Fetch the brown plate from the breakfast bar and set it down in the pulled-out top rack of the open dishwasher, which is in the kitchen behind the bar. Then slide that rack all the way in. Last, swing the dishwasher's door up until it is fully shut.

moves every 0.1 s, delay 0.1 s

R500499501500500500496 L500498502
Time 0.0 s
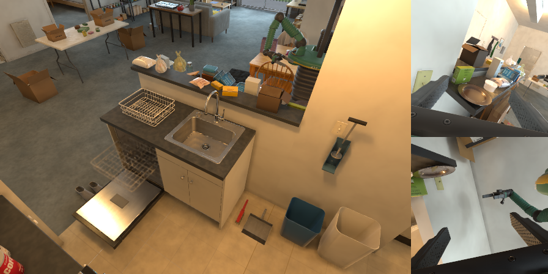C543 R689742751564507423577500564110e667665826 L797744644400507499498484599110e857688704

R504507497502499503500 L499492505499501499500
R510520491507497507493 L499484511498504497500
R516535485511495512500 L498474518496506495500
R520546480515493517492 L497467523495508494500
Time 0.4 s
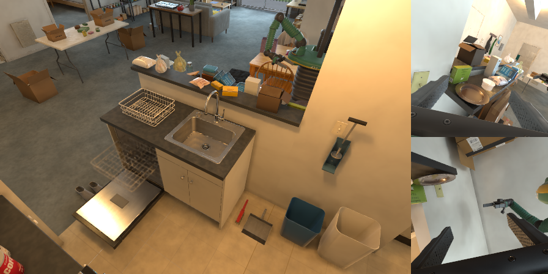C543 R692748748565516426575501566099e666665824 L796740647401510502501486599110e857685705

R520551479516493521500 L496464527495510493500
R517549479516494525491 L495464530496510493500
R514541479514494528500 L495466532496510492500
R510530478511495530492 L495468534497510492500
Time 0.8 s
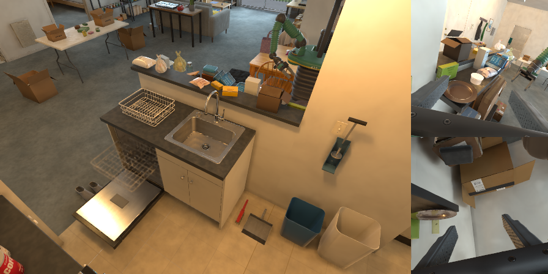C543 R700769738561551440566508574082e666663810 L794725658403521514512492599110e851669712

R506519475507496532500 L495470536497510491500
R503512472504497532491e510491491 L495472538497510491500
R503509475502497528500e478522516 L495476535498509491500
R502505480499498522500e453551530 L495482529499507493500
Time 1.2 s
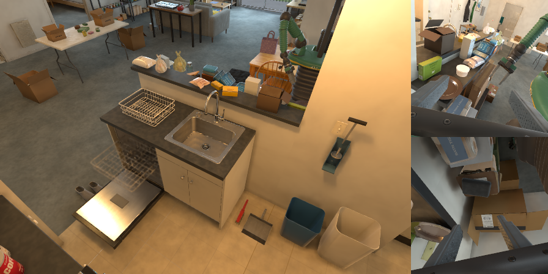C543 R703778725535578448553529580065e672657801 L792714672410535525524494597110e842655722

R499500482497499518500e455558521 L494486525499506494500
R495497475494501517491e470547497 L494487524499506495500
R503501467492500520500e478545467 L495486529499506493500
R511502455488499525491e487548438 L496484536499507490500
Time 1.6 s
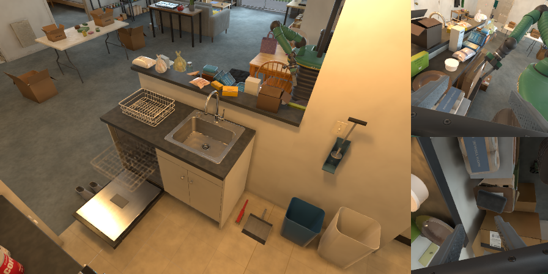C543 R704780716514583446541545579056e656677806 L789708683416543531531493595110e835647730

R521501448483500526500e499550418 L496484541500508488500
R528500448480500524495e515548411 L496486543500508488500
R529499459481500519500e525541423 L497489537500506490500
R526498473485500514500e526531443 L498492529501505493500
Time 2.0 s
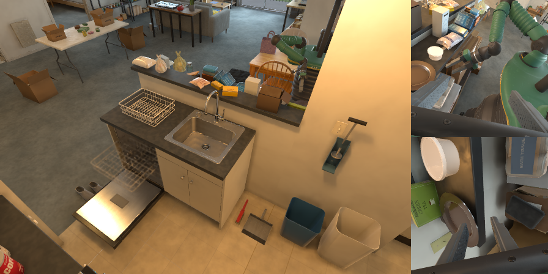C543 R713781695489567427519574565042e655697776 L787702699428557538539488591110e821639744

R517498487491500508500 L500495518501503496500
R507499496496500503500
L500498503
hold
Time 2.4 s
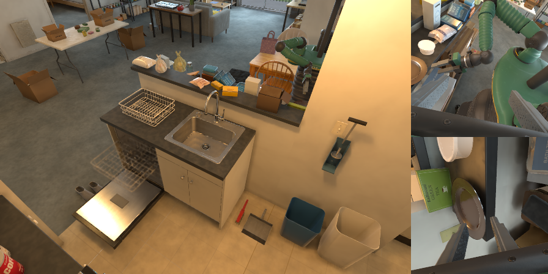C543 R718781689483557420512582556042e663705760 L787701705432561541541485590110e814638750

hold
hold
L500498502
R499498503 L500497503
hold
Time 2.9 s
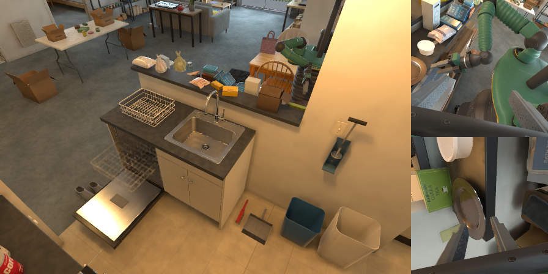C543 R718781689483557420512582556042e663706760 L787701705432561541541485590110e814638750

hold
hold
hold
R499501497496500501500
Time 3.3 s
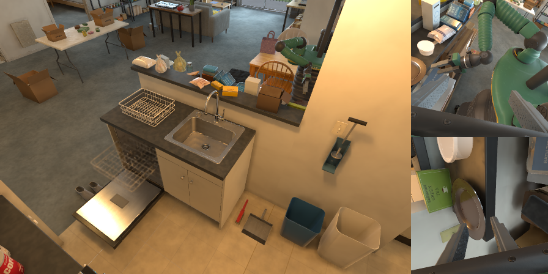C543 R718781690483557420512582556042e663705761 L787701705432561541541485590110e813638750

R498504494491500502500
R497507492487500503500
R496508490484500504500
R496508489484500504500
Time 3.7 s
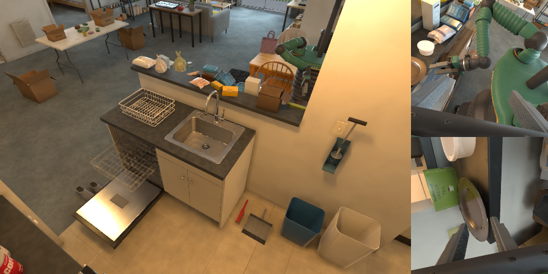C543 R717783686481545413509589544042e663711759 L787701705432561541541485590110e813638750

R496507489485500503500
R496506489488500502500
R497504488492500502500
R496502487496500501500
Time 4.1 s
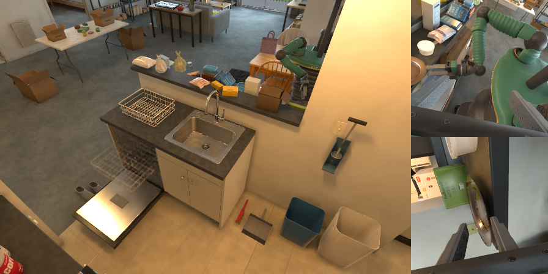C543 R715787681480526406506596526042e667722755 L787701705432561541541485590110e813638750

R496502487
R496501486
R497501486
R497500489
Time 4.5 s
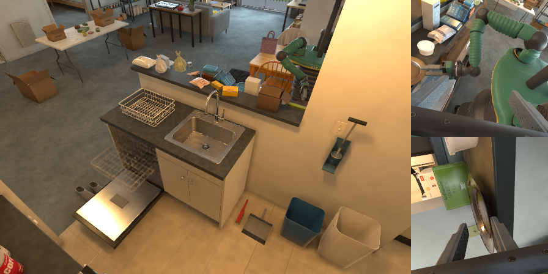C543 R714788674479524405505597524042e668724754 L787701705432561541541485590110e813638750

R498499493500500500460
R500498500500500500460
R501498505500500500463
hold
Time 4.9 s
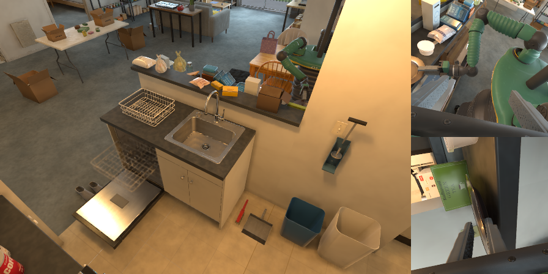C543 R713789672479524405505597524015e669724753 L787701705432561541541485590110e813638750

hold
R500497502
hold
R500497502
hold
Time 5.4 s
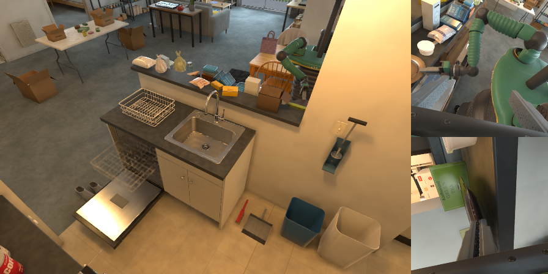C543 R714789672479525406505597525004e668723754 L787701705432561541541485590110e813638750

hold
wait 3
R501496502
hold
hold
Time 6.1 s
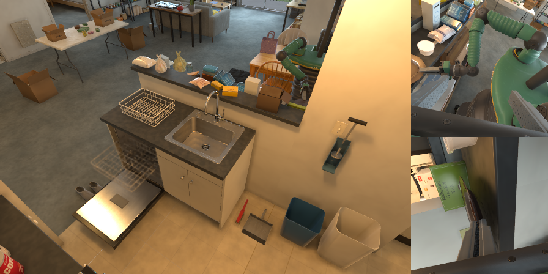C543 R714789672479526406506597525004e668723754 L787701705432561541541485590110e813638750

hold
R501491506
R502483512
R502476516498498500500
R501471519499496500500
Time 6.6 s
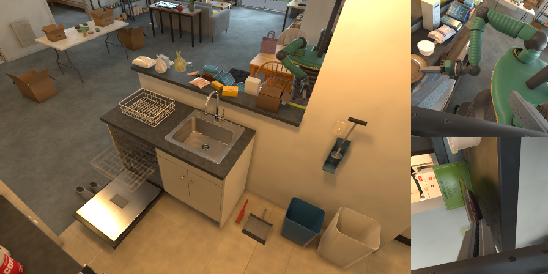C543 R714786675479526406506597525004e668721754 L787701705432561541541485590110e813638750

R498469520500491500500
R495470520500486500500
R490469520500482500500
R486466521502480500500
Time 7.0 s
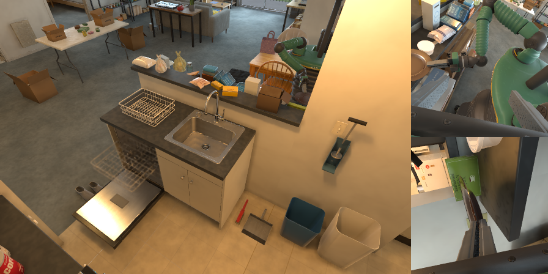C543 R714774682493528404502596527004e660706764 L787701705432560541541485590110e813638750

R483461522502480501500
R482457523502481501500
R484455525502483501500
R485455527502486501500e502486582
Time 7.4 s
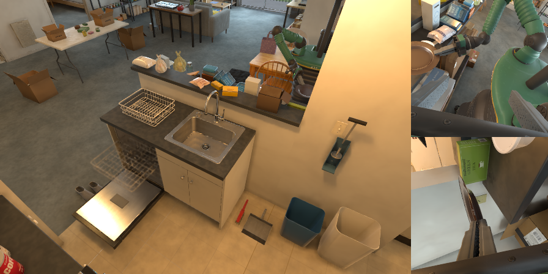C543 R708759691522532408493595532004e657679792 L786701705432560541541485590110e813638750

R487459526502490501500e496514581
R488462523501493501500e487551579
R486461522500494501500e486581570
R484455525499494501500e494581555
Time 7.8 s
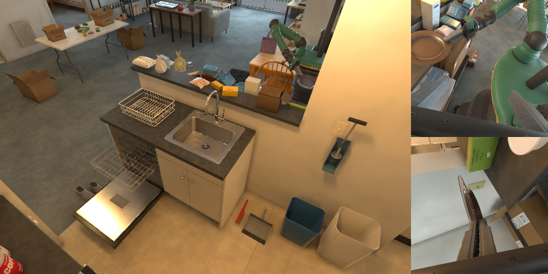C543 R703743701537540416485592537004e656682826 L787701705432560541541485590110e814638750

R485451529499494501500e503557538
R489449531500494501500e506533524
R493453528500494500500e505518514
R495462521500495500500e503508509
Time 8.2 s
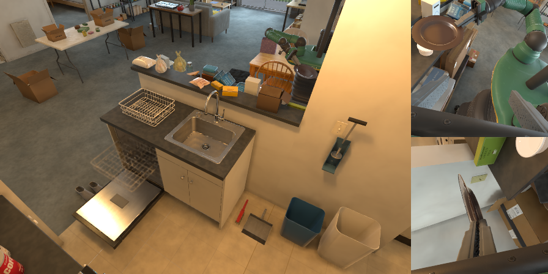C543 R696724714544544422478590538004e655705843 L786701706432561541541485590110e813638750

R497474514
R499486507
hold
R502496501499499499500
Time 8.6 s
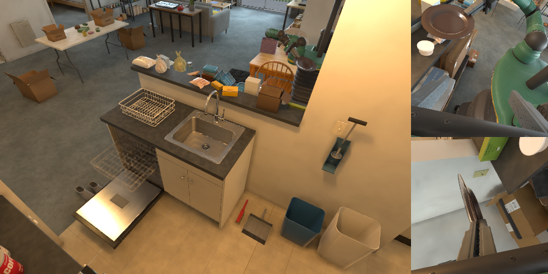C543 R694714720547545424476589538004e657706846 L786701705432561541541485590110e814638750

hold
R501497501498500499500
hold
R502497501
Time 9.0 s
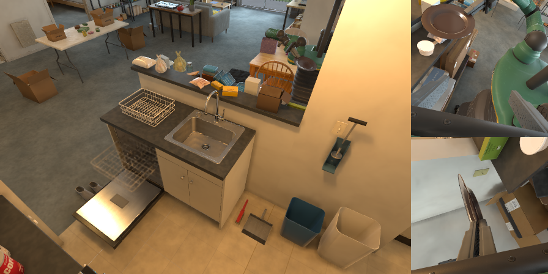C543 R694714720548544425476590537004e656707846 L786701705432561541541485590110e814638750

B500499498
B499497492
B498494482
B497490470
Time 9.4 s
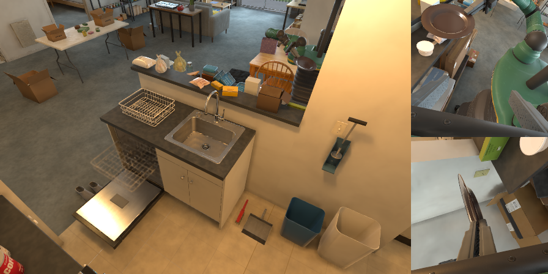C543 R694713721547544424477590538004e656707848 L785701705432561542542485589110e812638750

R498498504498500499500 B495486460
B494482451
B493480443
B492478436
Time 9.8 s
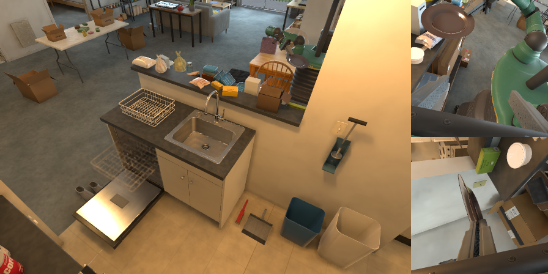C543 R682713735538544419481590540004e659707866 L771701709438560550552485584110e802638751

B491476431
B490475427
B490474424
B490474424
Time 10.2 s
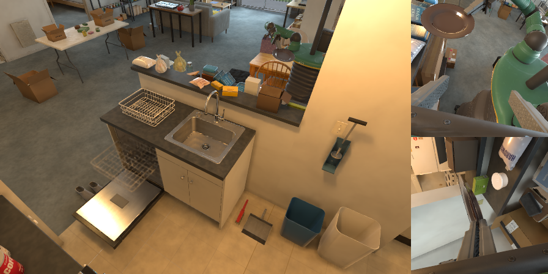C543 R663714766520544412491590543004e670707898 L744701722450561562569484571110e785638755

B490474425
B490475428
B491477432
B492479438
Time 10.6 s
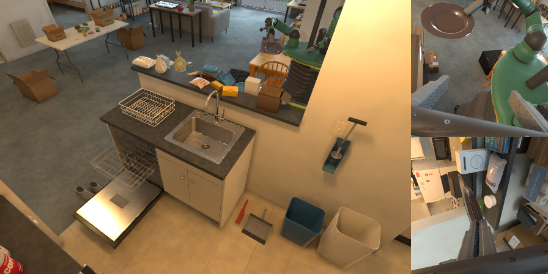C543 R651714804499544410501590544004e689707930 L720701741466561572584484553110e768638763

B493481445
B494484454
B496487464
B497491474
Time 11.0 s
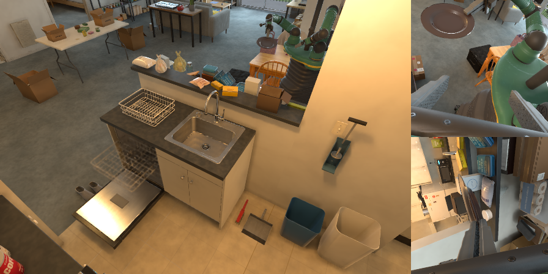C543 R649714833483543411508590543004e708707950 L706700759479561576591485537110e756638772

B498495484
B500498493
B506498495
B513495490
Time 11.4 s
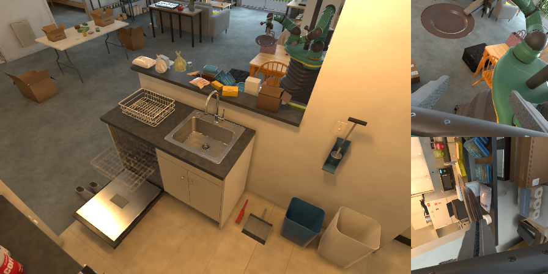C543 R649714841478543413511590542004e714707955 L702701765483561578593485532110e753638774

B520492483
B528489476
B535486469
B542484463
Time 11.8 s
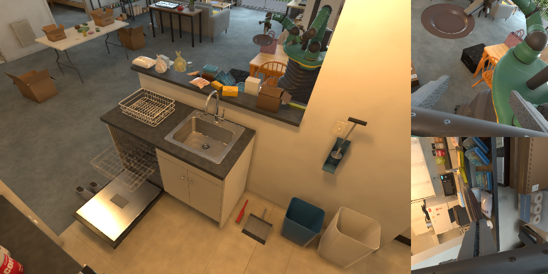C543 R642713846474544414512590542004e711707958 L690701767487560579595485527110e740638777

B547482459
B552479454
B556477450
B559476447
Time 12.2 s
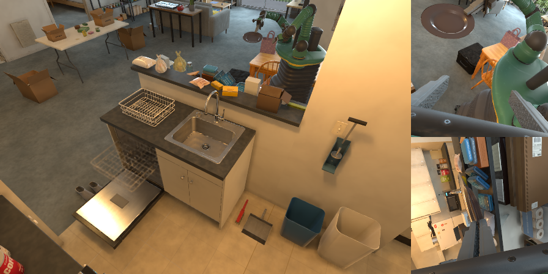C543 R621713866463544418518590540004e705707967 L659701781497561580598485515110e711638783

B561475445
B563474444
B563474444
B562475444
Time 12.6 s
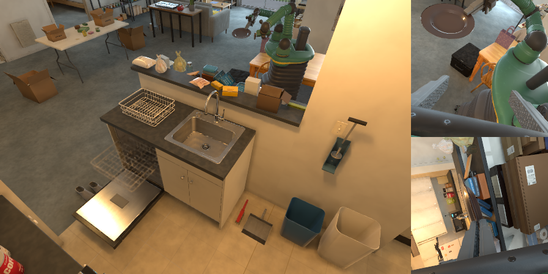C543 R599713894449544426525590536004e699707980 L622701804511560579599485498110e674638798

B560475445
B558476448
B555478452
B550480455
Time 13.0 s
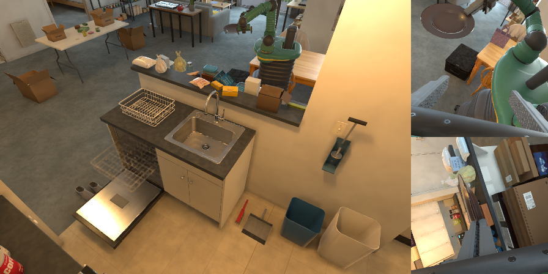C543 R582714926438544435530590531004e696707993 L589701834524561576597484481110e639638818

B545482460
B539485465
B532487471
B525490478
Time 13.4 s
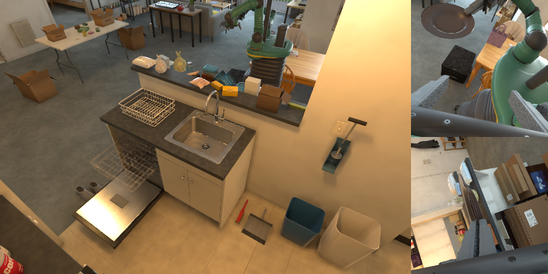C543 R573714953430544444534590527004e695707999 L568701860534561572594484469110e616638837

B518493484
B510497491
B505499497
B508499498
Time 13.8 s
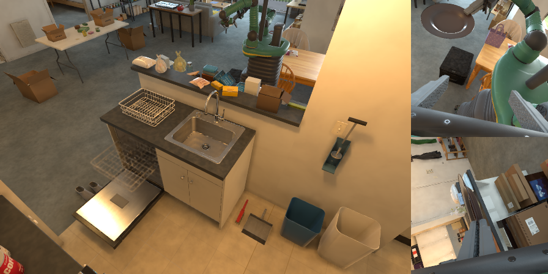C543 R570714964427543447536590525004e695707999 L561701872538561570592484464110e607638846

B518497497
B528494495
B537492493
B546491491
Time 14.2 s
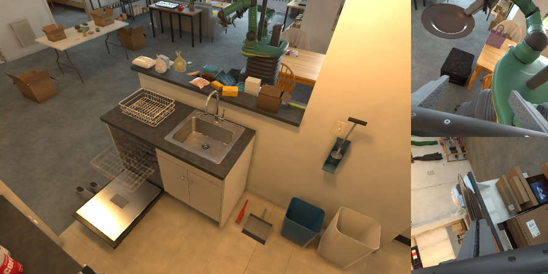C543 R567713966426544449535590526004e689707999 L557700874538560570592485463110e601638851

B554490489
B559489488
B562488488
B563488488
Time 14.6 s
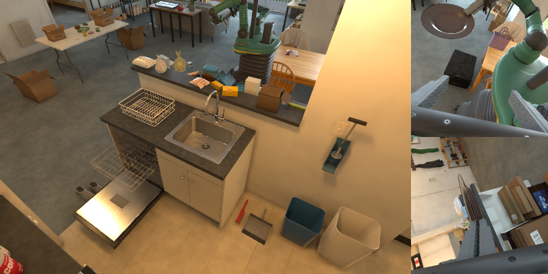C543 R549713985425544451537590524004e675707999 L536701893540561568590485460110e581638867

B563488488
B561489488
B556489489
B550490490
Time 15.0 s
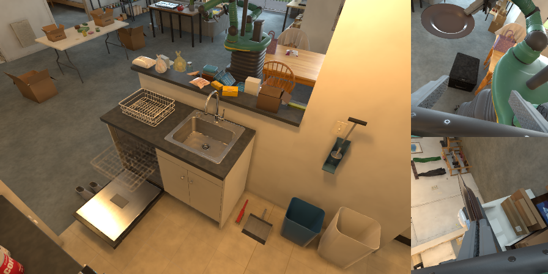C543 R530714999423544454538590522004e657707999 L513701916543561567589484457110e557638887

B543492491
B534494493
B524495496
B514497498
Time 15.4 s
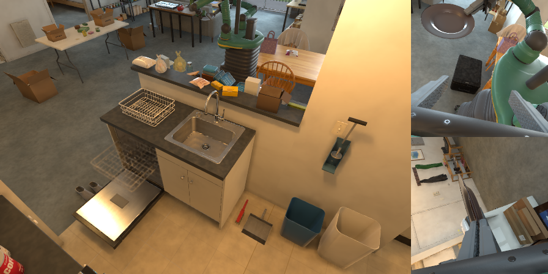C543 R517714999422544456538590521004e646707999 L498701932545561565588484454110e542638902

B506499499
B505500501
B511499504
B519499506
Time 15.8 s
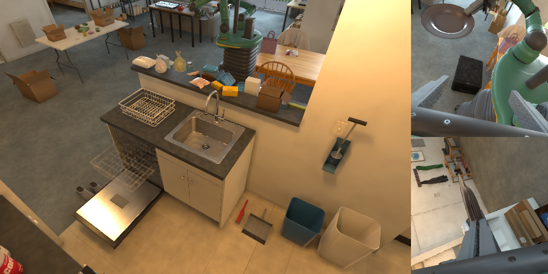C543 R515713999421543456538590521004e643707999 L495700935545561566588485454110e538638905

B526498507
B533497509
B539497512
B545497513
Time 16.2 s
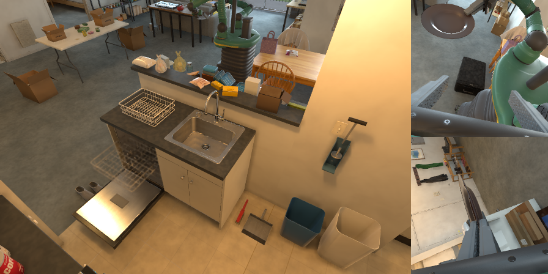C543 R504713999423544454537590522004e631707999 L486701939543561567589485456110e530638911

B550497514
B555497516
B559497517
B563496518
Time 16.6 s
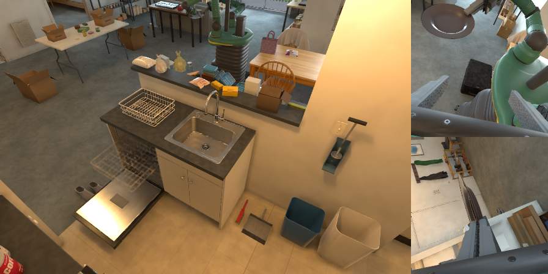C543 R482713999425543451536590524004e607707999 L469700948540561569591485460110e513638921

B566496519
B568496520
B569496520
B569496520
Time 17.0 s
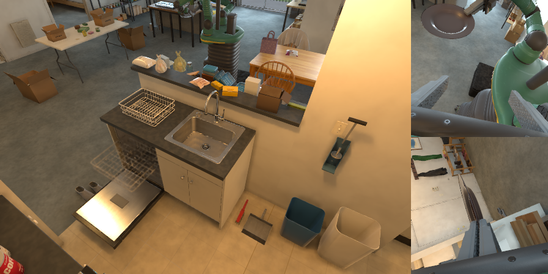C543 R452714999428544446535590526004e574707999 L444701958536561571593485466110e490638934

B569496520
B568496520
B567496520
B565496519
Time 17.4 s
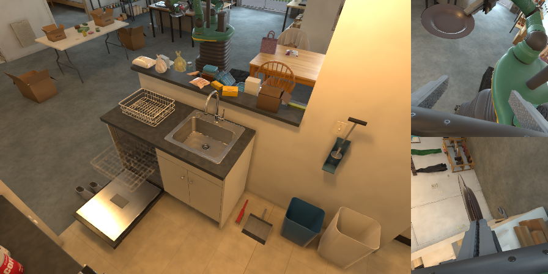C543 R420714999431544442533590528004e539707999 L418701967532561573595485472110e465638946

B561496518
B557496517
B553496515
B549497514
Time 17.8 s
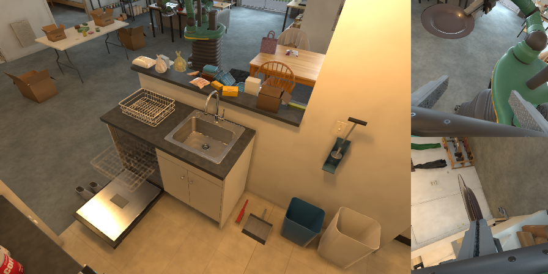C543 R390714999435544438532590530004e507707999 L393701974528561575596484477110e443638955

B543497512
B537497510
B530498509
B524499507
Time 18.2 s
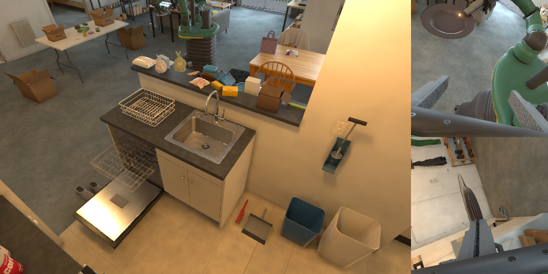C543 R367714999438544435531590531004e480707999 L374701978524561576597484481110e424638962

B517499505
B510499503
hold
B503500503
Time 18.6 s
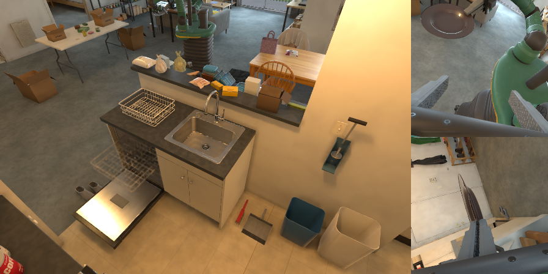C543 R360714999438544434530590532004e474707999 L369701979523561576597484482110e420638963

B507500507
B513499510
B518499514
B522499518
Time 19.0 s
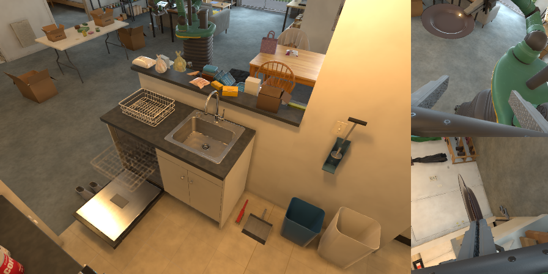C543 R358713999439543433529590532004e468707999 L369700978521561576598485484110e417638964

B527499522
B532498525
B537498529
B541499533
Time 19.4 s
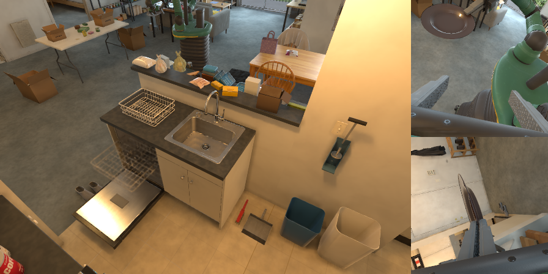C543 R342713999444544429527590534004e448707999 L358701976517561578598485491110e409638965

B545499536
B548498538
B552498541
B556499544
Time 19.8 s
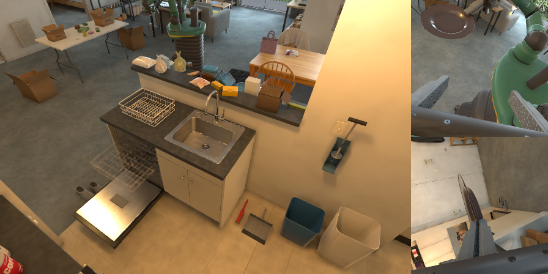C543 R317713999452544424523590537004e414707999 L344701971508561579599485502110e395638965

B559499547
B561499549
B563499551
B566499553
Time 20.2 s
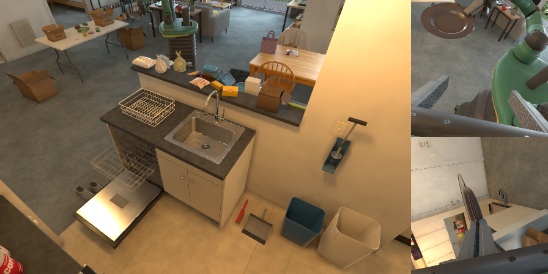C543 R286713999464543417518590540004e369707999 L326701962496561579597485516110e377638964

B568499554
B569499555
B571499556
B572498557
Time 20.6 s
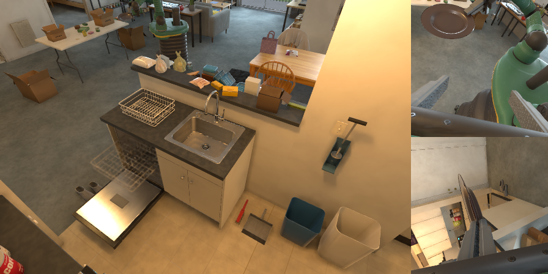C543 R253714999479544413511590542004e318707999 L306701948483561578593485533110e357638958

B572499558
B572499558
B572499557
B571499557
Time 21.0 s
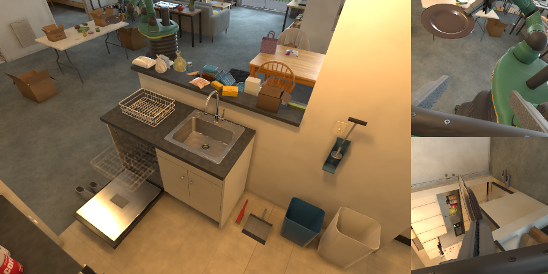C543 R223714996495543410503590543004e266707999 L288701930469561573586485549110e337638949

B571499557
B570499555
B568499554
B566499553
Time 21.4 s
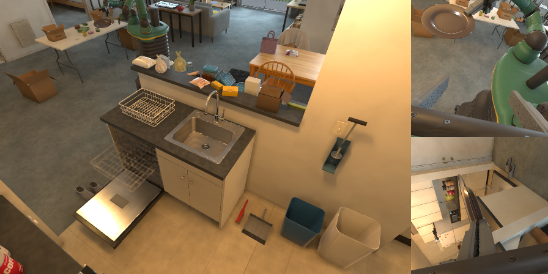C543 R198714962511544411495590543004e219707999 L275701909457561567576485563110e319638937

B564499551
B561499549
B559499547
B556499545
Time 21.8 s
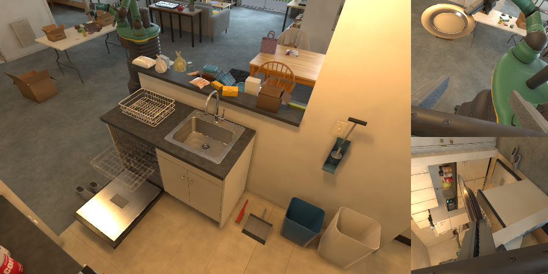C543 R182714929525544414488590542004e181707999 L265701889447561559565485575110e305638924

B552499542
B549498539
B545498536
B541499533
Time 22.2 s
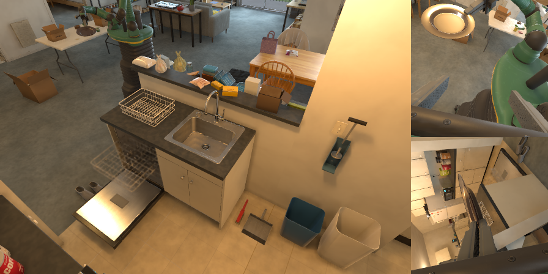C543 R172714899536544418483590540004e154707999 L261701871439561551554485583110e295638911

B537499529
B533498526
B528499523
B523499519
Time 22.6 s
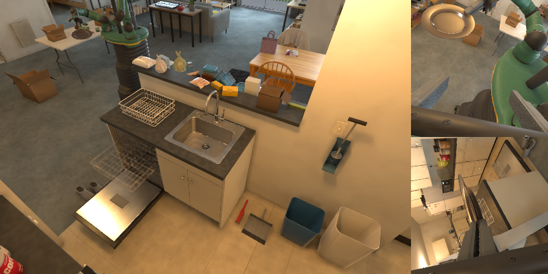C543 R168714877544544421479590538004e138707999 L259701858435561545546485587110e289638901

B518499514
B514499510
B509500507
hold
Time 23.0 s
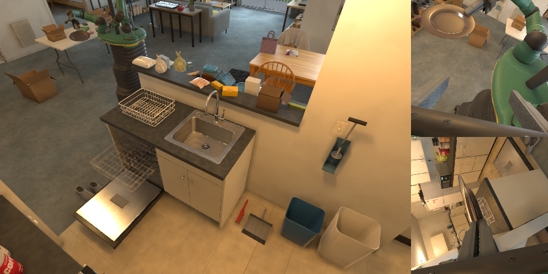C543 R167714866548544424477590537004e130707993 L258701851433561542542485589110e286638896

hold
hold
B501500501
B506498506
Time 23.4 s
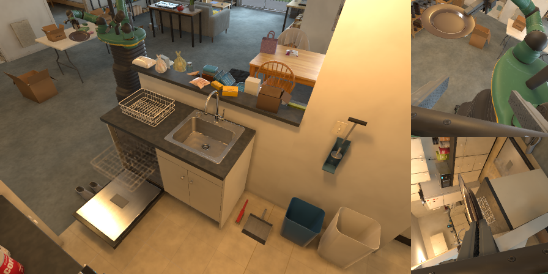C543 R167713866548544424477590537004e129707992 L259701851432561542541485590110e286638895

B514494514
B522491523
R496500497 B530488531
B538486538
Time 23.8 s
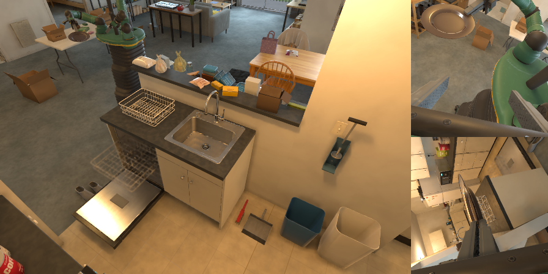C543 R167713859551544426475590536004e122707982 L259700848430560538538485591110e283638892

B545484545
B550482550
B555481555
B559480559
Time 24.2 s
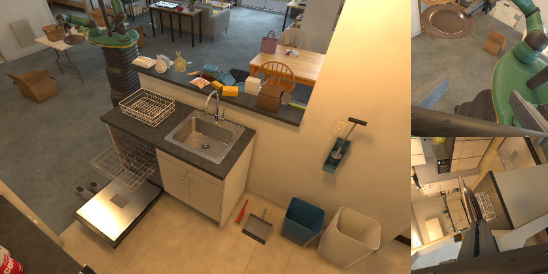C543 R162713831562544435470590531004e097707940 L254700834425561527523485596110e271638881

B562479562
B564478564
B564478564
B563479563
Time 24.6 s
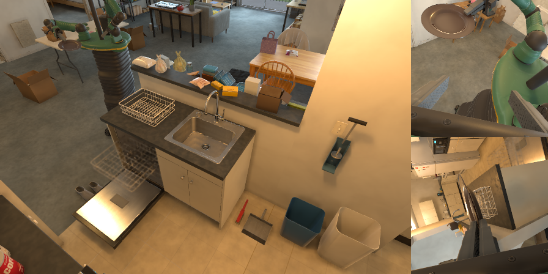C543 R163714800573543447465590526004e082707903 L253700819422561514506485599110e263638870

B561480562
B558480559
B555481555
B550483550
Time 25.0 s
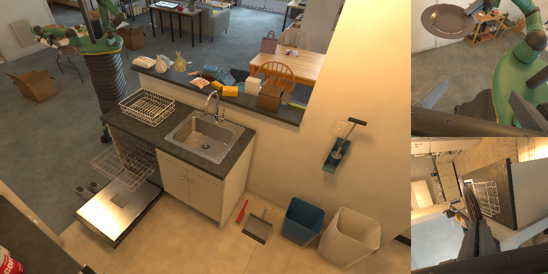C543 R171714765581544462461590519004e072707852 L256701802421561499487485598110e256638855

B543484543
B536486537
B529489530
B521492522
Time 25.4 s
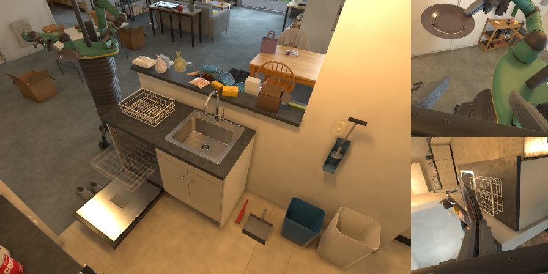C543 R181714742586544473458590513004e070707814 L260701790421561488473484595110e253638842

B513495513
B506498506
B503497506
B506491513
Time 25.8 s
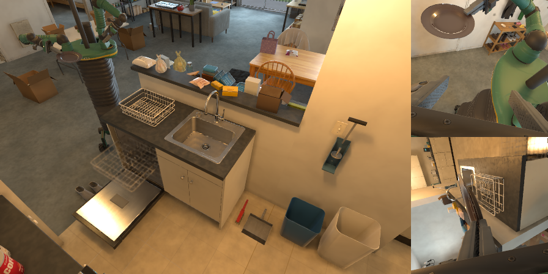C543 R185714735587544477458590511004e071707802 L262701786422561484469484594110e252638838

B512485523
B517479534
B521473543
B526468551
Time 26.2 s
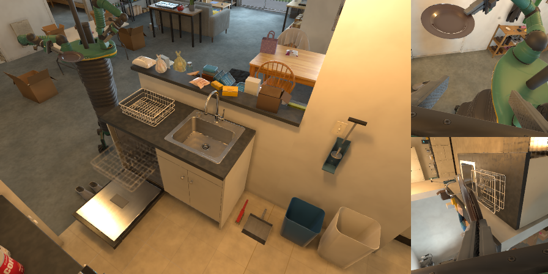C543 R190713731588544483457590508004e070707787 L263701788423560478462485591110e247638836

B530465558
B533461564
B536458569
B539456574
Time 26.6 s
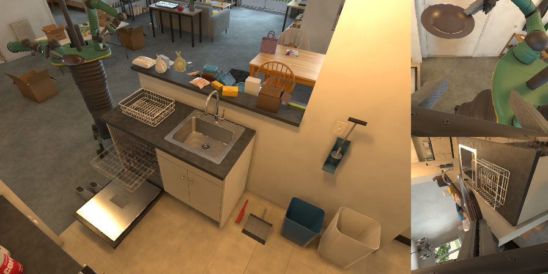C543 R197713713590543499457590500004e070708749 L258700783429561465447485583110e236638829

B541455577
B541454577
B540454577
B540455576
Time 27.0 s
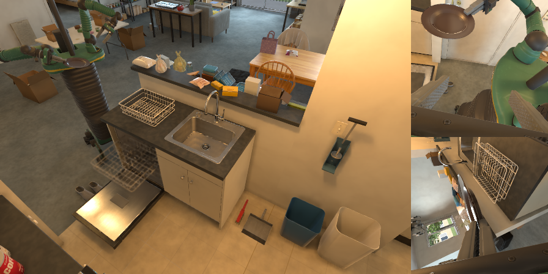C543 R213714695588544521458590490004e082707701 L257701777439561449428485568110e225638818

B539456573
B536459569
B533462564
B530466557
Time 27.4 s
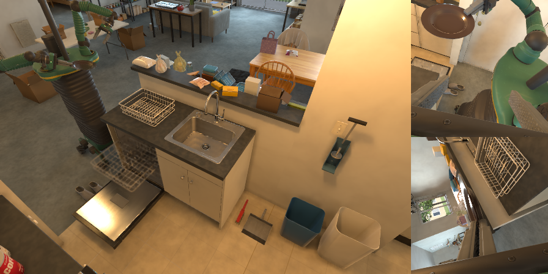C543 R233714682581543540461590481004e104707658 L257700771452561437415485550110e216638804

B526470550
B521474542
B516480532
B511486523
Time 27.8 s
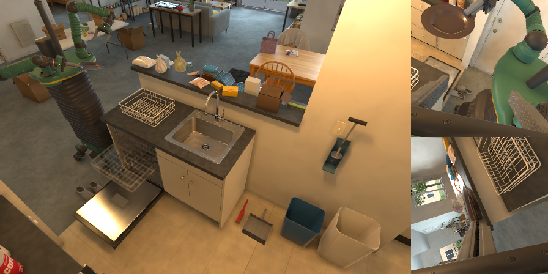C543 R249714676573544553464590475004e125707631 L259701768463561430408485536110e213638794

B506492513
hold
hold
hold
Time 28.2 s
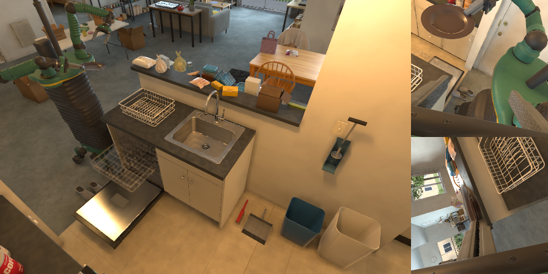C543 R253714674571544556466590473004e132707624 L258701767466561428406485532110e212638791

hold
hold
hold
hold
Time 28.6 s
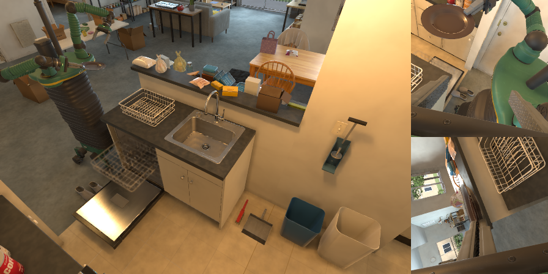C543 R253713676571544556466590473004e132707625 L258701769466561428406485532110e211638791

hold
hold
hold
R498494491
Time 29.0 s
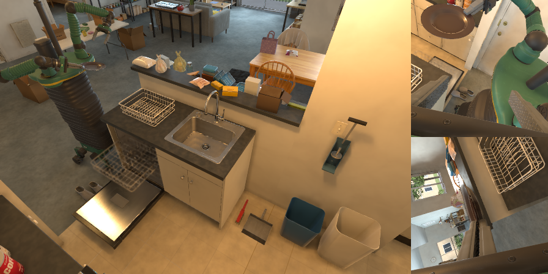C543 R253714675571544556466590473004e131707625 L258701768466561428406485532110e211638790

R497489479
R497484468
R497482462
R497480458e507503497
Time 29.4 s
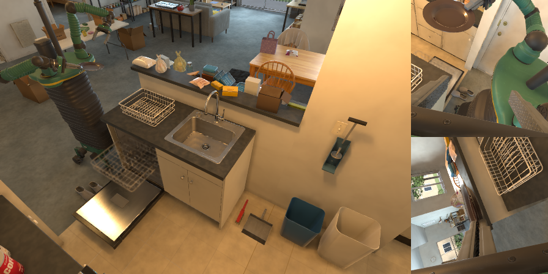C543 R252710667570544556465590473004e132709624 L258701768466561428406485532110e211638791

R497480458e510502496
R497480459e511498496
R497480459e512495496
R496480459e515494495
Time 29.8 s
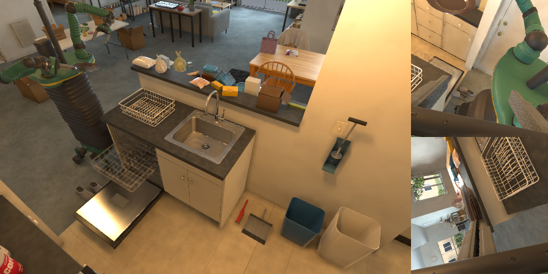C543 R251703648570544557466590473004e135708623 L258701768466561428406485532110e211638791

R496480460500500498500e516493495
R497480459e519490495
R497481459e519488496
R497480459500501499500e523486496
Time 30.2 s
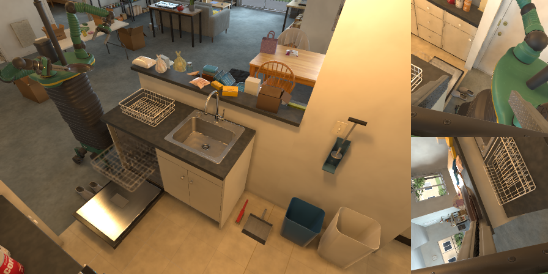C543 R250696630570544557466590473004e142705621 L258701768466561428406485532110e211638791

R497480461e527484496
R498484469e523486498
R499487479e518490499
R499491490
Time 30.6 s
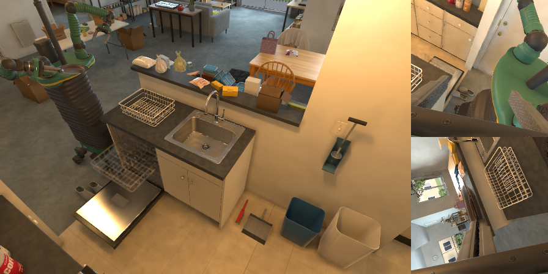C543 R249689613569544557466590473004e152698620 L258701767466561428406485532110e211638791

hold
hold
hold
hold
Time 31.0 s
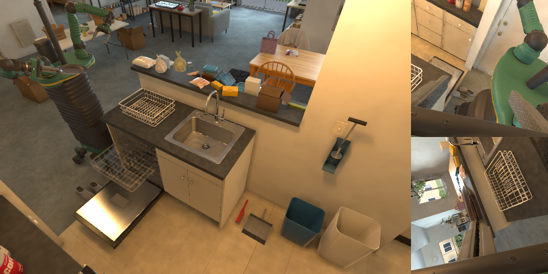C543 R249688610570544556466590472004e154697620 L258701768466561428406485532110e211638791

hold
R500497503
hold
R500497503
R499497503
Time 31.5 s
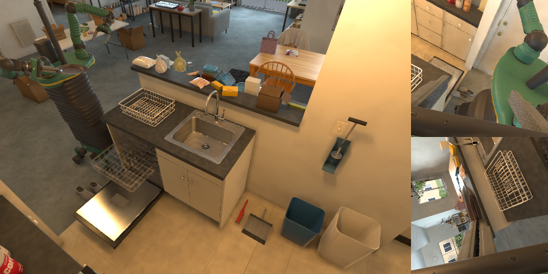C543 R249688610570544556466590472004e154697620 L258701768466561428406485532110e211638791

hold
hold
R499498502 L499500502
R499501502e502503500 L499502502e500504500
R499505502e502508500 L499507502e500508500
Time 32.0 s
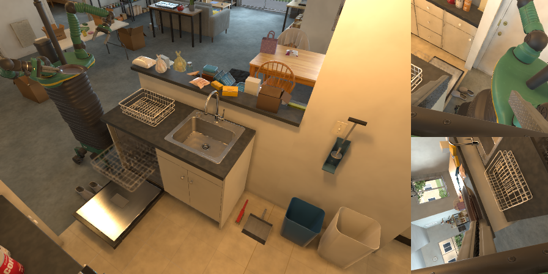C543 R250688610570544556466590472004e154697620 L258701768466561428406485532110e211638791

R499509502e502513500 L499511502e500513500
R499513503e502517500 L499515502e500517500
R499517503e502522500 L499519503e500521500
R499521502e501524499 L499523502e501522500
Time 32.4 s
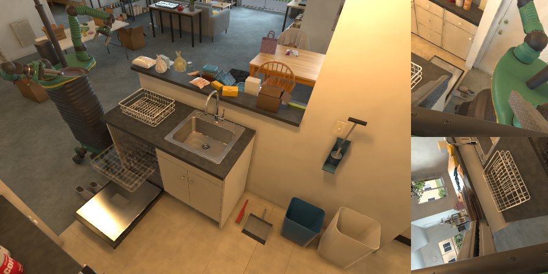C543 R250694610570544556466590472004e154702620 L258707768466561428406485532110e211643791

R499524502e500526499 L499526502e502522502
R499523502e500525499 L499525502e501521502
R499519503e501523499 L499521503e500521500
R499519503e501523499 L499521502e500521500
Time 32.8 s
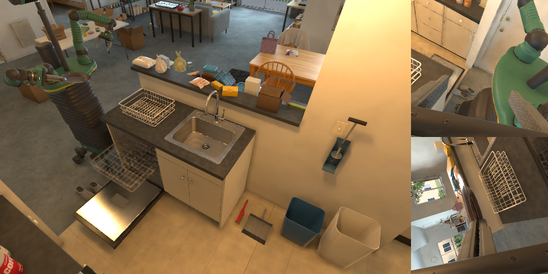C543 R250705610570544556466590472004e154712620 L258718768466561428406485532110e212652791

R498518502e502522500 L499519502e500521500
R498518502e502522500 L499519503e500521500
R499518503e502522500 L499520502e500521500
R499519503e501523499 L499522502e501521500
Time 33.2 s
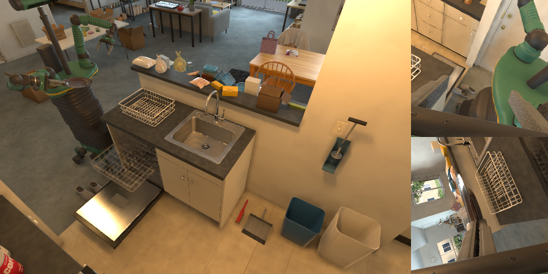C543 R249714610570544556466590472004e154721620 L258727768466561428406485532110e212662791

R499518502e502522500 L499520502e500521500
R499519502e502522500 L499520502e500521500
R499518502e502522500 L499519502e500521500
R499517502e502521500 L499519502e500521500
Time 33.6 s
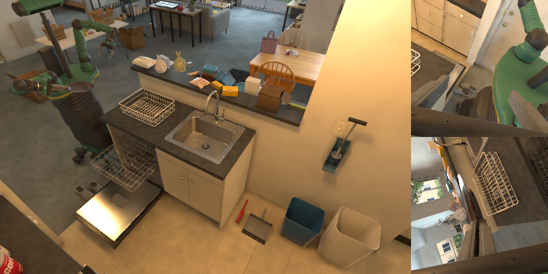C543 R250724610570544556466590472004e154731620 L258737768466561428406485532110e212671791

R499517502e502521500 L499520502e500521500
R499519503e501523499 L499521502e501521500
R499518503e502522499 L499519502e500521500
R499519502e502522500 L499520502e500521501
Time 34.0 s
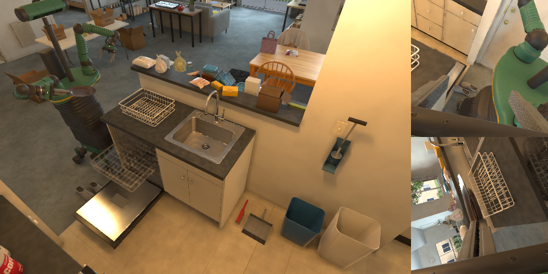C543 R250734610570544556466590472004e154742620 L258747768466561428406485532110e212682791

R499519502e502522500 L499521502e500521501
R499518502e502522500 L499520502e501521500
R499517502e502522500 L499520502e501521500
R499518502e502522500 L499520502e500521500
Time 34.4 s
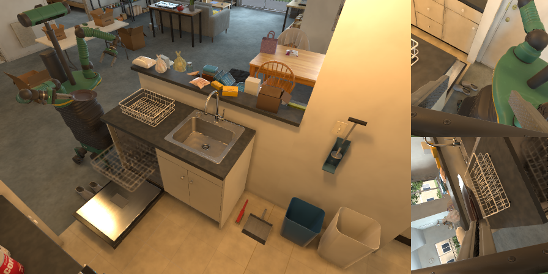C543 R250742610570544556466590472004e154749620 L258755768466561428406485532110e212689791

R499519502e501522500 L499520503e500521500
R499518502e502522500 L499519502e500521500
R499517502e502522500 L499519501e500521500
R499516502e503521500 L500518502e500521499
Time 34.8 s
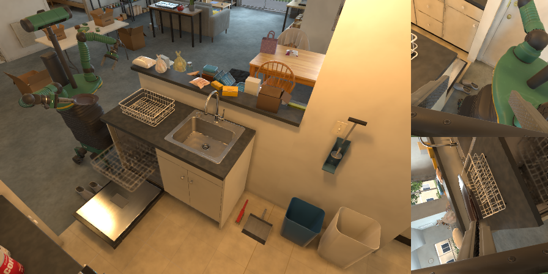C543 R250751610570544556466590472004e154758620 L258764768466561428406485532110e212698791

R499512502e504519500 L500515502e500521499
R499508502e503514500 L499510502e499516499
R499504502e502509500 L499506502e500508500
Re500504499
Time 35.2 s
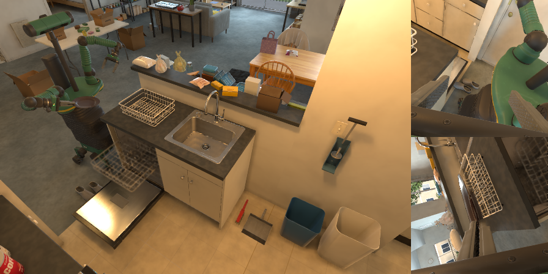C543 R250757610570544556466590472004e155766620 L258770768466561428406485532110e211707790

hold
hold
R499498502
R499501502 L499502502
R499504502e502508500 L499506502e500507500
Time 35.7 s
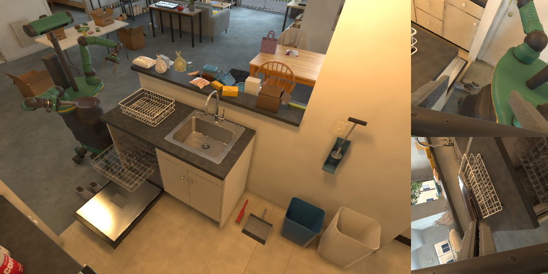C543 R250757610570544556466590472004e154766620 L258770768466561428406485532110e211707791

R499509502e503513500 L499511502e500513500
R499513502e503517500 L500515501e500518500
R499516502e502521500 L500518501e500520500
R499520502e501524499 L499522502e501522500
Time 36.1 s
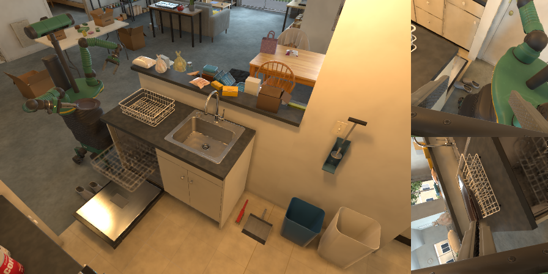C543 R249762610570544556466590472004e155771620 L258775768466561428406485532110e211712791

R499524502e500526499 L499525502e501522501
R499525502e499526499 L499526502e501522502
R499523501e500525499 L499524502e501522501
R499519502e501523499 L499522502e500521500
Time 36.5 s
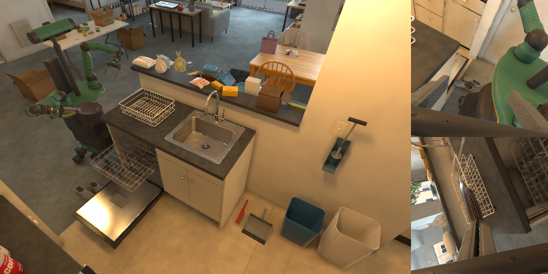C543 R249773610570544556466590472004e154781620 L258786768466561428406485532110e212722791

R499518502e502522500 L499521502e500521500
R499518502e502522500 L499520502e500521500
R499518502e502522500 L499519502e500521500
R500518502e501522500 L499520501e500521500
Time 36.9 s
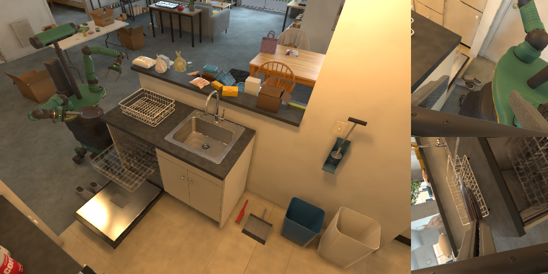C543 R249783610570544556466590472004e154791620 L258796768466561428406485532110e212731791

R499518502e502522500 L500520502e500521500
R499518502e502522500 L500520502e501521500
R499518502e502522500 L499519502e500521500
R499519502e501522500 L499520501e500521500
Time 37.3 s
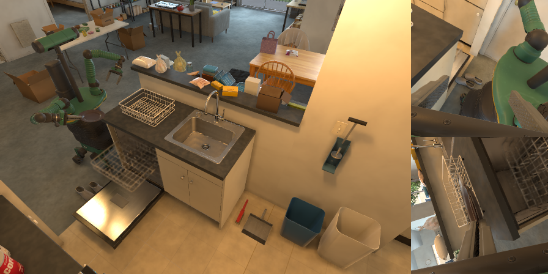C543 R249792610570544556466590472004e154800620 L258805768466561428406485532110e212740791

R499519501e501523499 L499521501e500521500
R499518501e502522499 L499520501e500521500
R499518502e502522500 L499520502e500521500
R499518502e501522500 L500520502e500521500
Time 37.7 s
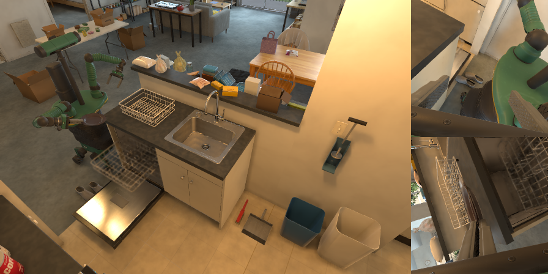C543 R249801610570544556466590472004e154809620 L258814768466561428406485532110e212749791

R499518502e501522500 L499520502e501521500
R500517502e502522500 L499520501e500521500
R500518502e502522500 L499520501e500521500
R499519501e501522500 L500520502e500521500
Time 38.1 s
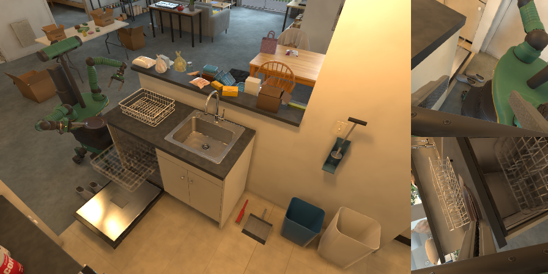C543 R250811610570544556466590472004e154820620 L258824768466561428406485532110e212761791

R499519501e501523500 L500520502e501521500
R499518501e502522500 L499520502e500521500
R499518502e502522500 L499520501e500521500
R499516502e502521500 L499518501e500521500
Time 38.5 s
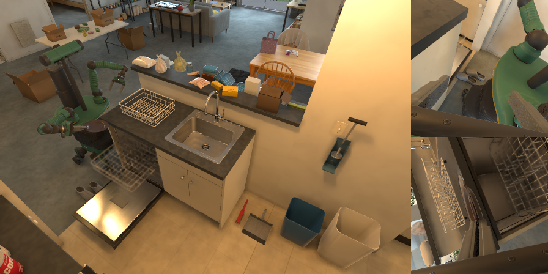C543 R250820610570544556466590472004e154830620 L258833768466561428406485532110e212770791

R499513502e503519500 L499515501e499521499
R499509502e504515500 L500511502e499517499
R499504502e502510500 L500506502e500509500
Re500504499
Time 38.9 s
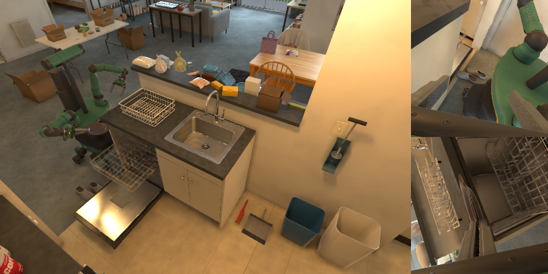C543 R249826610570544556466590472004e155835620 L258839768466561428406485532110e211776790

hold
L499500501
R500498501
hold
hold
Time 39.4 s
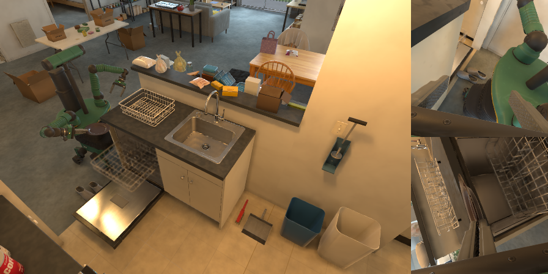C543 R250827610570544556466590472004e155836620 L258840768466561428406485532110e211777790

R499500501 L499502502
R499504501e502507499 L499506502e501506501
R499509501e502513500 L500510501e500512500
R500513502e502517500 L500514501e500517500
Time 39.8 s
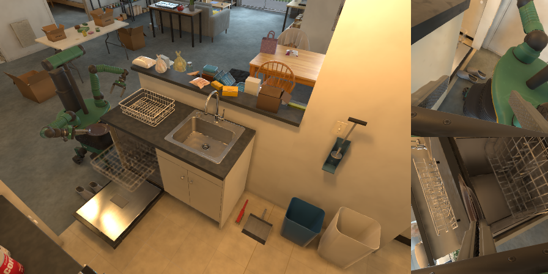C543 R249830610570544556466590472004e155838620 L258842768466561428406485532110e211779791

R499516502e501520500 L500518501e500519500
R499519502e501523499 L499522502e501521501
R499523501e499526499 L499526501e501521501
R499523501e499525499 L500525502e501521501
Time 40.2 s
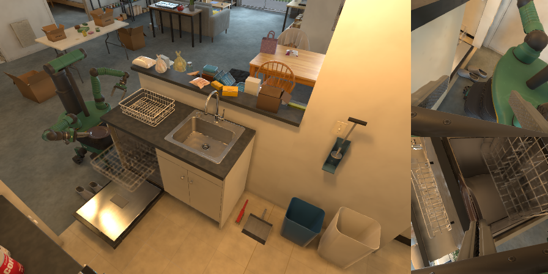C543 R249839610570544556466590472004e154848620 L258852768466561428406485532110e212788791

R499521501e500524499 L499522501e501521501
R500518502e501522500 L499520501e500521500
R500518502e501522500 L499520502e500521500
R499517501e502521500 L500519502e500521500
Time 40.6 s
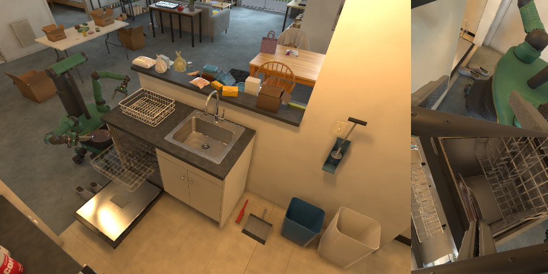C543 R250848610570544556466590472004e154855620 L258861768466561428406485532110e212795791

R499518501e502522500 L500519501e500521500
R499519502e501523500 L499521501e500521500
R499518502e501522500 L499520501e500521500
R499518501e501522500 L499520501e500521500
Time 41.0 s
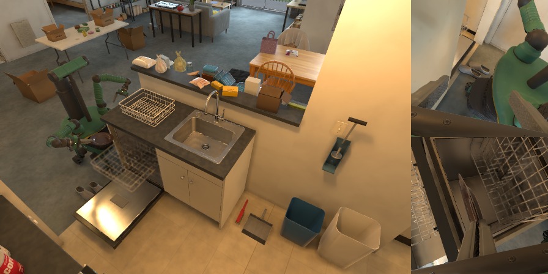C543 R249857610570544556466590472004e154864620 L258870768466561428406485532110e212804791

R500518501e502522500 L500519501e500521500
R500519501e502523499 L500521501e501521500
R499517501e502522500 L500520502e500521500
R499518502e501522500 L499520501e500521500
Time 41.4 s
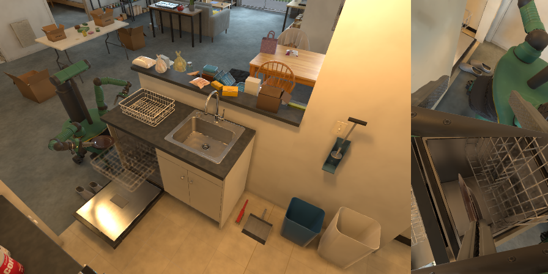C543 R250866610570544556466590472004e154873620 L258879768466561428406485532110e212813791

R499519502e501523500 L499520501e500521500
R499519501e501523499 L499521501e500521500
R499518501e501522500 L500521501e500521500
R500518501e501522500 L500520501e500521500
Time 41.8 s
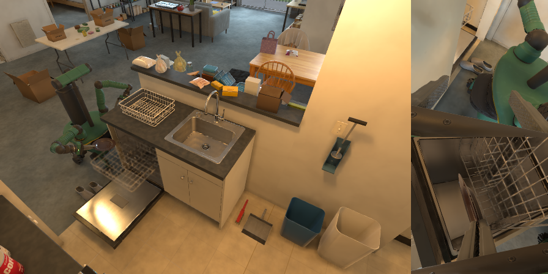C543 R249877610570544556466590472004e154885620 L258890768466561428406485532110e212825791

R500519501e501522500 L499520501e500521500
R499517501e502522500 L499519502e500521500
R499518501e501522500 L500520501e500521500
R500518501e501522500 L500520501e500521500
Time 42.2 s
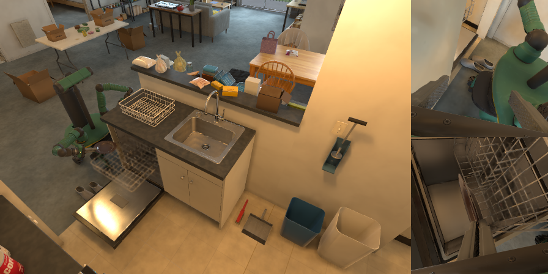C543 R249884610570544556466590472004e154892620 L258897768466561428406485532110e212832791

R500519501e501523499 L499520501e500521500
R499517502e501522500 L499519501e500521500
R499515502e502520500 L500517501e500521499
R499510501e504516500 L500512501e499519499
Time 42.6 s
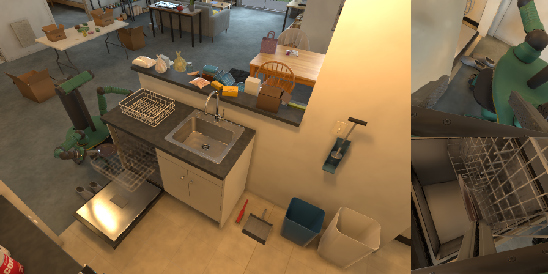C543 R249893610570544556466590472004e154901620 L258906768466561428406485532110e212841791

R500505501e503512500 L500507501e499512499
R500501501e501506499 L500503502
Re500502499
R499498501 L499500501
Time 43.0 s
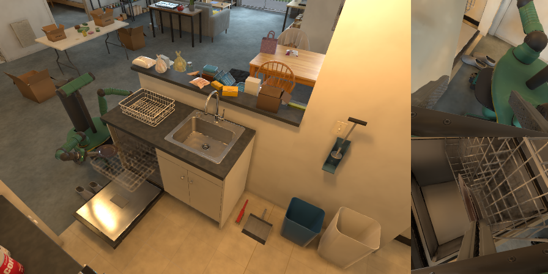C543 R250896610570544556466590472004e155905620 L258909768466561428406485532110e211847790

hold
hold
R507500508500497499500
R515503516500494500500
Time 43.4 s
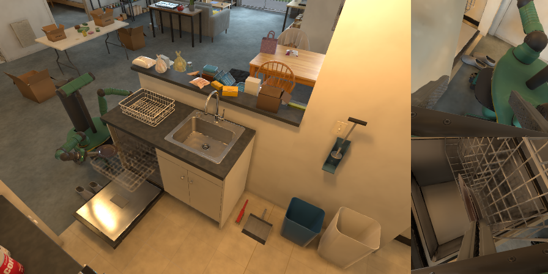C543 R250896611570544556466590472004e155905620 L258909768466561428406485532110e211847790

R522505523499492501500
R525506526498491501500e527501498
R528507528499490500500e530502499
R528508528499490500500e531502500
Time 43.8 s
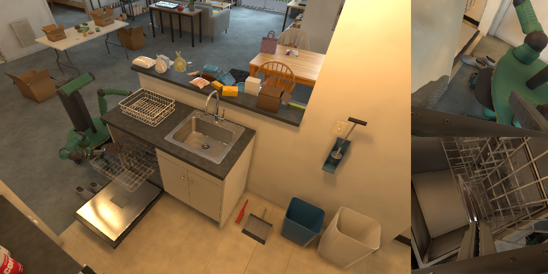C543 R259900620561547564468588466004e163905620 L258909768466561428406485532110e211846790

R525509526499492500500e526503501
R521512522499493500500e521505501
R514517517500496500500e511510498
R509521512500498499500e501515496
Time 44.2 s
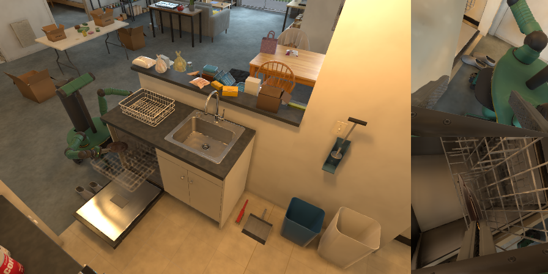C543 R270906631552550570471587460004e175906621 L258909768466561428406485532110e211847790

R505525509e495518495
R504526507e495519495
R502524506e495517496
R501522505e496515497
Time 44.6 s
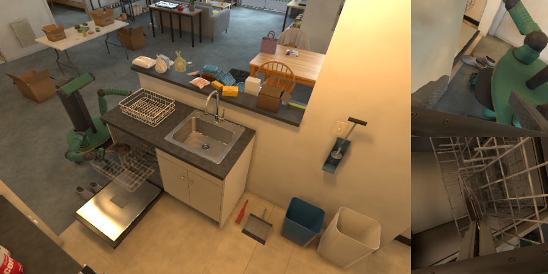C543 R272917634551550570471587459004e173912619 L258909768466561428406485532110e211847790

R501518504e498513498 Le501499501
R500513501500500501510e499511499
R498509499500500501506e500507499
R498509497501500500516
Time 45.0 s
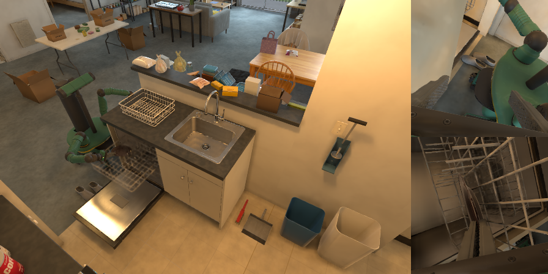C543 R273925635551551570470586459012e172917619 L258909768466561428406485532110e211847790

R498508495
R498508494500500500513
R497507494
R496506494
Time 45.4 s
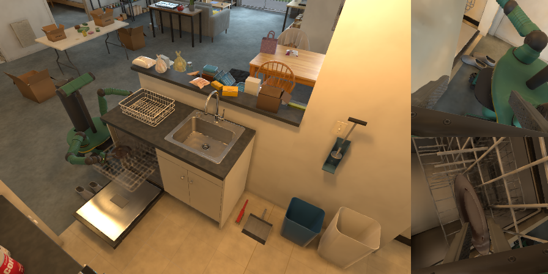C543 R272930633551550570470587460030e171920618 L258909768466561428406485532110e211846790

R494499491
R491490488
R489482486
R489476487
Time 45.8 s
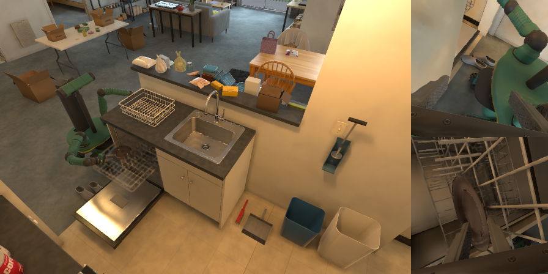C543 R269929628551550570470587460030e171920618 L258909768466561428406485532110e211846790

R490468488
R491461489
R492464491e512481505
R495474494
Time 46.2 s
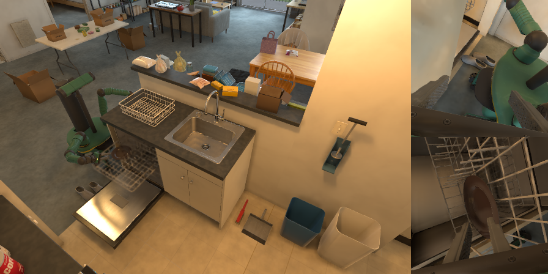C543 R265915623551550570470587460030e173911619 L258909768466561428406485532110e211846790

R497486497
hold
hold
R500499501
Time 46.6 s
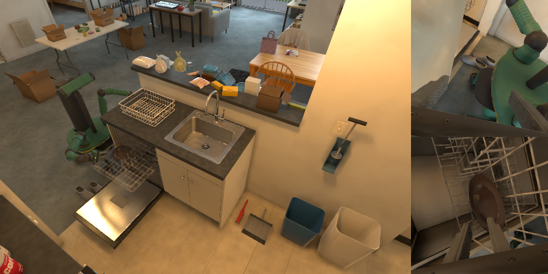C543 R264910621551550570470587460030e176907621 L258909768466561428406485532110e211846790

hold
hold
R500499500
hold
R500499500
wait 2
R494497487499505500495
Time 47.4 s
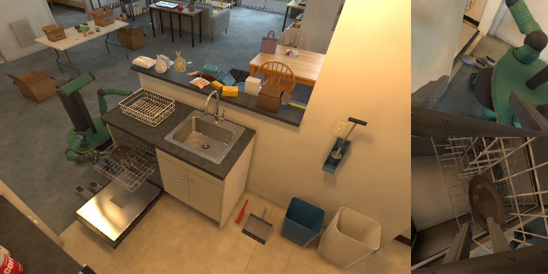C543 R264911621551550570470587460030e176907621 L258909768466561428406485532110e211846790

R487496472499511501486
R480496459498516502500
R477496452498519502493
R475495447498520502500e480494500
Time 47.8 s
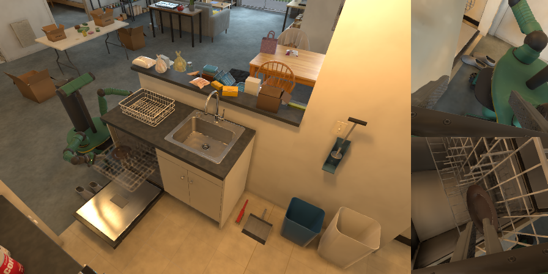C543 R260910610559552561464585463016e170906620 L258909768466561428406485532110e211846790

R476496447498520503493e485494502
R479501451498519503500e487495502
R483507457498517502500e488499500
R490517466498513501500e490507497
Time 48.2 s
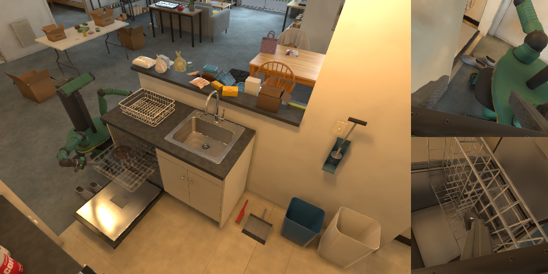C543 R250910588572556541451583473000e163903621 L258909768466561428406485532110e211846791

R496526474499509501500
R501528483499507500500
R504525491499505500500
R507515503499503500500
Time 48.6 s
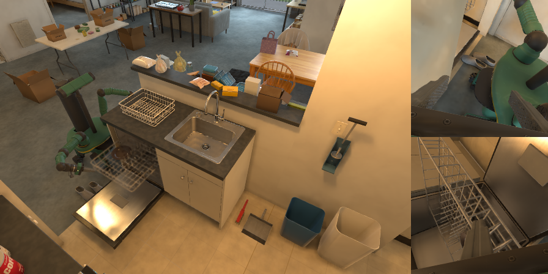C543 R248920576577557529447582480000e159908620 L258909768466561428406485532110e211847790

R510507512
R510502517
R511501520
R514499524500499500500e493506500
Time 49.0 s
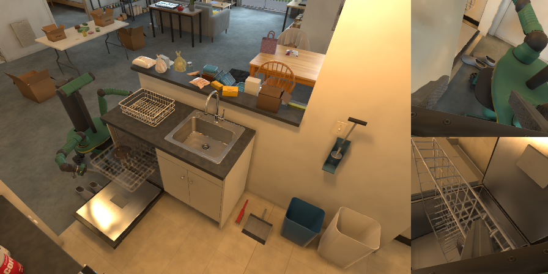C543 R251925579577557527446582481000e153911619 L258909768466561428406485532110e211847790

R516498528500497500500
R521498536500494500500
R524498541501492500500
R527498545501490500500e513503498
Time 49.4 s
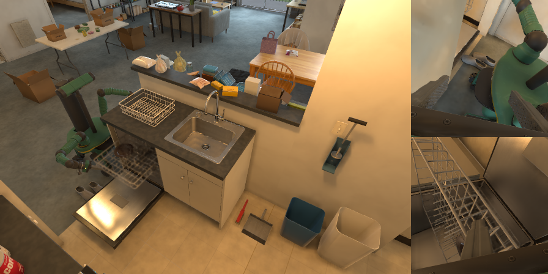C543 R258925591576558529447582479000e151912619 L258909768466561428406485532110e211847790

R527498545500490500500e515503498
R527498545500490499500e517501498
R526498545500490500500e519500499
R526498545500490500500e522500499
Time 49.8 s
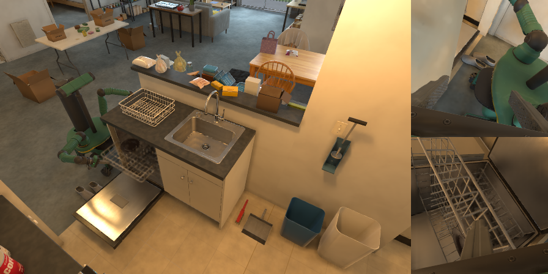C543 R270926610572557540450582472000e157912619 L258909768466561428406485532110e211846791

R526498545500490500500e524500500
R526498545500490499500e524498501
R526498544500491499500e528499501
R526498544500491500500e530499503
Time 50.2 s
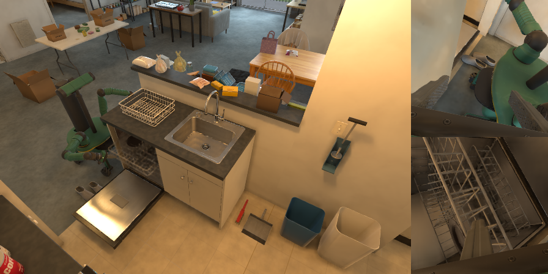C543 R281926629565557550455582465000e167912619 L258909768466561428406485532110e211846790

R526498544500491500500e531497505
R524498542500492500500e528497506
R522498538500494500500e526499506
R519498532
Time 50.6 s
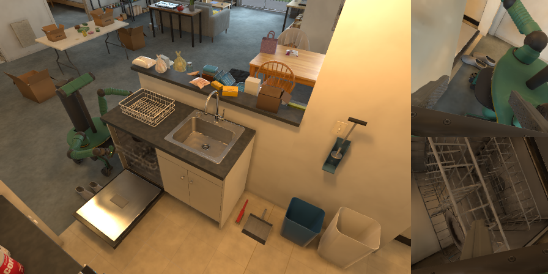C543 R292926647557558558459582459000e180911621 L258909768466561428406485532110e211847790

R517498528500499499500
R514498524
R512498521
R509498517
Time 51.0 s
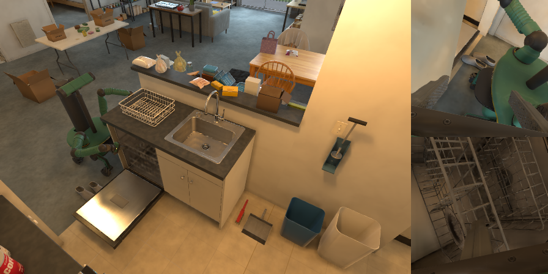C543 R299925660556557560461582458000e187909623 L258909768466561428406485532110e211846790

R508498513
R506498510e508502502
R506498510
R504498508
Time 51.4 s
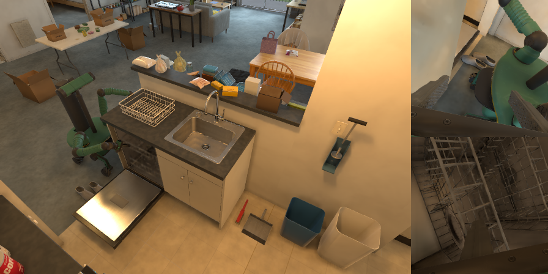C543 R303925666556557560461582458000e190908624 L258909768466561428406485532110e211846790

R503498506
hold
hold
hold
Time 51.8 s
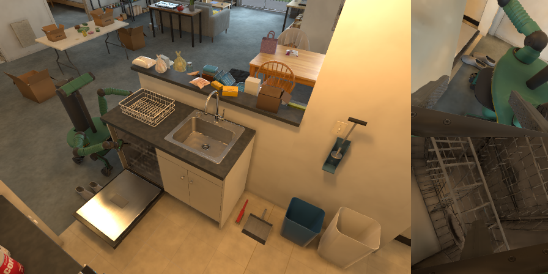C543 R304925668556557560461582458000e191908625 L258909768466561428406485532110e211846790

R493498493500501500500
R484497482500502500500
R475496471500503500500
R470496465500503500500e471505491
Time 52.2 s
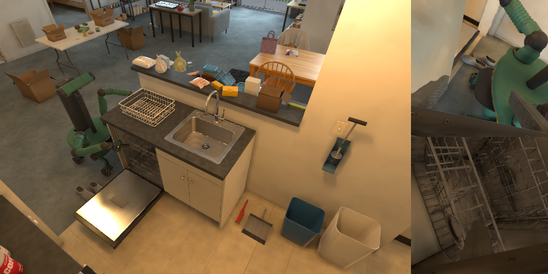C543 R300925663557557558460582459000e188908624 L258909768466561428406485532110e211846790

R468496462500503500500e469506492
R468497461500504500500e470506493
R467498462500506500500e468506494
R465502462500507501500
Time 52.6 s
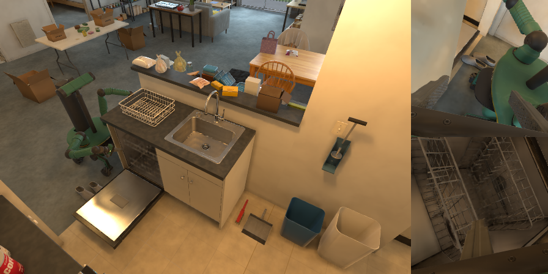C543 R287924646561557555458582461000e174910620 L258909768466561428406485532110e211846790

R462506462500510501500
R459510462500513501500
R456513462500516500500e446510505
R455516462500517500500e444512510
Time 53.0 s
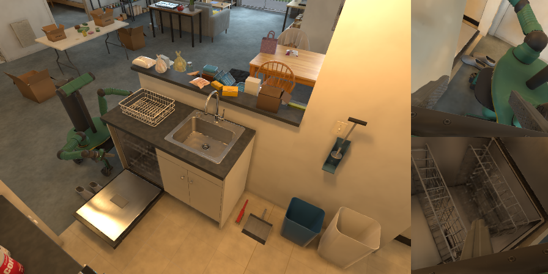C543 R270928629569557543451582469000e155912619 L258909768466561428406485532110e211846791

R454517462500518501500e445510515
R453517462500518501500e448508519
R452518462500518501500e452507522
R453518462500519501500e456508524
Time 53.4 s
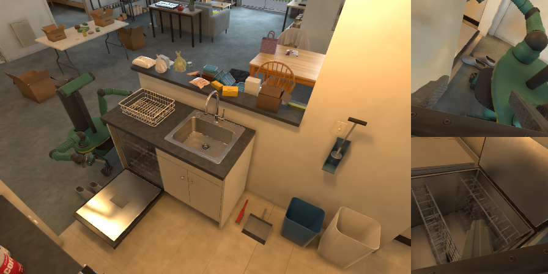C543 R251936612579557523445582484000e131917625 L258909768466561428406485532110e211846791

R454520463500519501500e461508525
R454522464500518501500e466508525
R456524465499518500500e469510526
R457527466499517500500e471511526
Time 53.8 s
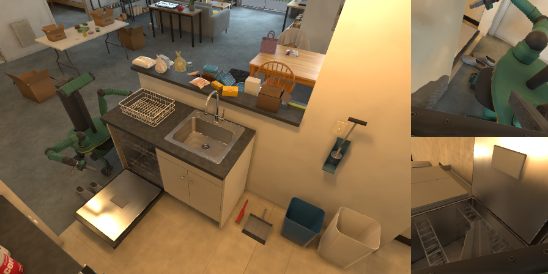C543 R231945596582558501442582500000e113921636 L258909768466561428406485532110e211846791

R458530468499517500500e476512526
R459532470499517499500e479514525
R461535472499517499500e482516524
R464537474499516499500
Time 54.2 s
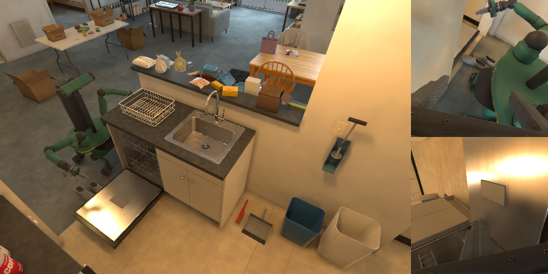C543 R211961581580556477446583515000e100929649 L258909768466561428406485532110e211846791

R473531480499512499500e490497514
R480525486499509499500e494463507 Le500501499
R481521487499509499500e498456502
R478522486499510500500e500473502 Le500498501
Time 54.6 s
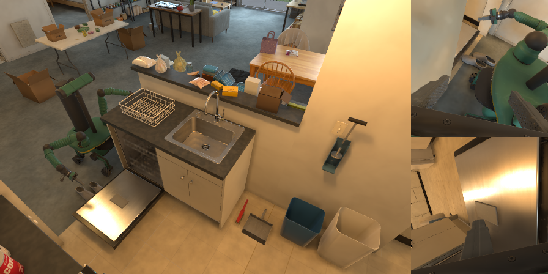C543 R203973574577554466450584521000e097925653 L258909768466561428406485532110e211847790

R475533483498511499500e499494502
R470543480498513498500e500509500
R467547478498515497500e499518500
R468545480498515498500
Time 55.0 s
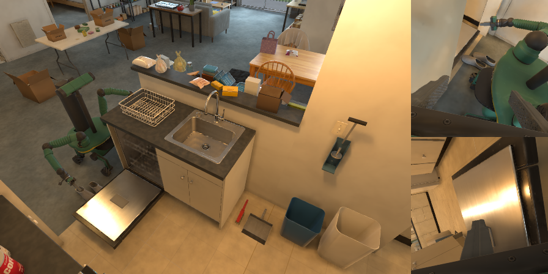C543 R191989566571551452457586528000e097921654 L258909768466561428406485532110e211846791

R477532486499511499500
R488517493499506500500
R494509496500503500500e502503497
R494507496500503500500e502502497
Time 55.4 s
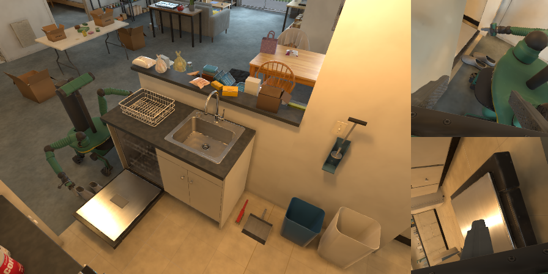C543 R183999561565549442463587532000e096931655 L258909768466561428406485532110e211846791

R494507496499503500500e501505499
R494507496499503499500e501507499
R494508496500503499500e501508500
R494508496500503500500e501508500
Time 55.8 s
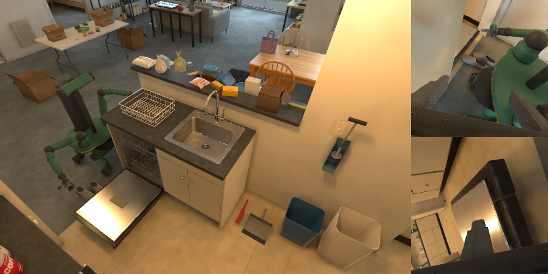C543 R180999559563548439465588533000e097932654 L258909768466561428406485532110e211846791

R494508496499503500500e500510502
R493509495499503499500e500514504
R489520492499505499500e502524505
R485532488499508498500e506538506
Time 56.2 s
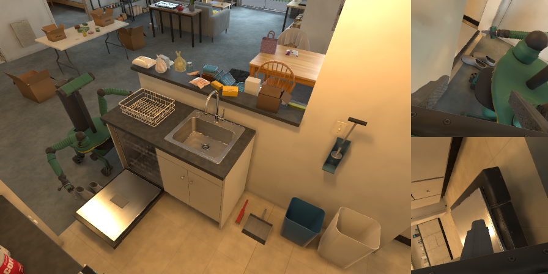C543 R177999556561547436467588534000e097937655 L258909768466561428406485532110e211846791

R485540485499508498500e512532497
R490544485499507499500e518524486
R493551481498507500500
R496560478
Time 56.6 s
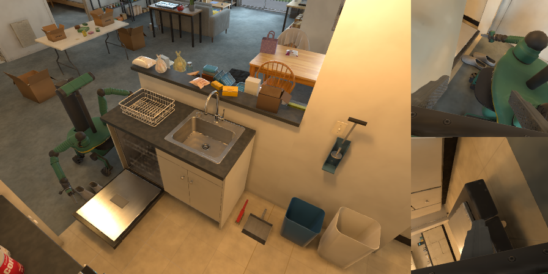C543 R174999552558546432472589536000e101948655 L258909768466561428406485532110e211846791

R503554482
R508542486
R511533485
R513522482
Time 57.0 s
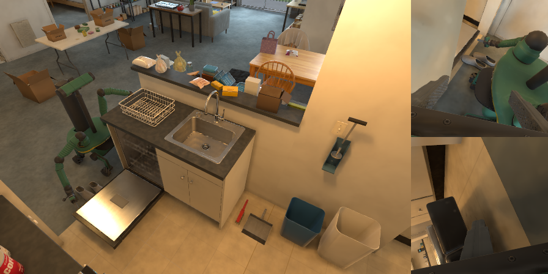C543 R176999544555545429473589536000e116958643 L258909768466561428406485532110e211846791

R515513479
R516507478
R515503480
R512501484
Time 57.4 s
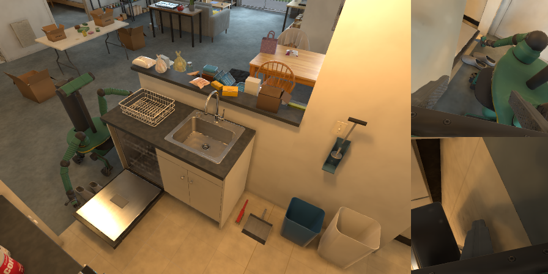C543 R183999535554545429473589536000e136964634 L258909768466561428406485532110e211846791

R509500489
hold
hold
hold
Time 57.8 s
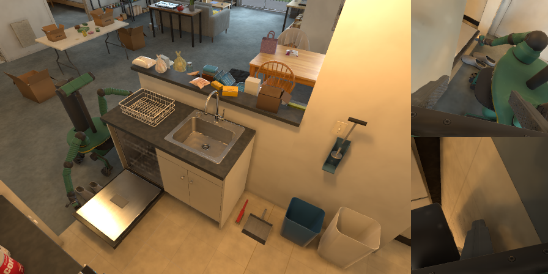C543 R185999532554545429473589536000e141966633 L258909768466561428406485532110e211846791

hold
hold
hold
Re504495495
Re507492492
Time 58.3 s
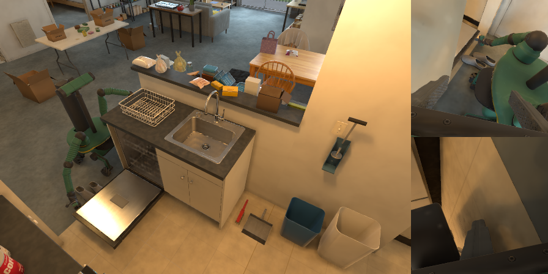C543 R185999532554545429473589536000e141966633 L258909768466561428406485532110e211846791

Re509492492
Re510493493
Re511494494
R500496500
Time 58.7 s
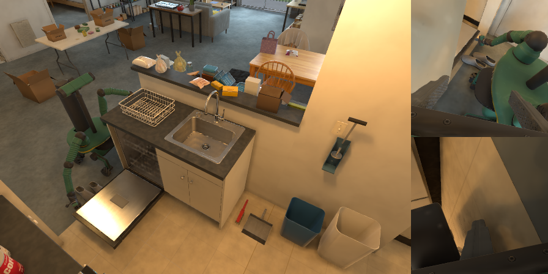C543 R185999532554545429473589536000e145962630 L258909768466561428406485532110e211847791

R500489499500500500500e500487493
R500482500500498500500
R500472500500497500500
R500462499500496500500
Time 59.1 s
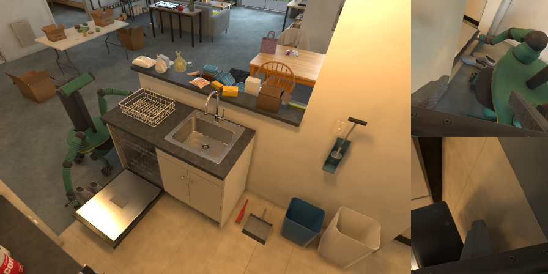C543 R185999532555545430472589536000e145957627 L258909768466561428406485532110e211846791

R500453498500494500500
R501450499500493500500
R502446500500492500500
R503443502501492500500
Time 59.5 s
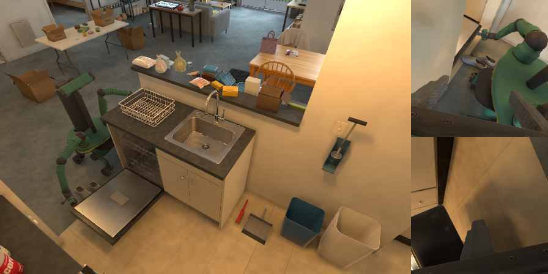C543 R185999533560546435469589533000e139940623 L258909768466561428406485532110e211846791

R504441503501491500500
R506440504500491500500
R507439507500490500500
R509437509501489500500
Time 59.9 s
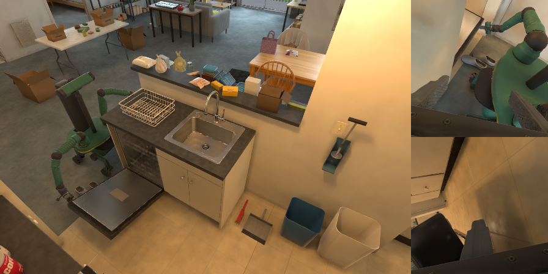C543 R186999535567547442464588530000e136919622 L258909768466561428406485532110e211846791

R510438511501489500500
R512438513501488500500
R513439516501488500500
R515439518500488500500
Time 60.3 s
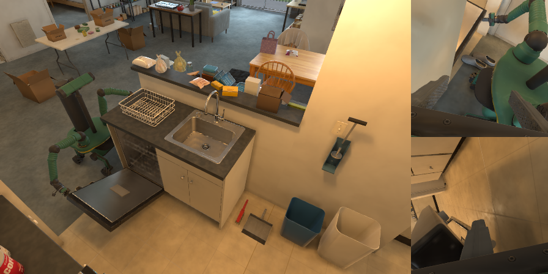C543 R189987540575548454459588525000e138900626 L258909768466561428406485532110e211846791

R516439520500487500500
R516440522499486501500
R517442524499486501500
R519443526499486501500
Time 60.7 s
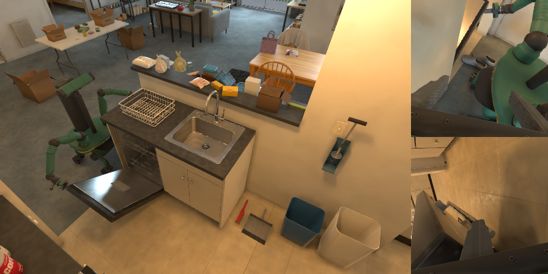C543 R195965549581548467454587515000e142884632 L258909768466561428406485532110e211846791

R520444528499486501500
R521445530498487501500
R522447532498487501500
R523448534498486501500
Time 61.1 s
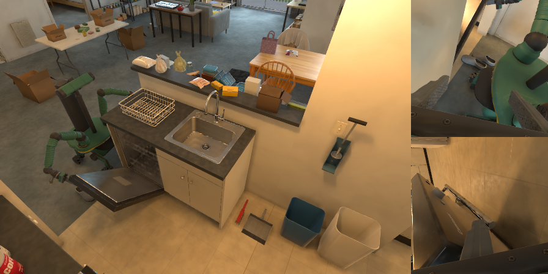C543 R202944561585549481451587504000e146872640 L258909768466561428406485532110e211846791

R523449535498486500500
R524450536498487500500
R525452537498487500500
R525453539498487501500
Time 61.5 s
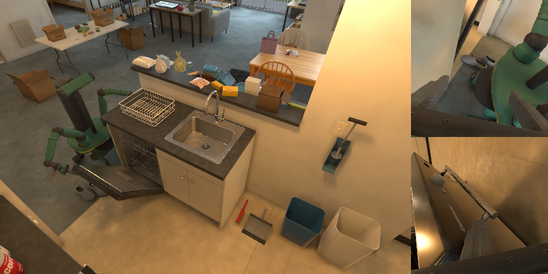C543 R211925575587549495450586492000e151862649 L258909768466561428406485532110e211846791

R526456540498487500500
R527457542498487500500
R527459543498486500500
R528461544497486499500
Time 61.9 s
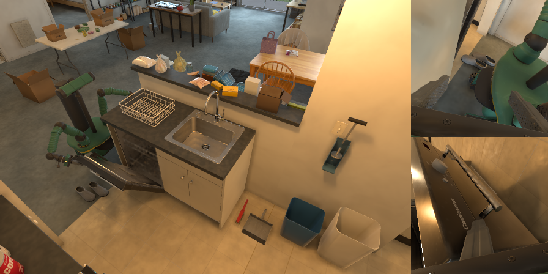C543 R221909590586550509452586481000e156855659 L258909768466561428406485532110e211846791

R529463545497487498500
R529464547498487498500
R529466547498486499500
R529469547498487498500
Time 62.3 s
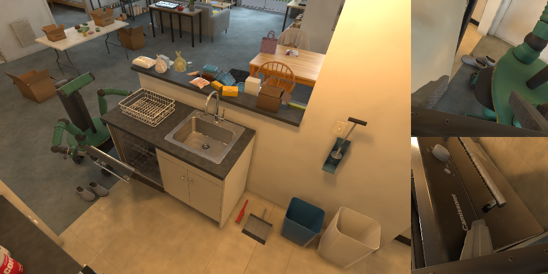C543 R232896608583551522457585469000e160851669 L258909768466561428406485532110e211846791

R528472547498488498500
R528474546499489498500
R527476545499491498500
R525479543499492498500
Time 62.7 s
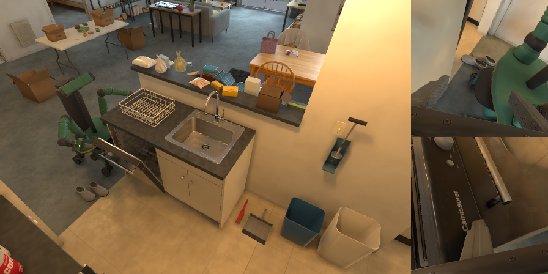C543 R244887626579551533463584460000e164848677 L258909768466561428406485532110e211846791

R524482541499494498500
R522484539499495498500
R521486536499495498500
R519488533499496498500
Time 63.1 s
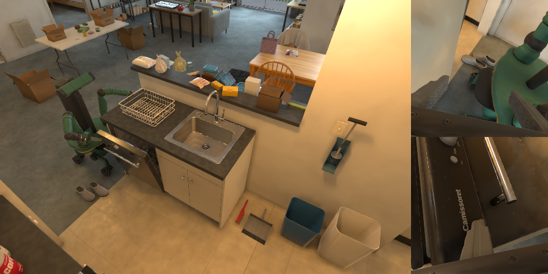C543 R253881642578551537467583455000e166846686 L258909768466561428406485532110e211846791

R517490530499497498500
R515491527499497499500
R514492525500497499500
R512493522500497499500
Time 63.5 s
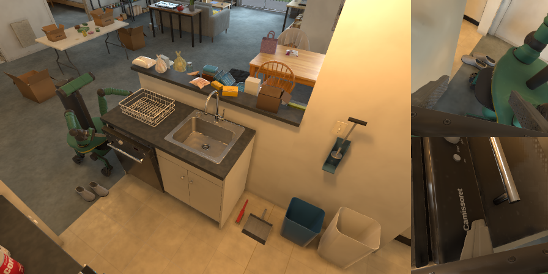C543 R260878653577551539470583452000e167846693 L258909768466561428406485532110e211846790

R511494520
R510495518500498499500
R510496517500498499500
R508497515
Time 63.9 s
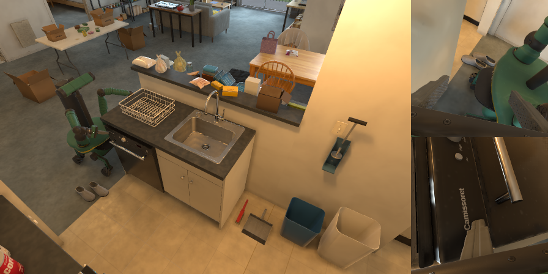C543 R264877660576550541473583451000e167846696 L258909768466561428406485532110e211846791

R505497511499499500500
R503498507
R502498503
hold
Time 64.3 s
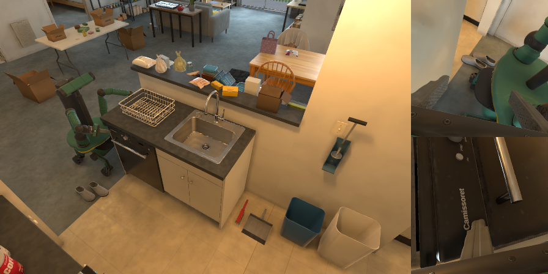C543 R267876664576550542473582450000e167846698 L258909768466561428406485532110e211846791

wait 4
R498499499
hold
hold
hold
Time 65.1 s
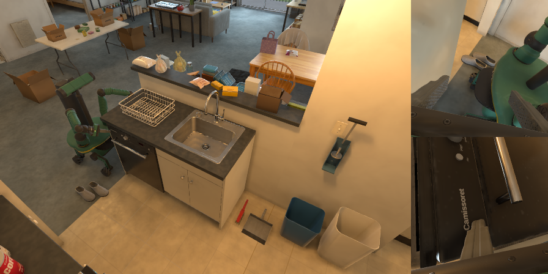C543 R267876664576550542473582450000e167846697 L258909768466561428406485532110e211846791

R494499493500501500513
R489499485500502501535
R485499478499503501500
R483500474499504501534
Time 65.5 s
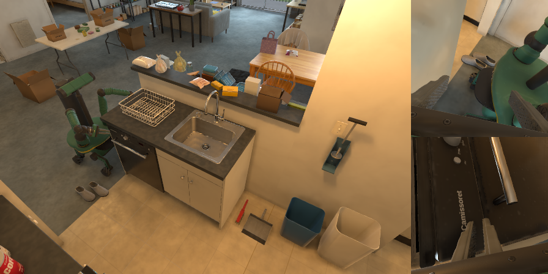C543 R264877661576551541472582450021e167846697 L258909768466561428406485532110e211846791

R481500471499505502500
R481500471499505502529
R481500471500504502500
R480501471499504501530
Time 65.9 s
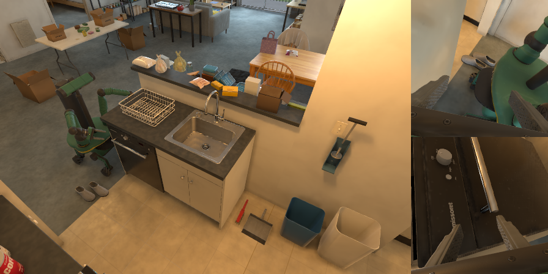C543 R257877649577553535467581451069e167846694 L258909768466561428406485532110e211846791

R480501471499505501500
R481500473499505502519
R485500478
R489500484500502501500
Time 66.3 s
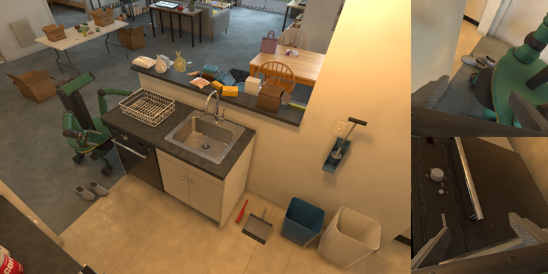C543 R249878637578555529462579453110e166846689 L258909768466561428406485532110e211846791

R494499492
R498498497500501500500
hold
hold
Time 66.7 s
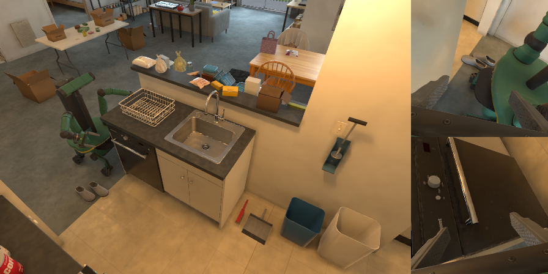C543 R246878632578556528460579454110e166846686 L258909768466561428406485532110e211846791

hold
hold
hold
R500498502
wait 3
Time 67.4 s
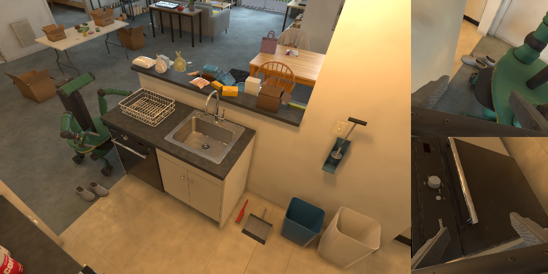C543 R247878633578556527460579454110e166846687 L258909768466561428406485532110e211846791

hold
hold
hold
hold
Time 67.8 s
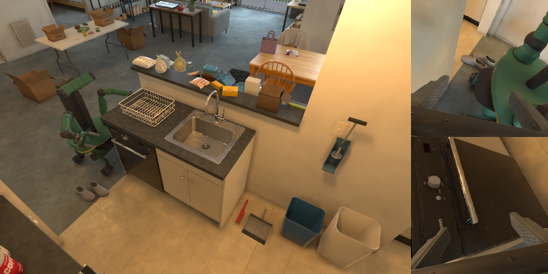C543 R247878633578556527460579454110e166846687 L258909768466561428406485532110e211846791

hold
hold
hold
hold
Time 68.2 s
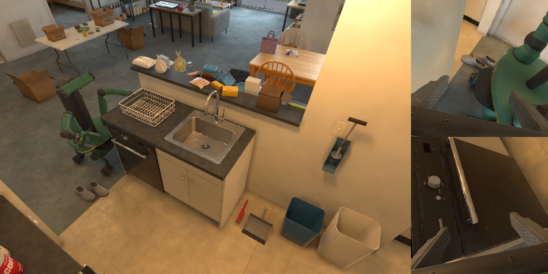C543 R247878632578556527460579454110e166846687 L258909768466561428406485532110e211846791

done
